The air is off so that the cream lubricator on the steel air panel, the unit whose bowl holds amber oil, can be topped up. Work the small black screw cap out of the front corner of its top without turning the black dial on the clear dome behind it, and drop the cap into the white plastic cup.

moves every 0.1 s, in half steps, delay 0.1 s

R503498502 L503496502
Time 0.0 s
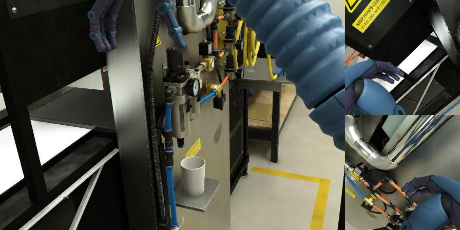C524 R562542562500600500410500543116t515473639i523611642m506611642r489611637e650520654 L485539411500600500591500458116t515527639i523389642m506389642r490388637e570570339

Lm500502500
Li497500500m499521499r500512501
R504496500 Li494500500m498554482r499551491
Li493500500m500568458r500573464
Li495500500m502551443r502562437
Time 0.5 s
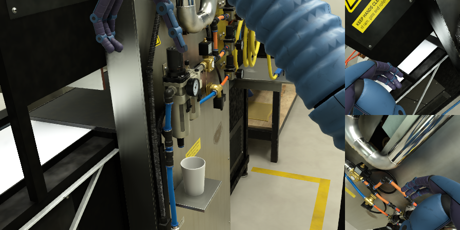C524 R562542562500600500410500543116t515473639i523611642m506611642r489611637e650520654 L485539411500600500591500458103t515527639i519389642m504429633r489423635e570570339

Lr502529444
Lr502506471
Lm500501494r501501492
Lt500499500i500501500r500500498
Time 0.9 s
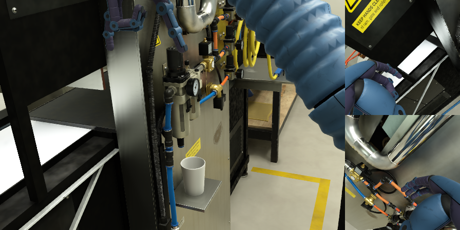C524 R562542562500600500410500543116t515473639i523611642m506611642r489611637e650520653 L485539411500600500591500458085t515527639i515389642m507466582r491469573e570570339

L513498510499504502500t500496502i500504500r500500498
L526504527496508502500t500493502i500507500
L541512549495514501500t500490502i500510500
L555518569494520503500t500489501i500510500
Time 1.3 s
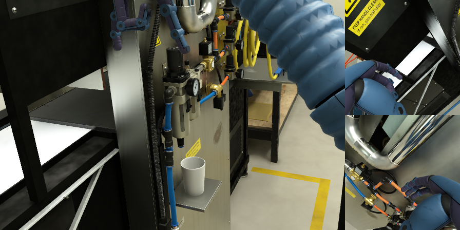C524 R562541562500600500410500543116t515473639i523611642m506611642r489611637e650520653 L488540414499600498589500454077t515522640i515395642m506466580r491469571e571570339

L563522582493524505500t500491503i500511500
L563522587493526505500t500489501i500511500
L560524588492526502500t500489501i500511500e494490506
L558524588492526502500t500489499i500511500e493484508
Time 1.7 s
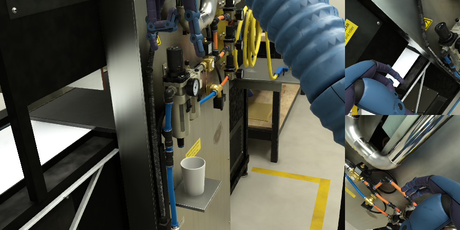C524 R562541562500600500410500543116t515473639i523611642m506611642r489611637e650520654 L500546431495600493580500440055t515508645i515409642m506466580r491469571e570571339

L557522590494526503500t500500499i500503500
L553524593493528505500t500490500i500511499m500500497r500499497
L550524593491528504500t500503497i500502500m501500500r500499500
L549524595491528504500t500501498m500500501r500500501
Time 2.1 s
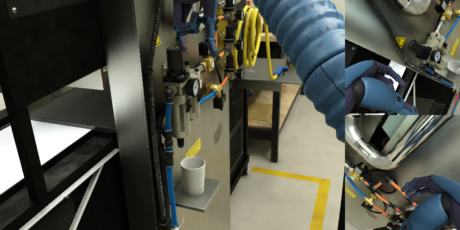C524 R562542562500600500410500543116t515473639i523611642m506611642r489611637e650520653 L511552449490599488567497425043t515501644i515420642m506466579r491468569e567567342

L547524594494528503500t500504498e476468530
L545524595494528503500t500498500
L540520587494526503500t500495501
L533518574494522503500t500492502i500508499m500500499r500500499
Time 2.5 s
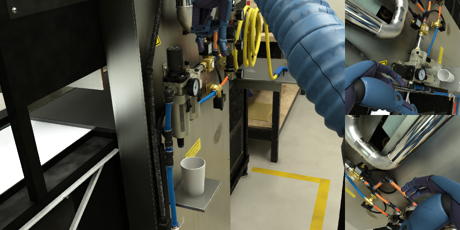C524 R562542562500600500410500543116t515473639i523611642m506611642r489611637e650520653 L519557468485598484551494414046t515503642i515418642m506466581r491469571e562560349

L525514556496516502500t500484503i501517497m500500496r500500496
L518508540496512502500t500499500i500498500m501500500r500500499
L511502525m500500501r500500501
L507498511
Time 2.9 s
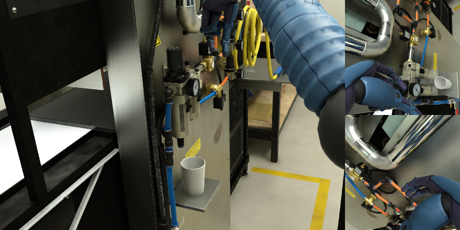C524 R562542562500600500410500543116t515473639i523611642m506611642r489611637e649520653 L523560479481597482541491409034t516495644i516425641m507465579r491469569e557555355

hold
hold
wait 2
L503496502
L505494503e503494499
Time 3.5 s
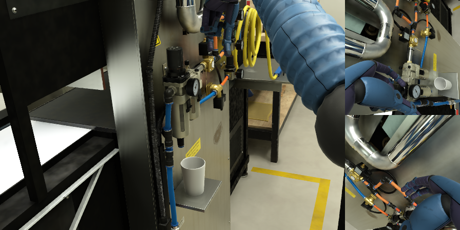C524 R562541562500600500410500543116t515473639i523611642m506611642r489611637e650520653 L524560479481597482541492409042t516499643i515418642m506465580r491469570e556555356

hold
hold
L503496502
hold
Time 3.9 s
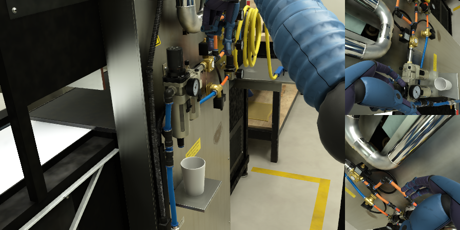C524 R562541562500600500410500543116t515473639i523611642m506611642r489611637e650520653 L524560480481597483541492409042t516499643i515418642m506465580r491469570e556554356

hold
L503500506501508503500t500497500i500503500
L504502514500516507500t499494501i500506500
L504506521500524512500t499491501i500509500
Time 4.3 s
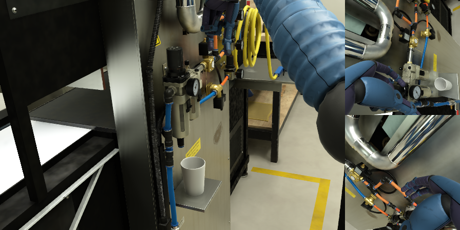C524 R562542562500600500410500543116t515473639i523611642m506611642r489611637e649520653 L524560480480597483539492408041t516498643i515418642m506465580r491469570e556554356

L505508528499532513500t499489501i500510500
L504510530501534514500t500488501i500511500
L501510531501534514500t500488500i500511500
L501510531501534514500t499499500i500501500
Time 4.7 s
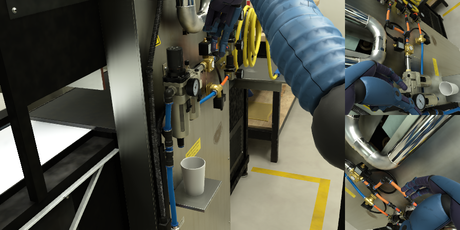C524 R562542562500600500410500543116t515473639i523611642m506611642r489611637e650520653 L523562486469594488520495402026t516488644i515430642m506464580r491469570e555556357

L501510531501536514500t499496500i500503499m500502498r500500498e494510503
L502510529501536514500i500501500m500502500r500500501e495510501
L503510527501536514500t499495500i500504500r500500501e495512501
L501510526501534514500t499495500i500503501r500500501
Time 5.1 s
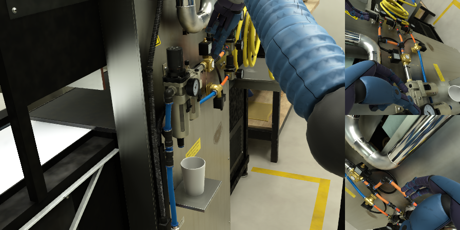C524 R562542562500600500410500543116t515473639i523611642m506611642r489611637e649520653 L522565492457590498495496400018t516484644i515436642m506465579r491469569e554558357

L499510522501534514500t499495500i500504500
L497508521501534514500t499499500i500501500
L496508519501536514500t499495500i500504498m501501498r500500498
L494512522502536513500t499499500i500501500m500501501r500501500
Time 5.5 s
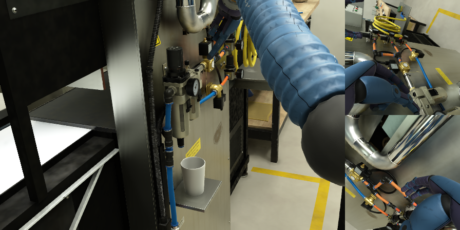C524 R562541562500600500410500543116t515473639i523611642m506611642r489611637e649520653 L521567497449585510471494404013t516481645i515439642m506465580r491469571e552561358

L488514525503536511500r500500501
L484516528504536509500t498497500i500502500m500501499r500500499e485518510
L480516527505536507500t499496500i500504499m501501496r500499497e486516508
L481514521506532506500m501500496r500500496
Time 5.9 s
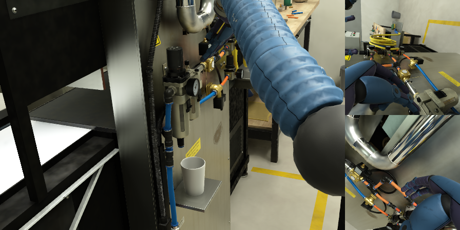C524 R562542562500600500410500543116t515473639i523611642m506611642r489611637e649520653 L518570503447581526448493415012t516480645i515440642m506465580r491469570e550565359

L484510516504526505500t499500500i500498501m500501502r500500502
L490506510502518504500t498500500m500501502
L493502508502512504500
Lt499499499m500501502
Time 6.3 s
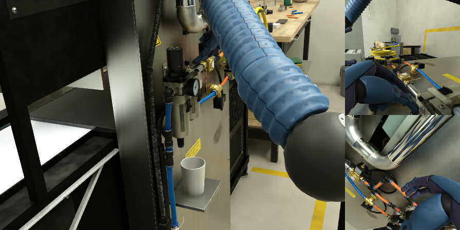C524 R562542562500600500410500543116t515473639i523611642m506611642r489611637e650520653 L514573507450578538433493426011t516479645i516440642m506465579r491469570e548567360

hold
L503496502500502500500
hold
hold
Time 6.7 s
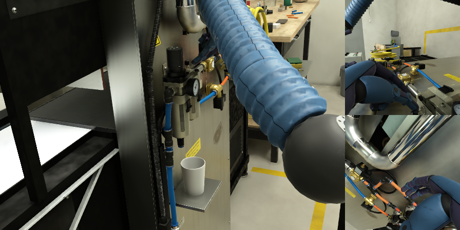C524 R562541562500600500410500543116t515473639i523611642m506611642r489611637e650520653 L514573508451577540431493428009t517477644i516439643m506465580r491468571e547568360

hold
L495508501504510505500t498500499i499501500
L488518505508518507500
L488524505506520506500t499500499
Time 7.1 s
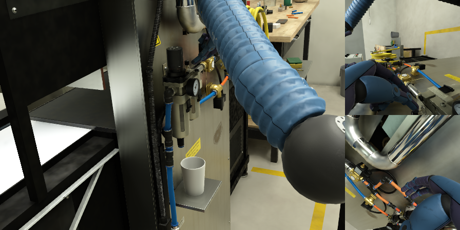C524 R562541562500600500410500543116t515473639i523611642m506611642r489611637e650520653 L514574508451576542429493430009t517476644i515439643m506465580r491468571e547569360

L494520506502516504500
L500516504502510501500t499502499
L504510505500504500500t499499499i500503500m500500501
L503504502t499495498i500506499
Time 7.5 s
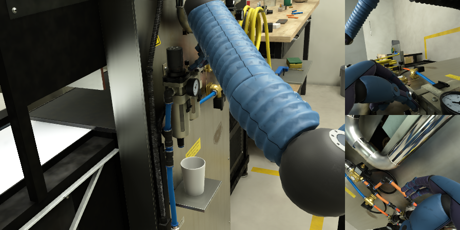C524 R562542562500600500410500543116t515473639i523611642m506611642r489611637e650520653 L511579509455574550421494438007t517474644i515440643m506465580r491469571e546573360

L503500502i500507499
L503500502500498500500t499501499i500506500m500501501
Li500505500
L505500503500498500500i500505500
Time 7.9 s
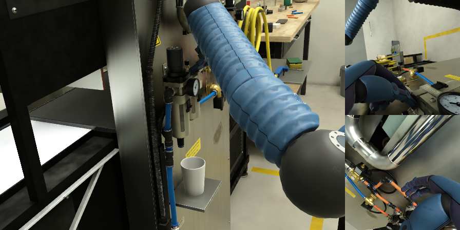C524 R562541562500600500410500543116t515473639i523611642m506611642r489611637e650520653 L511580509454574550422493438000t516470644i515446642m506464581r491469571e546573360

L503500502500498500500t499497499i500502499
L503502502500498500500t500491499i501506497m500501498r500500498
L502502501498498499500t501486499i502509496m500500496r500500496e499498502
Lt501485499i502511495e500496500
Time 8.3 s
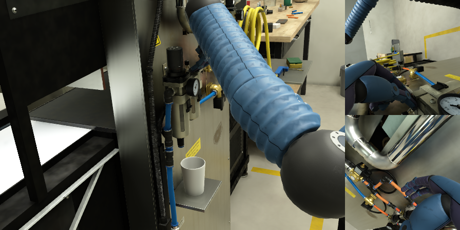C524 R562541562500600500410500543116t515473639i523611642m506611642r489611637e650520653 L512580509454574549422493437000t515471644i515448642m506465581r491468570e547573359

L502502504m501500496r500500496
L502502504500500500500m501500496r500499496
hold
L503502502m500500496r500499497
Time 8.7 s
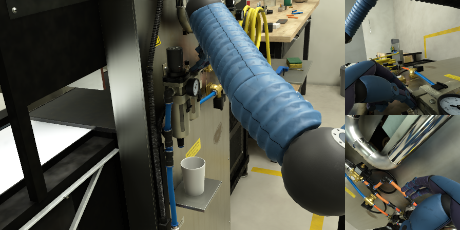C524 R562542562500600500410500543116t515473639i523611642m506611642r489611637e649520653 L511580509453574549423493437000t515470644i516448642m506464579r491468565e547572359

L505502503500492500500t502480498i502516493r500499497
L506502506500476500500t502478498i502518492r500499497
L506500506502466501500t502477498m500500496r500499497
L508500507502462501500t503478498r500499497
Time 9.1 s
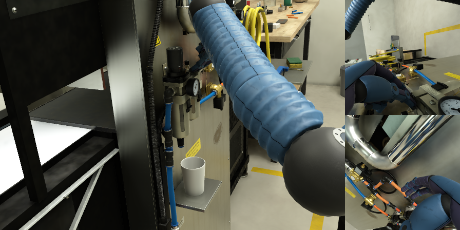C524 R562542562500600500410500543116t515473639i523611642m506611642r489611637e649520653 L511580509450574545428493431000t515469644i516449642m506464578r491467561e547572359

L508502507502460501500r500499498e504482500
L508502507502460501500m501500496r500498499e502478504
L509502505500460500500e498478508
L508502507500460500500e492480514
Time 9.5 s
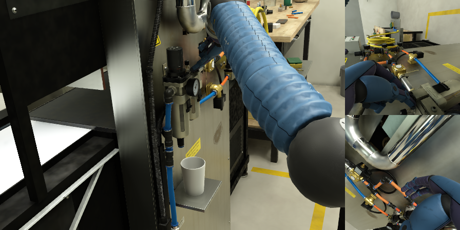C524 R562541562500600500410500543116t515473639i523611642m506611642r489611637e649520653 L511580510439573531449494414000t514468644i515450641m506464577r491465558e549568359

L508504507500460500500e489478519
L508504507501460503500t505478498i503515493e488476521
L508504507501460503500e485472530
L508504507500460500500e481472533
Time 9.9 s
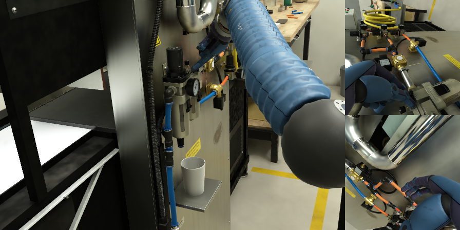C524 R562542562500600500410500543116t515473639i523611642m506611642r489611637e649520653 L511580510432572513475494403000t514468644i516451641m506464577r491464558e547563362

L509504505500460500500t502480498i501516493e480472539
L508506507499460502500e478470543
L508506507499460502500t502483498i501513494e478468547
L508506507500460500500
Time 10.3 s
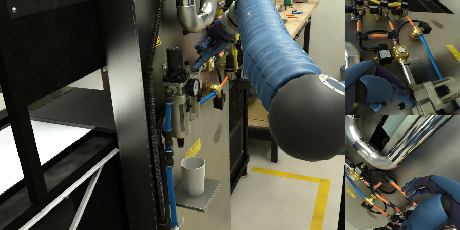C524 R562542562500600500410500543116t515473639i523611642m506611642r489611637e649520653 L511580510430571494503494400000t514466644i515454640m506464577r491464558e544556370

L506506506500468500500t503480497i503514493
L507506504500482500500
hold
hold
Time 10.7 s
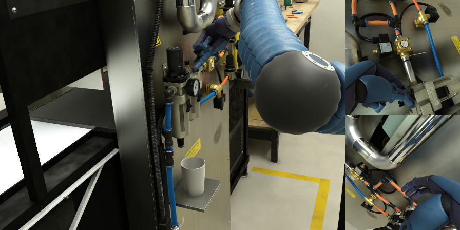C524 R562542562500600500410500543116t515473639i523611642m506611642r489611637e649520653 L511579510432571479524495403000t514466644i516454640m506463577r491464558e541551377

L508506502498500499500t503480497i502515493
Li502514494m501500497
L508500502t502488499i501508496m501501498r500501502
L510496503499502497500t501501501i499496500m500502501r500502506
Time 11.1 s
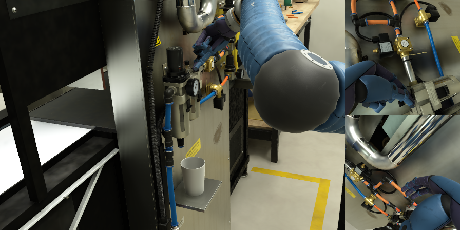C524 R562542562500600500410500543116t515473639i523611642m506611642r489611637e649520653 L511579510432570479524495403000t514465644i516454640m506463577r491464558e540551377

L509494501500522500500t501510501i499488502m500501501r500505509
L507494495499544502500t501511500i499488502m500501501r500504509
L505494487499562502500t500510500m501501501r500501506e533554427
L504496486502572501500m501501501r500500504e537560427
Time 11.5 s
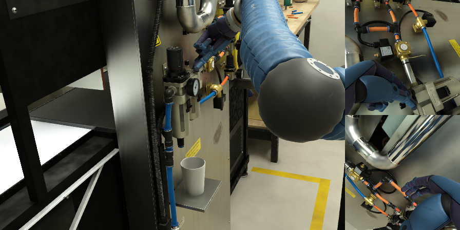C524 R562542562500600500410500543116t515473639i523611642m506611642r489611637e649520653 L512579510430570488510494401003t516473644i516444642m506464578r491469567e542555372

L501498487502574501500t499502500m500501501e534562432
L497500489502574501500m500500501r500500501e527556449
L495496493503572502500m500500501
L494496494503568502500t499500499m500500501
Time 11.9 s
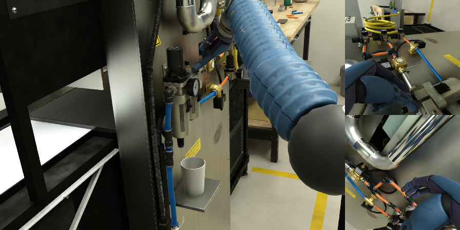C524 R562541562500600500410500543116t515473639i523611642m506611642r489611637e649520653 L512579509432569525460493409008t516476644i515441642m506466580r491469571e549566359

L497502494502564501500
L498506496502552501500t499498499i500502500
R503498502 L498504499502528501500t499496499i500505500m500500501
Lt499495498
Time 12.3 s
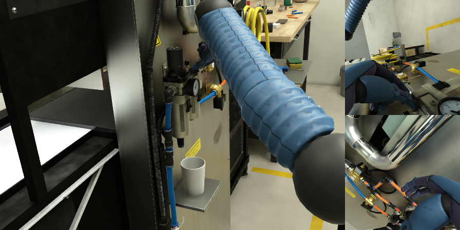C524 R562541562500600500410500543116t515473639i523611642m506611642r489611637e650520653 L512580509449568553425494435005t517474644i515441642m506466580r491469571e550574356

L503498502500498500500t499500499i499505500
L505498503500492500500i499505500
L506500506500478500500i500505500
L508500507498462499500i500503500e506480497
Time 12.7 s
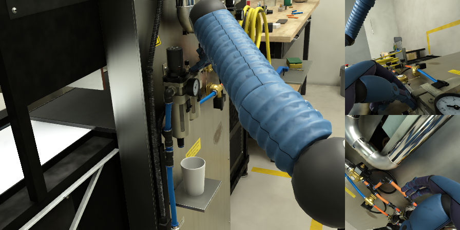C524 R562542562500600500410500543116t515473639i523611642m506611642r489611637e650520653 L511580509450567554424494436000t516471644i515447643m506465581r491469571e550574356

L509500508498446499500t500494499i501505497m500500499r500500499e505468503
L510498510500434500500t501487500i502511495m500500496r500500496
L509500512500430500500t502481499i503516493
L508498514500428500500m501500496r500500496
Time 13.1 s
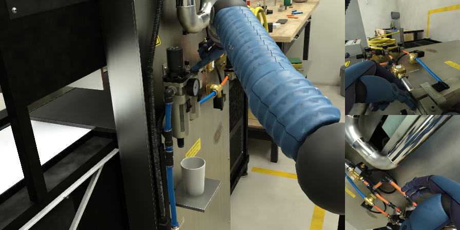C524 R562542562500600500410500543116t515473639i523611642m506611642r489611637e650520653 L512580509435568533450494414000t514470644i515448642m506465580r491468569e550569357

L506498513502426501500i501514494m501500496r500499496e459460564
L505500515502422501500t504483499e447458585
L505498512502426501500r500499496e450452591
L505498512501438503500r500499497e459452583
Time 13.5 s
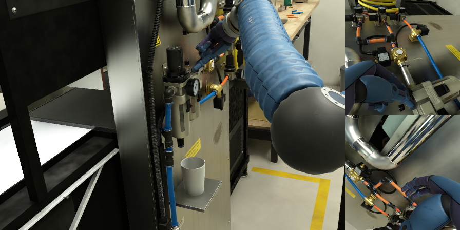C524 R562541562500600500410500543116t515473639i523611642m506611642r489611637e649520653 L511580510427568496499494400000t514469644i515450641m506465579r491468564e543559369

L507498508501458503500e473466563
L506500506500478500500m500500496r500499497e485482535
R503496499
L508500502
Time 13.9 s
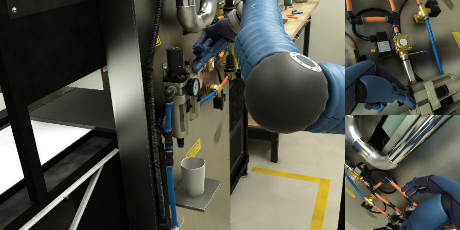C524 R562542562500600500410500543116t515473639i523611642m506611642r489611637e649520653 L511580510431568474530494405000t515469644i515451641m506465578r491467561e538552380

Lt503483498i502512495r500498498
Lt503486499i502510496
L510496503t501494500i501504498m500500499r499500500
L510492503t500500501i500500499m500501500r500502501
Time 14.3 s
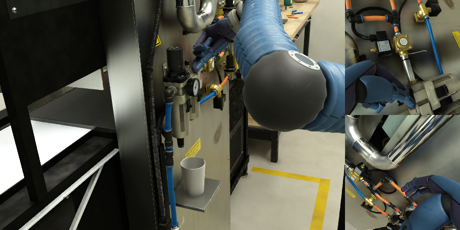C524 R562542562500600500410500543116t515473639i523611642m506611642r489611637e649520653 L511580510432568473531494405000t515469644i514450642m506464578r491465558e538552381

R506496501 L512490500500518500500t500501500i500500499
R506496501 L509490496500542500500t500501500m500500499
L506492490502562501500t500501500i500498501
L502496485500574500500t499502500i499496501m500500499e544566408
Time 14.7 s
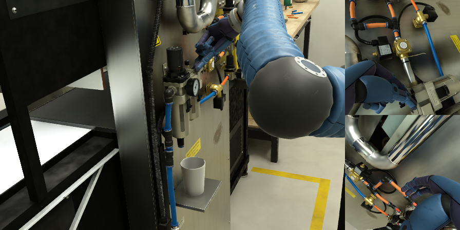C524 R562542563500600500410500543116t515473639i523611642m506611642r489611637e649520653 L512579510429568482518493402000t516470645i515450641m506465579r491466559e540555376

L499496486501578498500t499506500i500492501r500500503e545562417
L497496489501576498500m500501501r500502507e536556438
L498496492503572499500t499504499i501494500e524552458
L495494493502570501500t499502499m500500501r500501507
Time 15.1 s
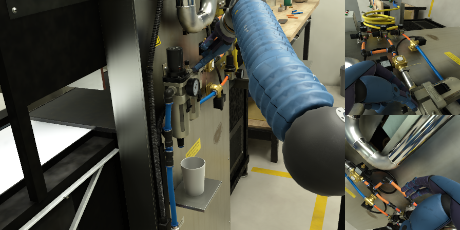C524 R562541562500600500410500543116t515473639i523611642m506611642r489611637e649520653 L512579509430568521465493406004t516474645i515444642m506465579r491467562e548567360

L495500493502566501500i500499500m500500501r500500505
R503498502 L494506494501562498500t499499499m500500501r500500504
L498506496501540498500t499496499i499503501
Lt499495498i499504500m500500501
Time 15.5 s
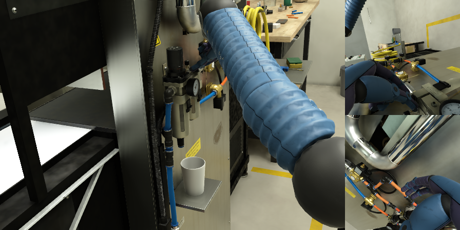C524 R562541562500600500409500543116t515473639i523611642m506611642r489611637e649520653 L512580509447568551427494432005t516473644i516441642m506466581r491468569e549575356

L503498502t500501499i500505500
L504500505498496499500t500502499i500506500
L506500506500482500500i500505500e505492496
R502498501 L508500507500468500500i500505500e508484493
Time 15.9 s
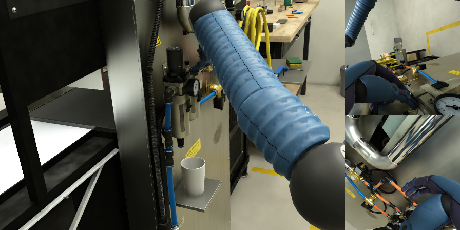C524 R562541562500600500410500543116t515473639i523611642m506611642r489611637e650520653 L512580509451568554423494437000t516471644i515446642m506465581r491468570e549576356

L509500508500452500500t500498499i500502499e507474500
L508500509498438499500t501492499i501507497m500500499r500500499
L509500512498430499500t501486499i501512494m500500497r500500496
R503496502 L508500514500428500500t502484498i502515493m500500496
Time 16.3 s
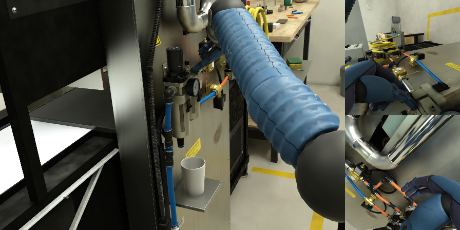C524 R562542562500600500410500543116t515473639i523611642m506611642r489611637e649520653 L512580509436568536446494416000t515470644i515447643m506465581r491468570e550571356

L507500516502426501500t502484499m501500496r500500496e463458557
L505498515502424501500m501500496r500499496e448464579
L503498515502422501500
L502498513501434503500m500500496r500499497
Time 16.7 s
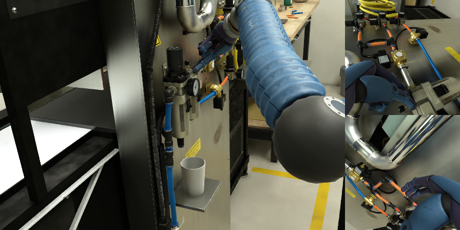C524 R562541562500600500410500543116t515473639i523611642m506611642r489611637e649520653 L512580509427568500494494400000t514470644i515448642m506464579r491468565e543562367

L503498511501450503500r500499497
L503498506502470501500
Lm501500496r500499497
R504496498
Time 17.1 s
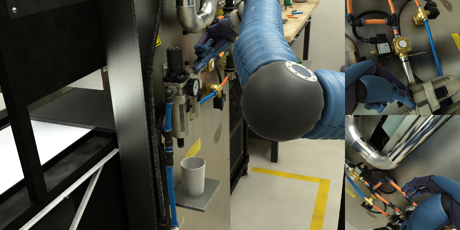C524 R562542562500600500409500543116t515473639i523611642m506611642r489611637e649520653 L512580510431568475529494405000t514469644i515448642m506464578r491467561e536555381

Lt503485499r500499498
hold
L503496502t501492500i501508497m500500498
R502498504 L503492502500498500500t500499500i500501500m500500499r500500501
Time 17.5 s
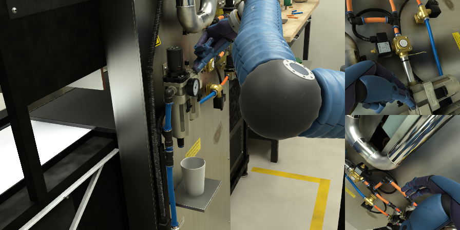C524 R562541562500600500410500543116t515473639i523611642m506611642r489611637e649520653 L512580510431568474530494405000t515469644i515448642m506464578r491466558e536555381

L504488500500508500500t499501500i500499500m500500499
R503496502 L506488497500532500500t499501500m500500499
L505492491500556500500t499501500i500499500e533546427
L504496486500572500500t499502500i500498500m500500499e545558410
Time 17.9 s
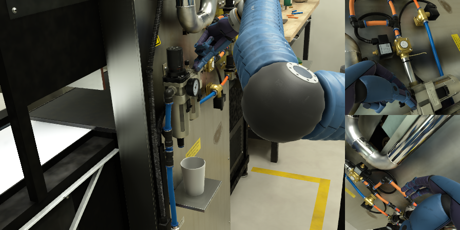C524 R562542563500600500409500543116t515473639i523611642m506611642r489611637e649520653 L512579510430568480522494403000t516470644i515448642m506464578r491466559e538557378

L502496485500580500500t499505500i500495500e549560411
L498496487502578501500t499506500i500494500m500501501r500502505
L496496491503574499500t499505500r500503508
L495496493501572498500m500501502r500503508
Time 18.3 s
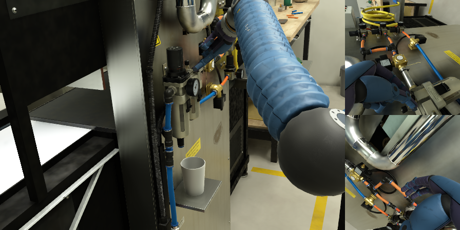C524 R562541562500600500410500543116t515473639i523611642m506611642r489611637e649520653 L512579509429568518469493405004t516473644i516444642m506465579r491466560e547568361

R505498503 L495498493501570498500t499502499r500501506
L495504493503566499500t499500499m500500501r500500504
L498506496502546501500t499496499i499503500
L498502499500520500500t499495498i499504500
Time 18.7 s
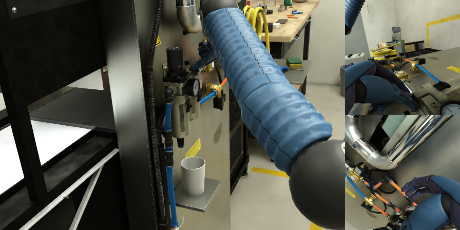C524 R562542562500600500409500543116t515473639i523611642m506611642r489611637e649520653 L512579509446568550428494431005t516473644i516441642m506466581r491469569e549577356

Lt500500499i500504500m500500501
R503496502 L505500503498496499500i500505500
L507500504500486500500i500505500e505488499
L508500507500472500500i500505500e506484497
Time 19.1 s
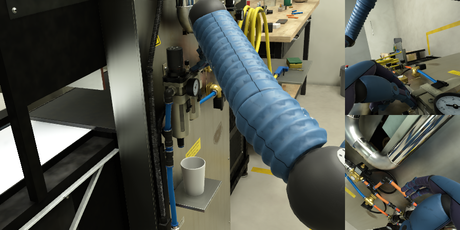C524 R562541562500600500410500543116t515473639i523611642m506611642r489611637e649520653 L512580509451568554423494437000t516470644i515445642m506465581r491469570e548578357

L509500508500454500500t500499499i500501499
L510500510500440500500t501493499i501506497m500500499r500500499
L509502512500432500500t500487499i501510495m500500497r500500496
L508500514500430500500t502485499i502513495m500500496
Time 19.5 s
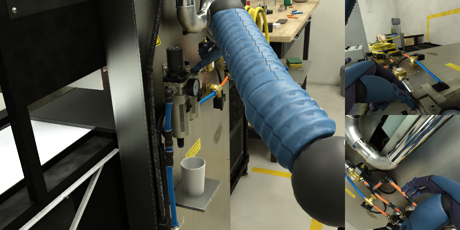C524 R562541562500600500410500543116t515473639i523611642m506611642r489611637e649520653 L512580509437568538444494417000t515471644i515447642m506465581r491469570e549573357

L508500514500428500500m501500496r500500496
R503498502 L505498515500424500500m501500496r500499496e450462575
L503498515502420501500m501500496
L501498514502430501500r500499497
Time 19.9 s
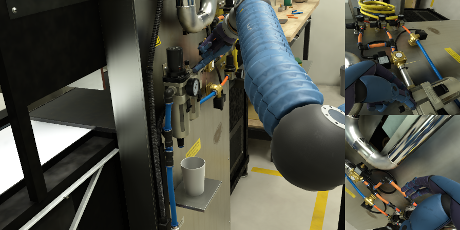C524 R562541562500600500410500543116t515473639i523611642m506611642r489611637e649520653 L512580509427568502491493401000t515470644i516447642m506465579r491468565e543565367

L503498511501446503500t502487500i501511496m500500497r500499497
L503496506501466503500t500494500i500505498m500500498r500500499
L505490503t499500500i500499500m500500501r500501502
L505488499500512500500t499501500m501500500
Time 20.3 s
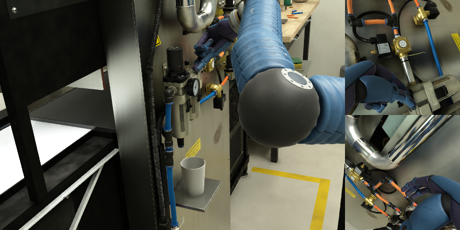C524 R562542562500600500409500543116t515473639i523611642m506611642r489611637e649520653 L512580510431568475529494405000t515470644i516448642m506465579r491467561e535558381

L506488494500540500500i500499500m500500499
L504492489500562500500t499502500m500500499e539550416
L502496485500574500500t499503500i500497500e547558410
L499498486500580500500t499506500i500495500m500501500r500500503e548560417
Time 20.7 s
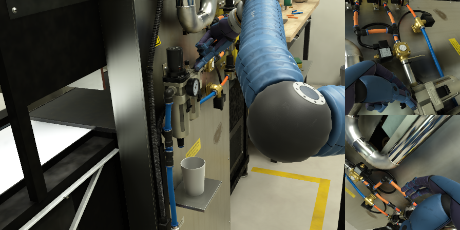C524 R562542562500600500410500543116t515473639i523611642m506611642r489611637e649520653 L513579510427568491506493400000t515471644i516447642m506465580r491468564e539563373

L497496489501578498500i500495500m500501501r500500505e539554437
L496496491501574498500t499504499e528546456
L495496493503572499500t500502499i499498500m500500501r500500503
L497500494503568499500r500500502
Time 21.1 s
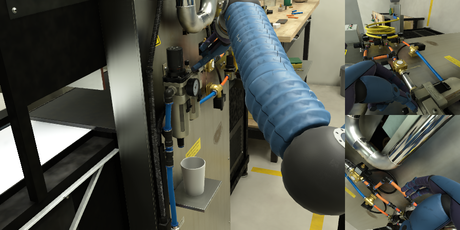C524 R562541562500600500410500543116t515473639i523611642m506611642r489611637e649520653 L512579509433568530454493412006t515475644i516442642m506466581r491468568e547573359

L497506494501560498500t499499499i499501500
L498506496500538500500t499496498i500505500
Lt499500499
L502498504500500500500i500505500
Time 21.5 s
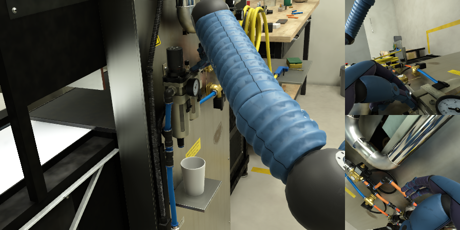C524 R562542562500600500409500543116t515473639i523611642m506611642r489611637e649520653 L512580509450568554423494437002t516471644i515442642m506466581r491468570e548579357

L504500505500494500500t500503499i500505500m500500501
L506500506500482500500i500505500
L508500507498466499500i500503500e505486496
L508500509498448499500t500494499i501505497m500500499e502472504
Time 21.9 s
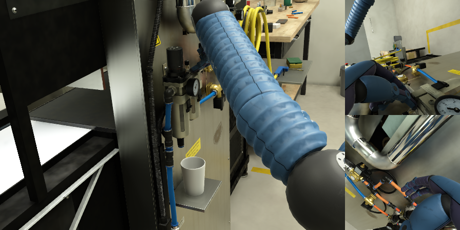C524 R562542562500600500410500543116t515473639i523611642m506611642r489611637e650520653 L512580509448568552425494434000t516471644i515447643m506465582r491468570e548579357

L509500512500436500500t500489499i501509495m500500496r500500496e496468511
L508502514500428500500t501485499i502513494e484464523
L508500514500424500500m501500496
L507500516500422500500m501500496r500499496
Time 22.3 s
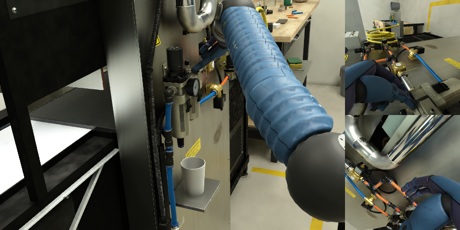C524 R562542562500600500410500543116t515473639i523611642m506611642r489611637e649520653 L512580509432568526459494409000t514470644i515448642m506465580r491468567e547572359

L504500516502422501500i501512495
L503500515502424501500m500500496r500499496e452442588
L500498512501438503500
L501496510501456503500t502491500i501508497m500500497
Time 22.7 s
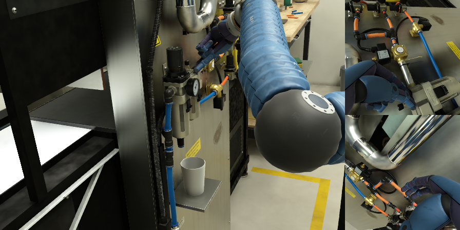C524 R562542562500600500409500543116t515473639i523611642m506611642r489611637e649520653 L512580510428569488511494401000t514470644i515448642m506465579r491467563e539561374

L502492504502474501500t500498500i500502500m500501500r500500501
L504488500502496501500t500501500i500499500r500500502
L505488496501526503500i500499500
L505490491499552502500t499502500i500499500m500500499
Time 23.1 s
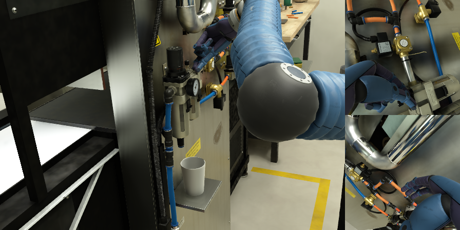C524 R562542562500600500410500543116t515473639i523611642m506611642r489611637e649520653 L512580510432568474530494405000t515470644i515447642m506465579r491467563e536557381

L504494486500570500500i500498500e544558412
L501496487501578498500t499505500i500495500m501500500r500501502e550558409
L500496488501580498500t499505500i500495500r500501504
L499496490501576498500m500500501r500501505
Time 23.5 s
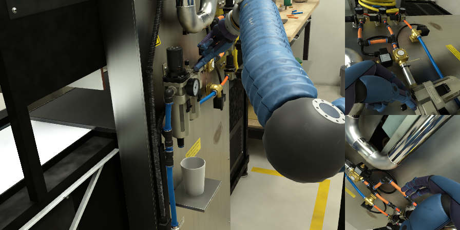C524 R562541562500600500410500543116t515473639i523611642m506611642r489611637e649520653 L512579509427568506485493401001t516472644i516445642m506465580r491467564e543566365

L496496491502574501500r500501504
L495498493502570501500t499503499
L494504494503564499500i499499500m500500501r500500502
L498506496501550498500t499497499i499503500e494522503
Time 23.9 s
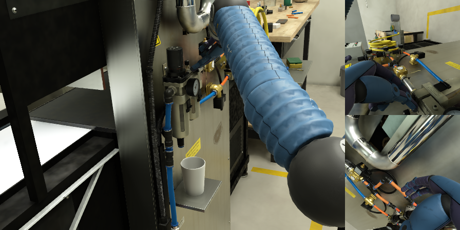C524 R562542562500600500410500543116t515473639i523611642m506611642r489611637e649520653 L512579509440568542438493422005t516474644i516442642m506465581r491469569e549576357

Lt499495498i499505500
L502498501t500500499i500505500
L503500502500498500500i500506500
L506500506500490500500t500503499i500506500
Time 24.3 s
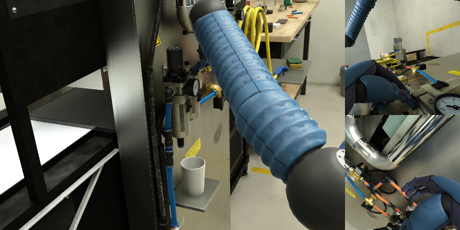C524 R562542562500600500409500542116t515473639i523611642m506611642r489611637e649520653 L512580509451568555422494437000t516470644i515445642m506465581r491468571e548578357

L506500506500474500500i500506500
L508500507500456500500t500494499i501504498m500500499r500500499
L508500509500442500500t500488499i501508496m500500497r500500496
L509500512498432499500t501484498i502513493e489464519
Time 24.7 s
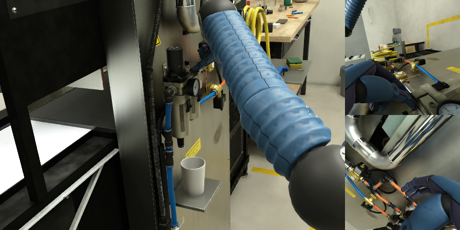C524 R562542562500600500410500543116t515473639i523611642m506611642r489611637e649520653 L512580509442568546434494425000t515471644i515448643m506465581r491468571e549577356

L510500515498426499500m500500496r500500496e478452534
L509500517500424500500t502486499m501500496r500499496
L507500516502422501500
L504500516502420501500m500500496r500499497
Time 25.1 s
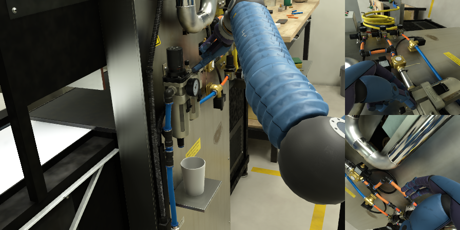C524 R562542562500600500410500543116t515473639i523611642m506611642r489611637e649520653 L512580509428569512477493403000t514469644i515448642m506464579r491468565e545568363

L503498515501430503500r500499497e454444589
L502498513501446503500e466452575
L503498506501466503500t503486499i502512495m501500496r500499497
hold
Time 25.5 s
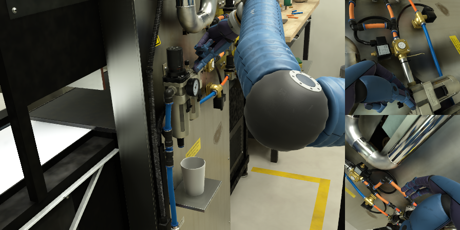C524 R562542562500600500409500543116t515473639i523611642m506611642r489611637e649520653 L512580510430568478525494403000t514470644i515448642m506464579r491467561e537557379

R503496499 Lr500499497
hold
Lm500500496r500498498
L503498502t501491500i501508497m500500497r500499500
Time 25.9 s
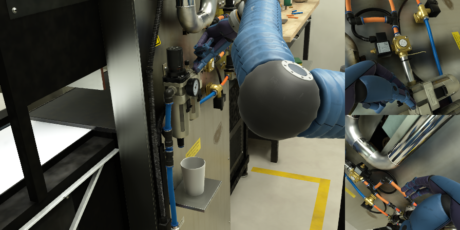C524 R562541562500600500410500543116t515473639i523611642m506611642r489611637e649520653 L512580510431568473531494405000t515469644i515448642m506464578r491465558e536555382

L505492503t500498500i500502499m500500499r500500501
L505488503500504500500t500501500i500499500m501500500r500501501
L505486499500526500500m501500500
R506496501 L505488491502552501500t499501500i500499500m500500499
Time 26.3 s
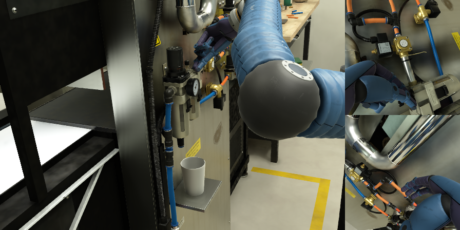C524 R562542562500600500410500543116t515473639i523611642m506611642r489611637e649520653 L512579510431568475528493404000t516470644i515447642m507464579r491465559e536555382

L504494486501570498500t499502500i500498500
L502498485501578498500t499505500i500496500m500500499r500501501e549562411
R502498501 L498498487501580498500t499506500i500495500m500501500r500502506
L497496489502576501500m500501501r500503508
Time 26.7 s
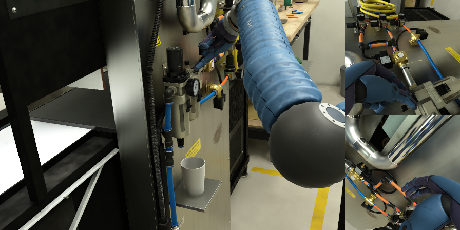C524 R562541562500600500410500543116t515473639i523611642m506611642r489611637e649520653 L512579509428568511479493403002t516472644i515444642m506465579r491466559e544566365

L495494493502574501500r500502508
L497498494501570498500t499503499m500500501r500501506
L495504493501566498500i499499500
L496508495501550498500t499497499i499502500r500500502e496522500
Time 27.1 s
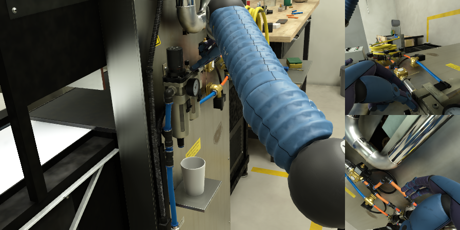C524 R562541562500600500410500543116t515473639i523611642m506611642r489611637e649520653 L512579509443568545434494426005t516474644i515442642m506466581r491469569e549575357

L498504499500526500500t499495498i500504500r500500501
L503500502500506500500t499495498i500505500
L505500503500496500500t499502499i500505500m500500501
L507500504500488500500i500505500
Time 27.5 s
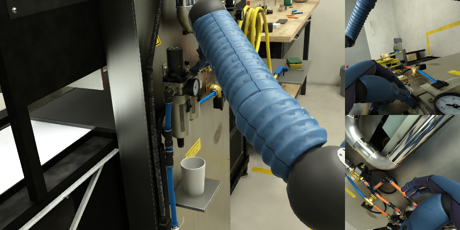C524 R562541562500600500409500543116t515473639i523611642m506611642r489611637e649520653 L512580509451568555422494437000t516469644i515445642m506465581r491469570e548578357

L508500507500474500500t500499499i500501500
L509500508498458499500t500492499i501504498m500500499r500500499
L510500510498442499500t500486499i501509496m500500497r500500496
L511500513500432500500t501484498i501512494m500500496
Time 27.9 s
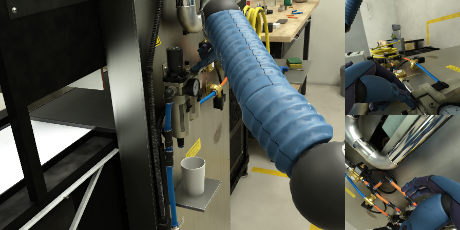C524 R562541562500600500410500543116t515473639i523611642m506611642r489611637e649520653 L512580509440568542438494422000t515470644i515446642m506465581r491469570e549576356

L510500515500426500500t502484499i501512495m500500496r500500496e480452535
L509500517500424500500t502485499m500500496r500499496
L506498517502422501500i502511496
L504500516502420501500m501500496r500499497
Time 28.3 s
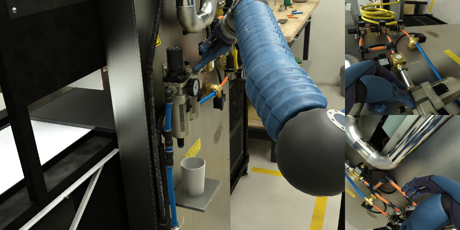C524 R562541562500600500410500543116t515473639i523611642m506611642r489611637e649520653 L512580509427568507484493401000t514469644i515447642m506464579r491468564e545567363

L503498515502430501500t503485499r500499497
L502498513501446503500t502486499i501510496m500500497r500499497e466454575
L502494508501466503500t501494500i501504499m500500498r500500499
L504488505t499500500i500499500m499500500r500501502
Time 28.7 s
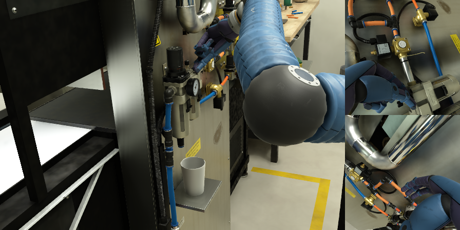C524 R562542562500600500409500543116t515473639i523611642m506611642r489611637e649520653 L512580510431568476528494404000t515469644i515447642m506464579r491467560e537556379

L505488499500512500500t499501500
R503496499 L506488494500540500500t499501500i500499500
L504492489502562501500t499502500i500498500m501500499
L502496485500574500500t499503500i499497500r500500501e547560407
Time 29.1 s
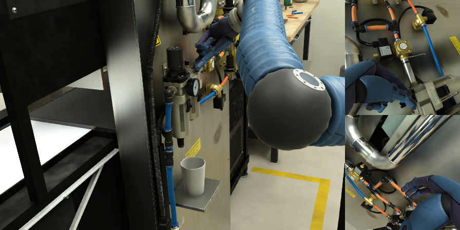C524 R562541562500600500410500543116t515473639i523611642m506611642r489611637e649520653 L512579510428568486513493401000t515470644i516447642m505464579r491468563e538557377

L499496486500580500500t499506500i499494500m501501500r500501504
R503498502 L499496490501578498500t499506500i499496500r500501506
L498496492503574499500t500505500m500501501r500501506
L495496493503572499500m500500501
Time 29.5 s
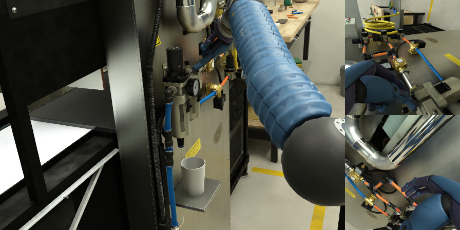C524 R562541562500600500410500543116t515473639i523611642m506611642r489611637e649520653 L512579509431568525459493409005t516474644i515442642m506466580r491469567e547569360

L495502493503568499500t499502499
L494506494501560498500t499499499r500500501e495526501
L498504496500538500500t499495498i500504500m500500501
L502500501t499495498
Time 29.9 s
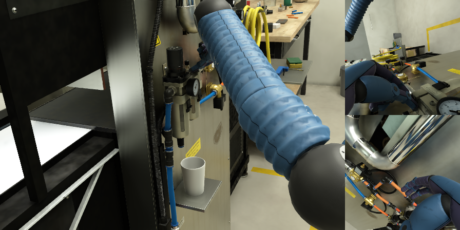C524 R562542562500600500409500543116t515473639i523611642m506611642r489611637e649520653 L512580509450568553424494435003t516472644i515441642m506466581r491469570e549577356

L503500502500500500500t499501498i500504500
L505500503498494499500i500505500
L508500507500482500500
L509500508500466500500t500499499i500501500
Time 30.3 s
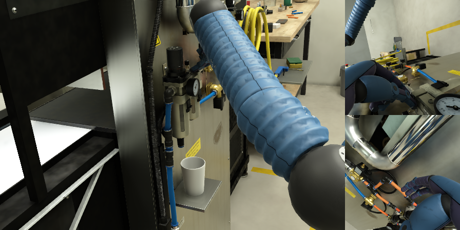C524 R562542562500600500410500543116t515473639i523611642m506611642r489611637e649520653 L512580509449568553424494435000t516470644i515446642m506465581r491469570e549577356

L511500509500450500500t500493499i501504498m500500499r500499499
L510500510500438500500t500488499i501508496m500500497r500499497
L510500515500432500500t501484498i501512494m500500496r500500496e487460523
L509500517500428500500t501484499i501512495m500500496r500500496e476448542
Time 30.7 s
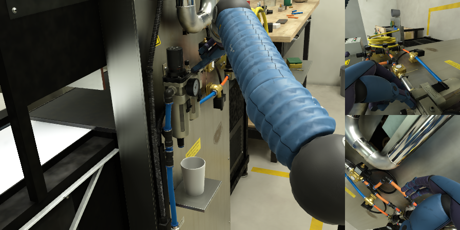C524 R562542562500600500410500543116t515473639i523611642m506611642r489611637e649520653 L512580509434568532452494412000t515469644i515447642m506465580r491468568e549574357

L507498516500426500500t502485499m500500496r500499496
L506498517500422500500i502510496r500499496
L504498516502424501500i502510496m501500496r500499497
L502498513501436503500r500499497
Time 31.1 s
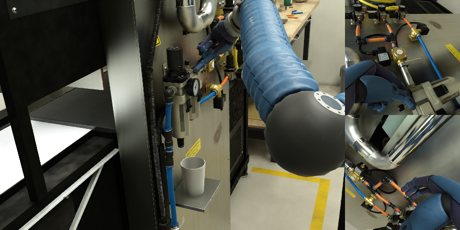C524 R562542562500600500410500543116t515473639i523611642m506611642r489611637e649520653 L512580510427568494502493400000t514470644i515447641m506464579r491467563e543562368

L503498511501452503500t503484499r500499497e470458568
L503498506502472501500
Lm500500496r500499497
hold
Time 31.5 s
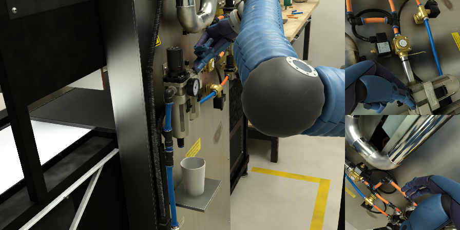C524 R562542562500600500410500543116t515473639i523611642m506611642r489611637e649520653 L512580510432568474530494405000t515469644i516447641m507464579r491466560e537554381

hold
Lt503485499r500498499
L504496505497494501500t501492500i500505498m500500498r500499500
L503490506489486498500t500499500i500500501m500501500r500501500
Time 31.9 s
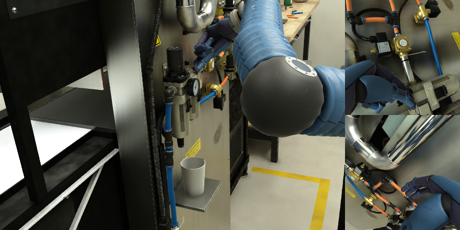C524 R562542562500600500410500543116t515473639i523611642m506611642r489611637e649520653 L512580510432568474531494405000t515469644i516447641m506464578r491465558e537554381

L503486506489500496500t500501500i500499500m500501500
L504486500495528493500m500500499
L503490490500556488500t499501500i500499499
L502492485501576487500t499502500i500498500e536560413
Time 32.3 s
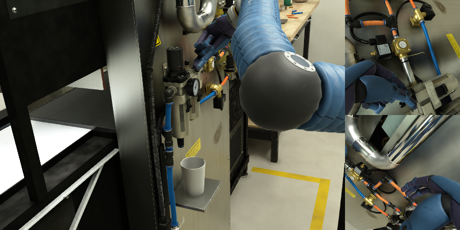C524 R562542563500600500409500542116t515473639i523611642m506611642r489611637e649520653 L512579510432569476521487403000t516470644i516446641m506465579r491466558e537553382

L499494486500586484500t499506500i500495500m500500499r500500502
L498492487497586485500m500501500r500502506
L495494493495584485500t499505500i499497501m500501501r500503508
L495496497494580487500r500501507
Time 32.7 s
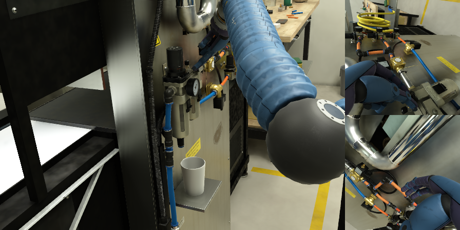C524 R562541562500600500410500543116t515473639i523611642m506611642r489611637e649520653 L512578509437576514462485409005t516473644i516442641m506465580r491467562e543564367

L495502497493570489500m500500501r500500506e490524506
L498504496493554492500t499497499i500502500r500500505
L501502498496528495500t499495499i500506500
Lt499495499
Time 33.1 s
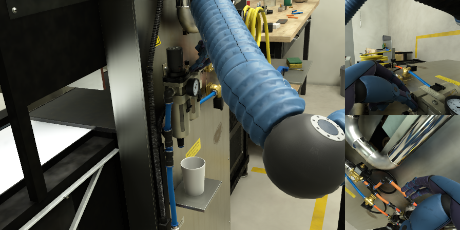C524 R562542562500600500409500543116t515473639i523611642m506611642r489611637e649520653 L512580509454581535426486435003t516472644i515441642m506466581r491468570e542570366

L503500502498498499500t499501499i500506500m500500501
L505500503500494500500i500506500
L505498503500494500500i500503499
L503498502500490500500t500494499i501504498m500500499r500500499
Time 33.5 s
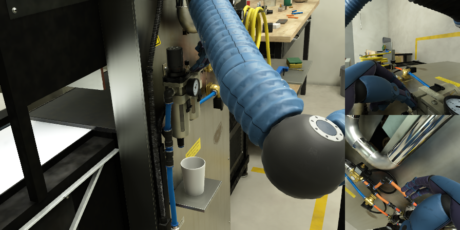C524 R562542562500600500410500543116t515473639i523611642m506611642r489611637e649520653 L512580509453581535426486434000t516471644i515448643m506466581r491469571e542570366

L504500505500476500500t500489499i501508496m500500496r500500496
L506500506499460502500t500485499i501511495m501500496
L507498508499448502500m501500496r500500496
L506498510500444500500m501500496r500499496e499472509
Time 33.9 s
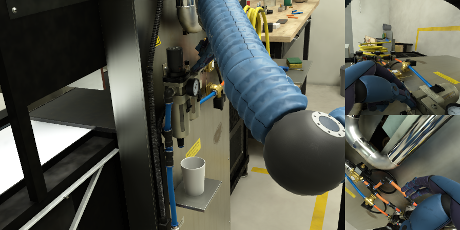C524 R562542562500600500410500543116t515473639i523611642m506611642r489611637e649520653 L512580509447581524441485420000t515470644i515448642m506465579r491469567e542569366

L505498507500450500500e499468513
L503498506500462500500m500500496r500499496
L504498505502480501500
Lm500500496r500499497
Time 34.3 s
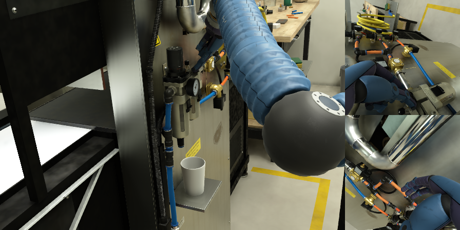C524 R562542562500600500410500543116t515473639i523611642m506611642r489611637e649520653 L512580510443582506469485406000t515470644i515449642m506465578r491467562e542563368

Lt502487499i502509496r500499497
hold
Lm500500496r500498498
L503498502500498500500t501489500i501508497
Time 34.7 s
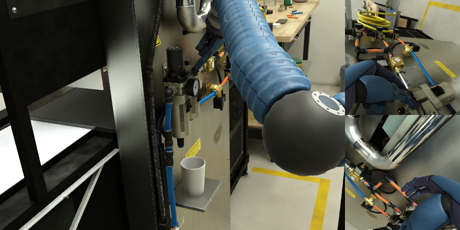C524 R562542562500600500410500543116t515473639i523611642m506611642r489611637e649520653 L512580510442581506470486406000t515470644i516448642m506465578r491466559e542563368

L503498502500496500500t501490500
L503496502500494500500i500507498m501500496
L503494502500494500500t501491500i500506498
L503496502500496500500
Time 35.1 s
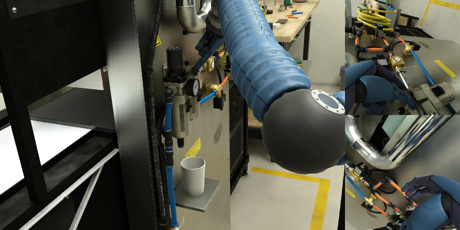C524 R562542562500600500410500543116t515473639i523611642m506611642r489611637e649520653 L512580510442581505472486405000t516470644i515448642m506465577r491465558e542562369

L503496502
Lm500500496
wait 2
L502496501500498500500t500492500
L501494503500496500500i501506498
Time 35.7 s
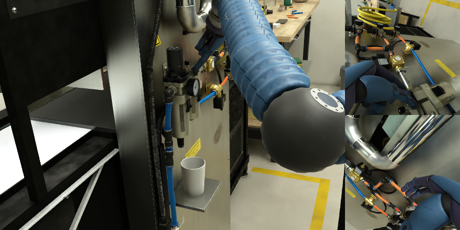C524 R562542562500600500410500543116t515473639i523611642m506611642r489611637e649520653 L512579510442581504474486405000t516470644i515448642m506465576r491465558e542562369

L501494503500496500500m500500496
L502492501500496500500
Lt499493499i500504498
Lt499497499i499501499m501500496r500501502
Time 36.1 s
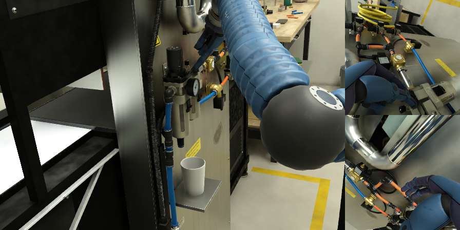C524 R562542562500600500410500543116t515473639i523611642m506611642r489611637e649520653 L511579510442582502476486404000t516468645i516449642m506465575r491465558e542561370

Li500502499r500501503
Lt499497500i500502500r500501504
Lr500501503
L505496503t499498500m500500498r500501502
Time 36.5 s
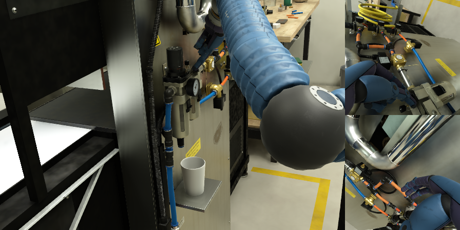C524 R562542562500600500410500543116t515473639i523611642m506611642r489611637e649520653 L511579510442582502476486404000t516467644i515450641m507465575r491466562e542561370

L506496501t499502500i500497500m500501501r500502504
L506494501500498500500t499507500i500492500m500501504r500502506
Lt499508501i500491501m500502505r500501507
L504494500499510502500i499493501m500500503
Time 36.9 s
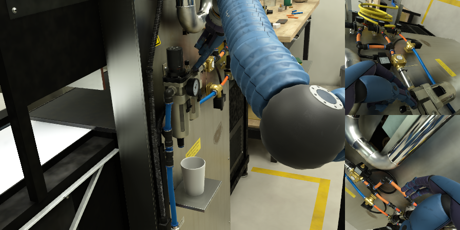C524 R562542562500600500410500543116t515473639i523611642m506611642r489611637e649520653 L512578510442582502477486404000t517471644i515446642m506466577r491468567e542561370

L504496498499530502500t498504500m500500502r500500502
L501496494500550500500i500499500
L498498492500566500500e502536485
L498500492500570500500
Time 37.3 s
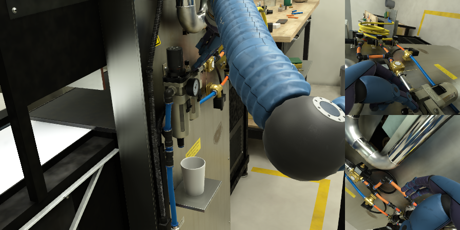C524 R562542562500600500410500543116t515473639i523611642m506611642r489611637e649520653 L512578509444581516454485413007t516476644i515441642m506467579r491468570e542564368

L499504495500560500500t499501499m500499502
L500506500500542500500t499497499i500504500
Lt499495499i500505500
L503500502498502499500t499495499i500505500
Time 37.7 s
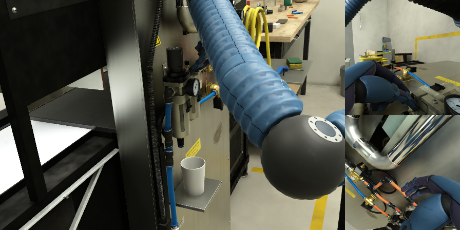C524 R562542562500600500410500543116t515473639i523611642m506611642r489611637e649520653 L512580509454581536425486436003t517472644i515442642m506466580r491468570e542571367

L504498500498496499500t499501499i500506500
L504498500500494500500t499499499i500501499
L503498502t499495499i500506497m500499500r500500499
L504500505500488500500t499493499i500507496m500500497r500500497
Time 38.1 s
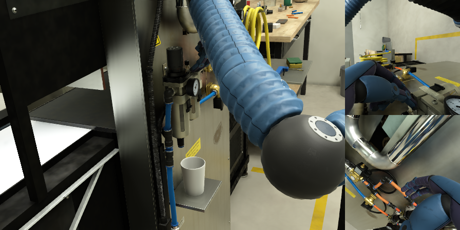C524 R562542562500600500410500543116t515473639i523611642m506611642r489611637e649520653 L512580509453581534426486434001t516471644i515445643m506466580r491468570e541571367

L506498506500472500500t499492500m500500496r500500496e504484500
L508498507500456500500t500492500i501506498m500500496r500500496
L507498508500446500500t500490500i501507498m500500496r500499496
L506498510500446500500t500489500i501508498r500499496
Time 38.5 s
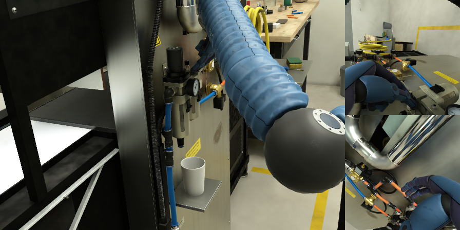C524 R562542562500600500410500543116t515473639i523611642m506611642r489611637e649520653 L512580509447582523443486419000t515471644i515448641m506465577r491468566e542568366

L505498507500452500500t501487499i501508497m501500496
L504498505502466501500t501485499i501508497r500499497e498480511
L502498504502482501500r500499497
L503498502t501487499m500500496r500499497
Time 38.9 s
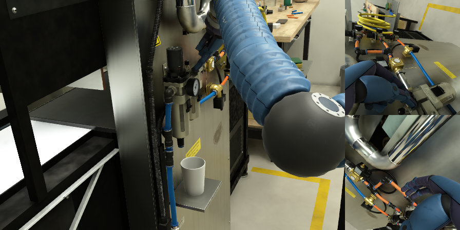C524 R562542562500600500410500543116t515473639i523611642m506611642r489611637e649520653 L512580510443582507469486406000t515470644i515448641m506465576r491467562e542563368

Lr500499497
hold
Lm501500496r500498498
L503498502499498502500t501489500i501507497
L503498502500496500500t501490500
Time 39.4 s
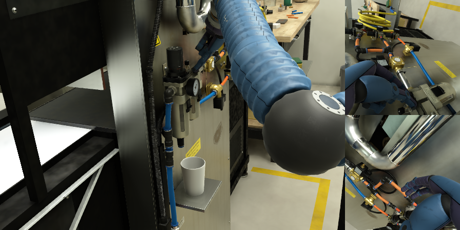C524 R562542562500600500410500543116t515473639i523611642m506611642r489611637e649520653 L512580510443582506470486406000t515470644i515448642m506465575r491465558e542562368

L503496502500494500500i501506498
L503496502t500491500
L503496502500498500500
L503496502i500505498
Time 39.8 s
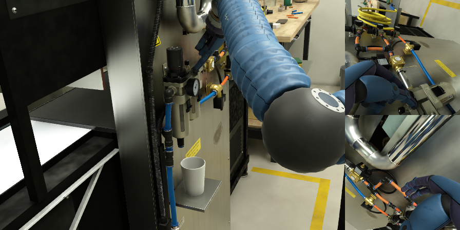C524 R562542562500600500410500543116t515473639i523611642m506611642r489611637e649520653 L512580510442581504473486405000t516470644i516448642m507465575r491464557e542562369

Lt500492500
hold
Lm500500496r500500501
L503496502500498500500
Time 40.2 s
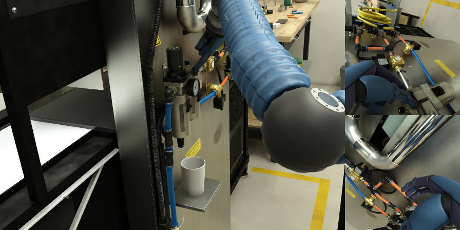C524 R562542562500600500410500543116t515473639i523611642m506611642r489611637e649520653 L512579510442582504473486405000t516470644i515448642m507465575r491464557e542562369

L502496501
L502494501500496500500
L502492501499496502500
hold
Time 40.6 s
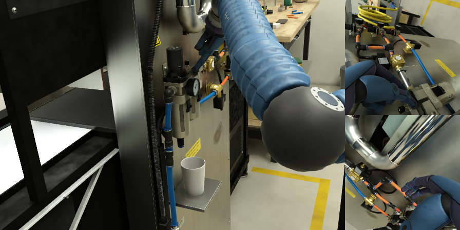C524 R562542562500600500410500543116t515473639i523611642m506611642r489611637e649520653 L512579510442582503475486404000t517469645i515448642m506465574r491464558e542561369

L503494502500498500500
Lt498496499i500502499m501500496r500501501
Lt498497500r500502502
Lt498496500r500502503
Lt498497500i500501500m500500497
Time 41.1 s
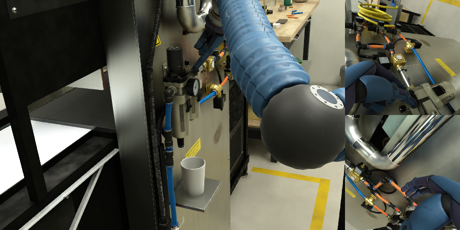C524 R562542562500600500410500543116t515473639i523611642m506611642r489611637e649520653 L511579510442582502477486404000t517468644i515450641m507465573r491466560e542561370

L505496503t498500500i500499501m500500499r500501503
L506494501500498500500t498504500i500494501m500500503r500502506
L506494501t499507500i500492501r500502508
L503494502500502500500t499507500i500493501m500500503r500501507
L503494499500520500500m500500503
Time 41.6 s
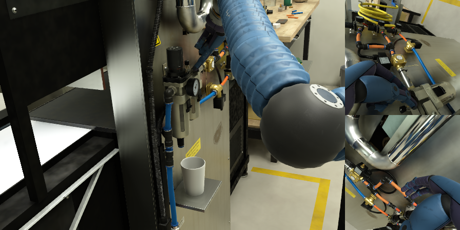C524 R562542562500600500410500543116t515473639i523611642m506611642r489611637e649520653 L512578510442582502477486404001t516471645i515445642m506466576r491468567e542561370

L500496496500542500500m500500503
L501498491500560500500m500500503e504536481
L500498493500570500500e501532487
L499502495500564500500
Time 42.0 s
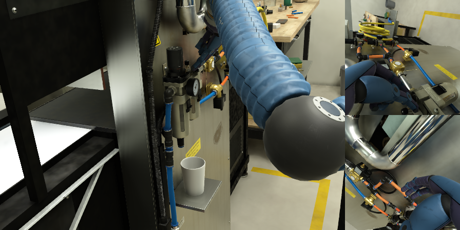C524 R562542562500600500410500543116t515473639i523611642m506611642r489611637e649520653 L512578510445582516453486413006t516475645i515441642m506466578r491468570e543565367

L499506497500552500500t499499499i500502500m500499503
L500506500500530500500t499495499i500506500
hold
L504498500499498502500t499500499i500506500
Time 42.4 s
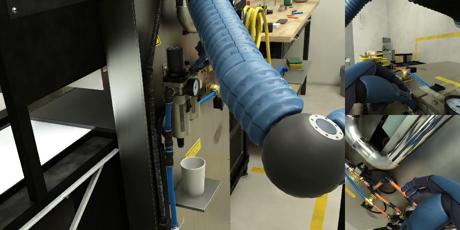C524 R562542562500600500410500543116t515473639i523611642m506611642r489611637e649520653 L512580509454582536425486435003t516473644i515443643m506466579r491468570e542570366

L506498501499494502500t499498499i500503498
L503498502500494500500t499494500i500507497m500500499r500500498
L503498502500492500500t499492500i501507497m501500496r500500496
L504498505500480500500i500506498
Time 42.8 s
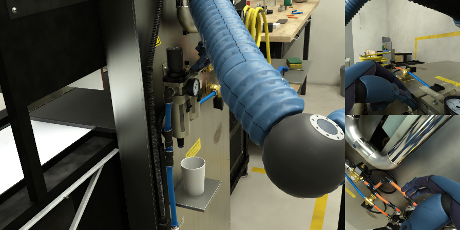C524 R562541562500600500410500543116t515473639i523611642m506611642r489611637e649520653 L512580509453581534426485434000t516471644i515447642m506466580r491468570e542570366

L506498506500466500500t500490500i501506498m501500496r500500496
L508498507500452500500i501507497m500500496r500499496e505474503
L507498508500444500500t500488500i501508497
L507498508500448500500t500487499i501509496m500500496r500499497
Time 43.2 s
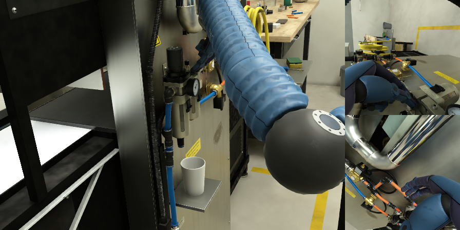C524 R562542562500600500410500543116t515473639i523611642m506611642r489611637e649520653 L512580509447582523443486419000t516471644i516448642m507466577r491468565e543567366

L505498507500458500500i501510496r500499497
L504498505500474500500
Lt501486500i501508497m501500496r500499497
hold
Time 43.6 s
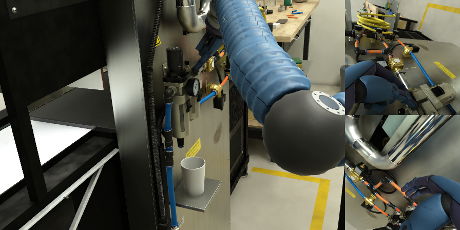C524 R562542562500600500410500543116t515473639i523611642m506611642r489611637e649520653 L512580510443582506469486406000t515471644i516449641m506465576r491466561e542562369

Lr500499498
hold
L503498502t501489499r500498499
L503498502500496500500t501490499i500507497
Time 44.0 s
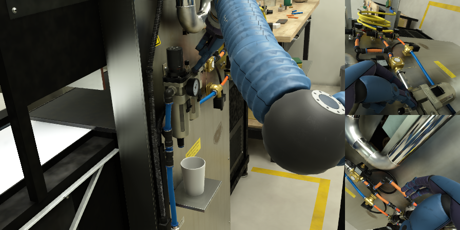C524 R562542562500600500410500543116t515473639i523611642m506611642r489611637e649520653 L512580510443582506470486406000t515470645i516448642m506466576r491465558e542562369

L503496502500494500500
L506494501500494500500t501491500i501506498
Lt500491500m500500496
Li501505498
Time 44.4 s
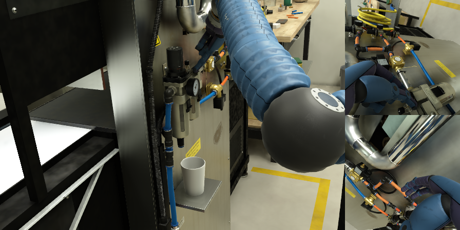C524 R562542562500600500410500543116t515473639i523611642m506611642r489611637e649520653 L512580510443582504473486405000t516470644i515448642m507466575r491464558e542562369

Lt500492500
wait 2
L503494502500498500500m501500496r500501500
L501494503500496500500
L502492501500496500500
L502492501499496502500
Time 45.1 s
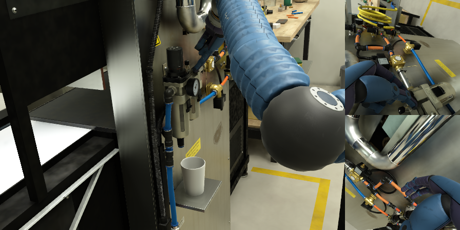C524 R562542562500600500410500543116t515473639i523611642m506611642r489611637e649520653 L512579510443582503475486404000t517470644i515448642m507466574r491465558e542561369

L503492502
Lt498495500i500504499m500500496r500500501
Lr500501502
hold
Lt499494499i501503499
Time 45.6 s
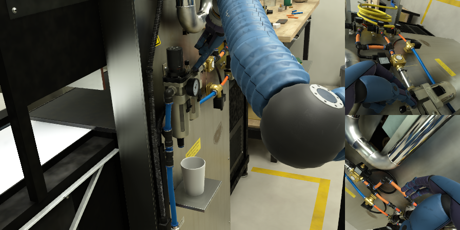C524 R562542562500600500410500543116t515473639i523611642m506611642r489611637e649520653 L512579510442581502476485404000t516468645i515451641m506466573r491466559e542561370

Lt499496499i501502499r500500501
L504496500500498500500t499501500i500497500m500500501r500502505
L506494501t498506500i499492501m500500506r500503508
L503494502500498500500t499508501i499490502m500500506r500503509
L502494501500510500500t498507500m500501504r500501506
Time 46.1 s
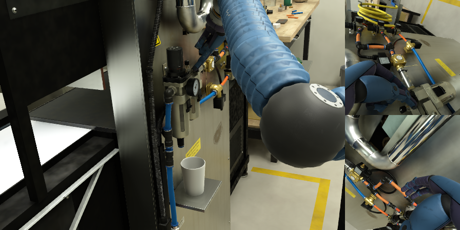C524 R562542562500600500410500543116t515473639i523611642m506611642r489611637e649520653 L512578510442582501477485404000t516471644i515446641m506466576r491468566e542560370

L502496497500530500500t499504500m500500503e505516487
L501496494500552500500
L501498491500566500500
L500500493500568500500
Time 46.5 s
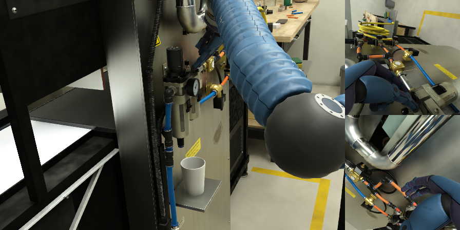C524 R562542562500600500410500543116t515473639i523611642m506611642r489611637e649520653 L512578510444581516453485413007t516475644i515441643m506466579r491469570e543563368

L499506495500560500500t499501499m500499502e493528500
L500506500500542500500t499497499i500504500m500499503
L502502501t499495499i500506500
Lt499495499
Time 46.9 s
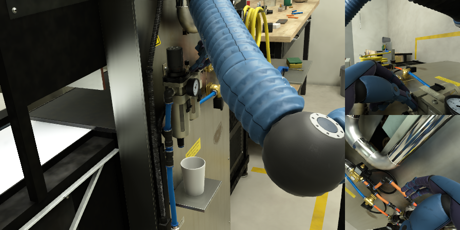C524 R562542562500600500410500543116t515473639i523611642m506611642r489611637e649520653 L512580509454581535425486435003t516472644i515442643m506466579r491469570e542569366

L503498502500496500500t499501499i500506499
L503500502500494500500t499499499i500502499
L505498503500494500500t499495499i500505498m500500501r500500499
L505498503500488500500t499490499i501509496m500500497r500500496
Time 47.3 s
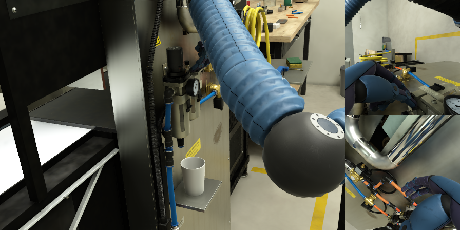C524 R562542562500600500410500543116t515473639i523611642m506611642r489611637e649520653 L512580509453581534426486434000t516471644i515447642m506466580r491469570e542570366

L506498506500474500500t500487499i502512495
L508498507500458500500i501510496m501500496r500500496
L507500508500446500500i501510496m501500496r500499496e502474508
L507498508500444500500e501468510
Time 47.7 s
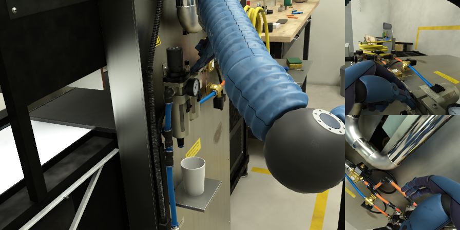C524 R562542562500600500410500543116t515473639i523611642m506611642r489611637e649520653 L512580509447582523442486420000t515470644i515448641m506465577r491469566e542568366

L507498508500450500500m500500496r500499497
L506500506500464500500r500499497
hold
Lm500500496r500499497
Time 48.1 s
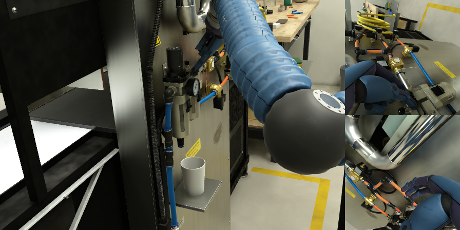C524 R562542562500600500410500543116t515473639i523611642m506611642r489611637e649520653 L512580510443582506469485406000t515470644i515448641m506465576r491467561e542562368

hold
Lr500498498
Lt502488500i501509497m501500496
L503498502500496500500t502490500i501507497r500498499
L503496502500494500500
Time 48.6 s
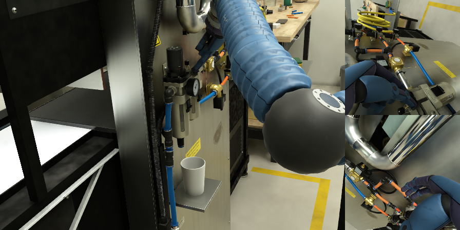C524 R562542562500600500410500543116t515473639i523611642m506611642r489611637e649520653 L512580510442582506469486406000t515470644i515448642m506465575r491465558e542562368

L505496503500494500500t501491500i501506498
L505496503500494500500
Lt501492500
hold
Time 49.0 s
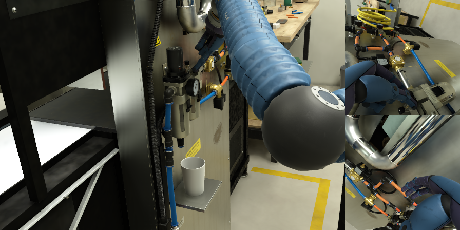C524 R562542562500600500410500543116t515473639i523611642m506611642r489611637e649520653 L512579510442582504473485405000t516470644i515448642m506465575r491464558e542561369

Li500505498m500500496
hold
Lt500492500
L503496502i501505498
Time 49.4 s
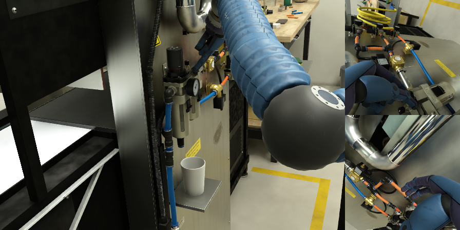C524 R562542562500600500410500543116t515473639i523611642m506611642r489611637e649520653 L512579510442582504473485405000t516470644i515448642m506465574r491464558e542561369

L502496501500498500500m501500496
L502494501500496500500
L502492501500494500500
L502492501
Lt499494500i500504499r500501501
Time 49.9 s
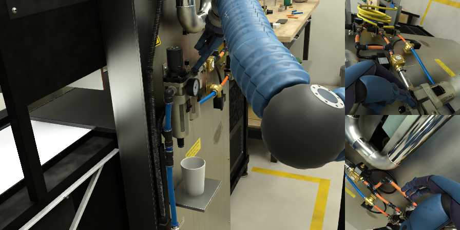C524 R562542562500600500410500543116t515473639i523611642m506611642r489611637e649520653 L511579510442582502476485404000t517469645i515448642m507466574r491464558e542560370

Lt499498500i500501500m500500496r500501502
Lt498498499i500501499m500499497r500502503
Lm500499498r500502503
Li500502499r500501503
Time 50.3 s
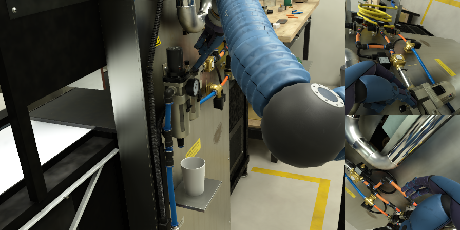C524 R562542562500600500410500543116t515473639i523611642m506611642r489611637e649520653 L511579510442582502476485404000t517468644i515449641m506465573r491466560e542560370

L506496501t498500500i500499500m500500501r500501503
L508494502500498500500t498505501i500495501m500501504r500502506
Lt499508500i500492501m500501506r500501507
L503494502500502500500t499507500m500501505r500501506
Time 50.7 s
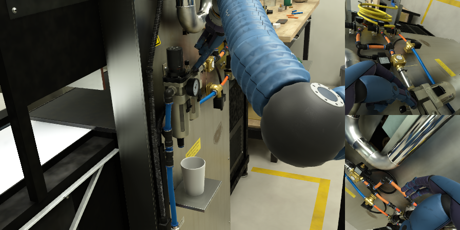C524 R562542562500600500410500543116t515473639i523611642m506611642r489611637e649520653 L512578510442582501477486404000t516470644i515446642m506466576r491468566e542560370

L503494499502520501500
L503496495502540501500m500499503
L501496491500560500500e505534480
L498498492500570500500e500534488
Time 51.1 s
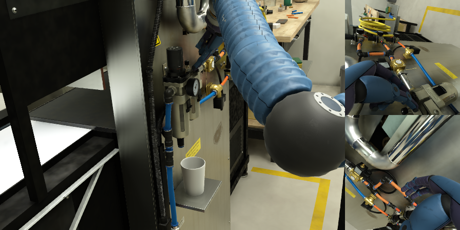C524 R562542562500600500410500543116t515473639i523611642m506611642r489611637e649520653 L512578510444582513459486410006t516475644i515441642m506466579r491468570e543563368

L499502495500566500500
L499510497500552500500t499498499i500502500
L502506501500530500500t499495499i500505500
L502502501t499495499
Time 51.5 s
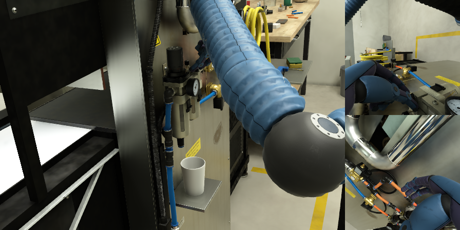C524 R562542562500600500410500543116t515473639i523611642m506611642r489611637e649520653 L512580509454581535426486434004t517473644i515441642m506466579r491468570e542569366

L505498503499498502500t499501499i500505500m500500502
L505500503499494502500i500505500
L505500503498494499500t499496499i500504498
L503500502498492499500t500491499i501506497m500500499r500500498
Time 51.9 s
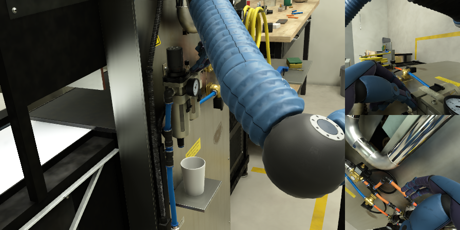C524 R562541562500600500410500543116t515473639i523611642m506611642r489611637e649520653 L512580509453581535426485434001t516472644i515445643m506466579r491468570e542570366

L502500504500480500500m500500497r500500496e503492499
L506500506500464500500t500492500m501500496
L507500508500450500500i500507498m501500496r500500496
L506500510500442500500e501470510
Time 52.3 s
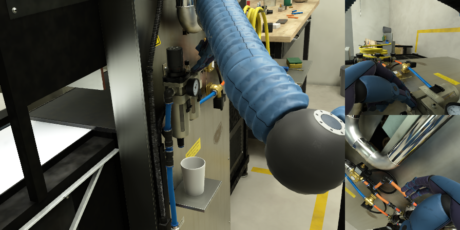C524 R562541562500600500410500543116t515473639i523611642m506611642r489611637e649520653 L512580509449582526438486423001t516471644i516444642m506465577r491468567e543568366

L501500510500446500500m500500496r500499498
L498500508501456503500
L501500505501474503500t499492500r500499499
Lt499490500i500505498m500500496r500499498
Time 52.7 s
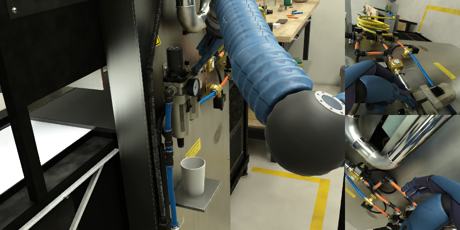C524 R562542562500600500410500543116t515473639i523611642m506611642r489611637e649520653 L512580510443581507468486406000t516471644i515448641m506466575r491468564e543562368

Li501506498r500499497
Lt500488499i501507497r500499497
hold
L501498503500498500500m501500496r500499498
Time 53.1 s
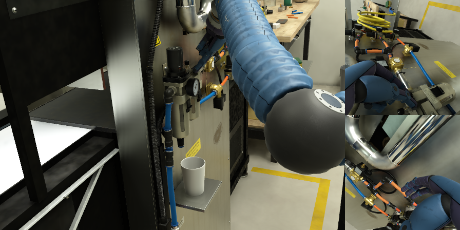C524 R562542562500600500410500543116t515473639i523611642m506611642r489611637e649520653 L512580509442581506469486406000t516470644i516448641m506466574r491466561e543562368

L501498503500496500500t500490500i501506498r500499498
L502496504500494500500r500499498
L503496502500494500500t499491500i500505498m500500496r500499498
L503496502500494500500t499492500
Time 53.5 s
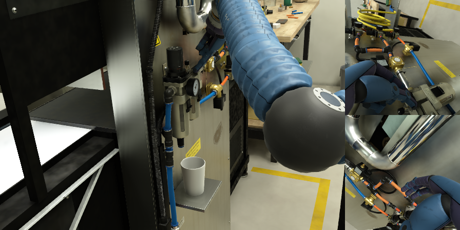C524 R562542562500600500410500543116t515473639i523611642m506611642r489611637e649520653 L512580510442582505472486405000t516470644i516448641m506466573r491465558e542561369

hold
Lm501500496
Li501505498
hold
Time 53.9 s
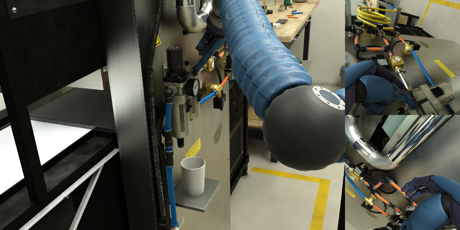C524 R562542562500600500410500543116t515473639i523611642m506611642r489611637e649520653 L512580509442582504474486405000t516470644i515448641m506466572r491464557e542561369

Lt499497500i500501500r500500502
L503496502500498500500m500499498r500501503
L503494502m500499499r500502504
L503492502500496500500i500502499r500502503
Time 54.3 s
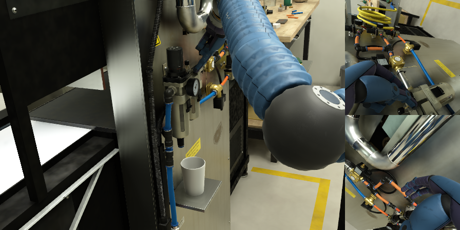C524 R562542562500600500410500543116t515473639i523611642m506611642r489611637e649520653 L512580509442582503474486404000t517470644i515447642m506466572r491465560e542561369

L503492502
Lm500499500r500500502
hold
L503496499
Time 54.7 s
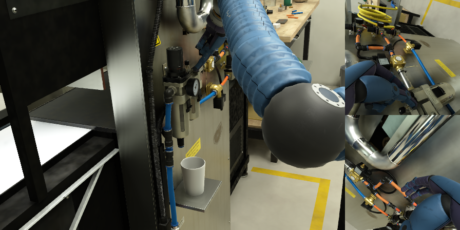C524 R562542562500600500410500543116t515473639i523611642m506611642r489611637e649520653 L512579510442582502476486404000t516470644i515446642m506465573r491467563e542560369

Li500503499
Lt498497500
L503494502500498500500
hold
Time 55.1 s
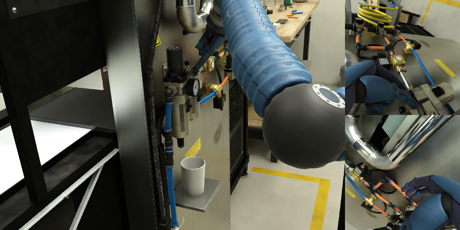C524 R562542562500600500410500543116t515473639i523611642m506611642r489611637e649520653 L512579509442582502476486404000t516470644i515446642m506465573r491466563e542560369

L503492502
L503490502
L504488500
L503488499
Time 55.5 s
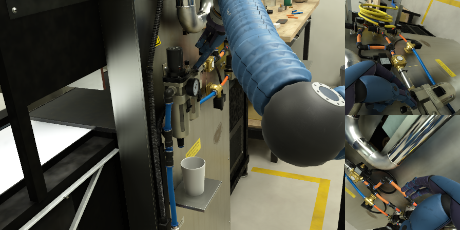C524 R562542562500600500410500543116t515473639i523611642m506611642r489611637e649520653 L512578510442582502477486404000t516470644i515446642m506465573r491466563e542560370

L508486498500502500500
L519486495500506500500
L531490490505508503500e515506478
L542494483512508507500
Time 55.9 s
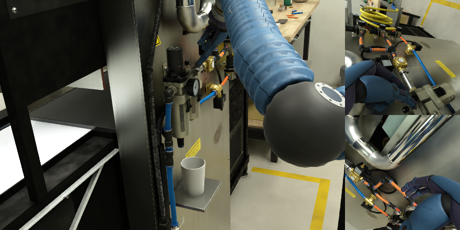C524 R562542562500600500410500543116t515473639i523611642m506611642r489611637e649520653 L514576509442582504474486404000t516470644i515446642m506465573r491466563e543560369

L551512476518512508500
L554538466522518506500
L545568461520524502500
L530590460515528497500
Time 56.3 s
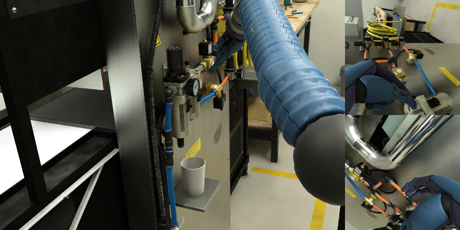C524 R562542562500600500410500543116t515473639i523611642m506611642r489611637e649520653 L524581504440577520465497406000t516470644i515446642m506465573r491466563e550567357

L514602467511528497500e556568438
L504606472510522499500
L497608477512516500500
L490610481511512502500
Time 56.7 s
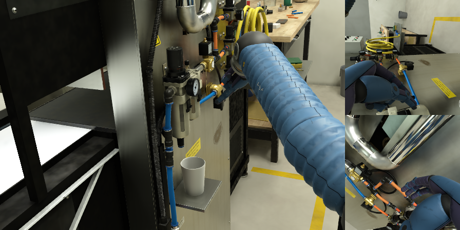C524 R562541562500600500410500543116t515473639i523611642m506611642r489611637e649520653 L526602498445575537449505414000t516470644i515446642m506465573r491466563e562582343

L482608487510508503500
L473606494509502505500
L463602500507496508500
L455598506506492510500
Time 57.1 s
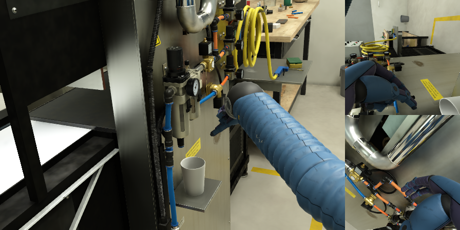C524 R562542562500600500410500543116t515473639i523611642m506611642r489611637e649520653 L522625496445571544446510417000t516470644i515446642m506465573r491466563e569591338

L454584513504492509500e476510518
L452566516e467506525
L458544517501498503500i501504499e466504527
L469530514e472502521
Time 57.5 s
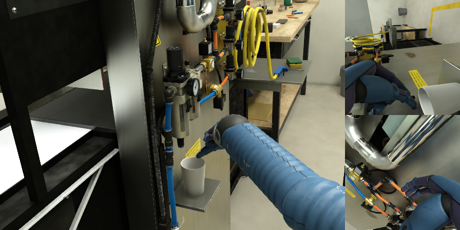C524 R562541562500600500410500543116t515473639i523611642m506611642r489611637e649520653 L511642498440567544449510415000t516470644i515446642m506465573r491466563e565593340

L481514510
hold
hold
hold
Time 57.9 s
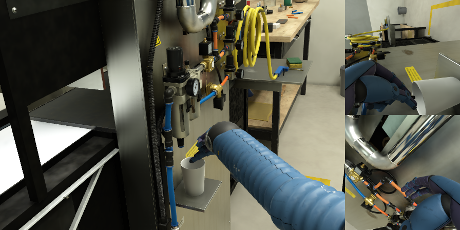C524 R562542562500600500410500543116t515473639i523611642m506611642r489611637e649520653 L507645500440567544449510415000t516470644i516446642m506465573r491466563e562594343

hold
L503498502t499498500i500503499
Lt500499500i500501500
L503500502t500501500i500499500
hold
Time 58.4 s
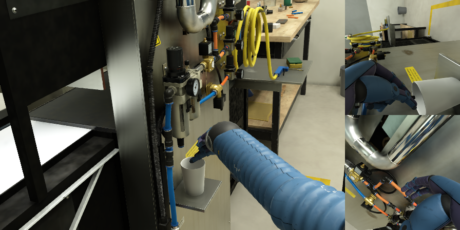C524 R562542562500600500410500543116t515473639i523611642m506611642r489611637e649520653 L507645500440567544449510415000t516470644i516446642m506465573r491466563e562594343

L504496500
L504492500t499501500
L511484497t499504500i500497500
L521474491t499509500i500493500m500500501r500501501
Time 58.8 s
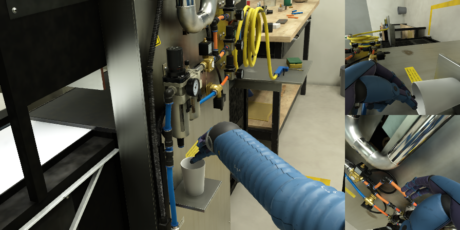C524 R562542562500600500410500543116t515473639i523611642m506611642r489611637e649520653 L507645500440567544449510415000t517470644i516445642m506465573r491466563e562594343

L532462484t499510500i500492500m500500503r500501504
L545454478t498508500m501501504r500502505
L559448469498500496500m501501504r500501505
L569450464496500491500i499499500m501500503
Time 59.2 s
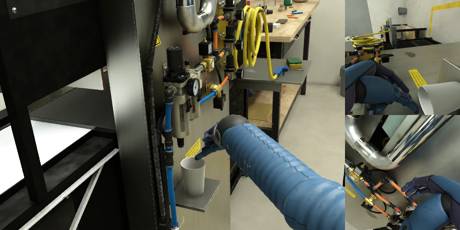C524 R562542562500600500410500543116t515473639i523611642m506611642r489611637e649520653 L513639496440567544449510415012t516479645i516437642m506466576r491468567e567593339

L564456465496500491500m500500503r500500502
L554464471497500494500
L540472479t498501499m500499503
L529480486499500497500m500499503
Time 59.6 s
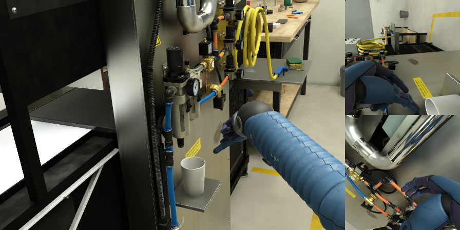C524 R562541562500600500410500543116t515473639i523611642m506611642r489611637e649520653 L526631489443571542450510414013t517480645i515436642m506467578r491468570e578594332

L516488493t499501499
Lm500499503
L503496502
hold
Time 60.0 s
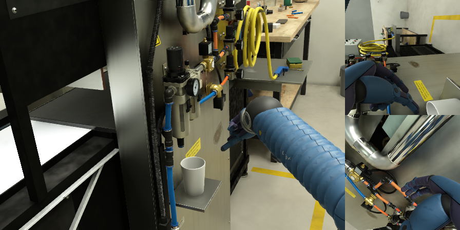C524 R562542562500600500410500543116t515473639i523611642m506611642r489611637e649520653 L529628487444571542450510414012t517478644i515436642m506466579r491468570e581594330

hold
hold
hold
Lm500499502
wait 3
Lt499503498
hold
Lm500500502
hold
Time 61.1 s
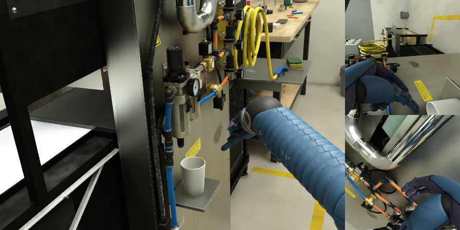C524 R562542562500600500410500543116t515473639i523611642m506611642r489611637e649520653 L529628487444572542450510414010t517476644i515436642m506465580r491468570e581594330

hold
hold
hold
hold
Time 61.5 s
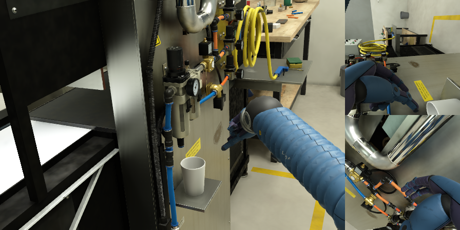C524 R562542562500600500410500543116t515473639i523611642m506611642r489611637e649520653 L529628487444572542450510414009t517475644i515436642m506466581r491468570e581594330

done
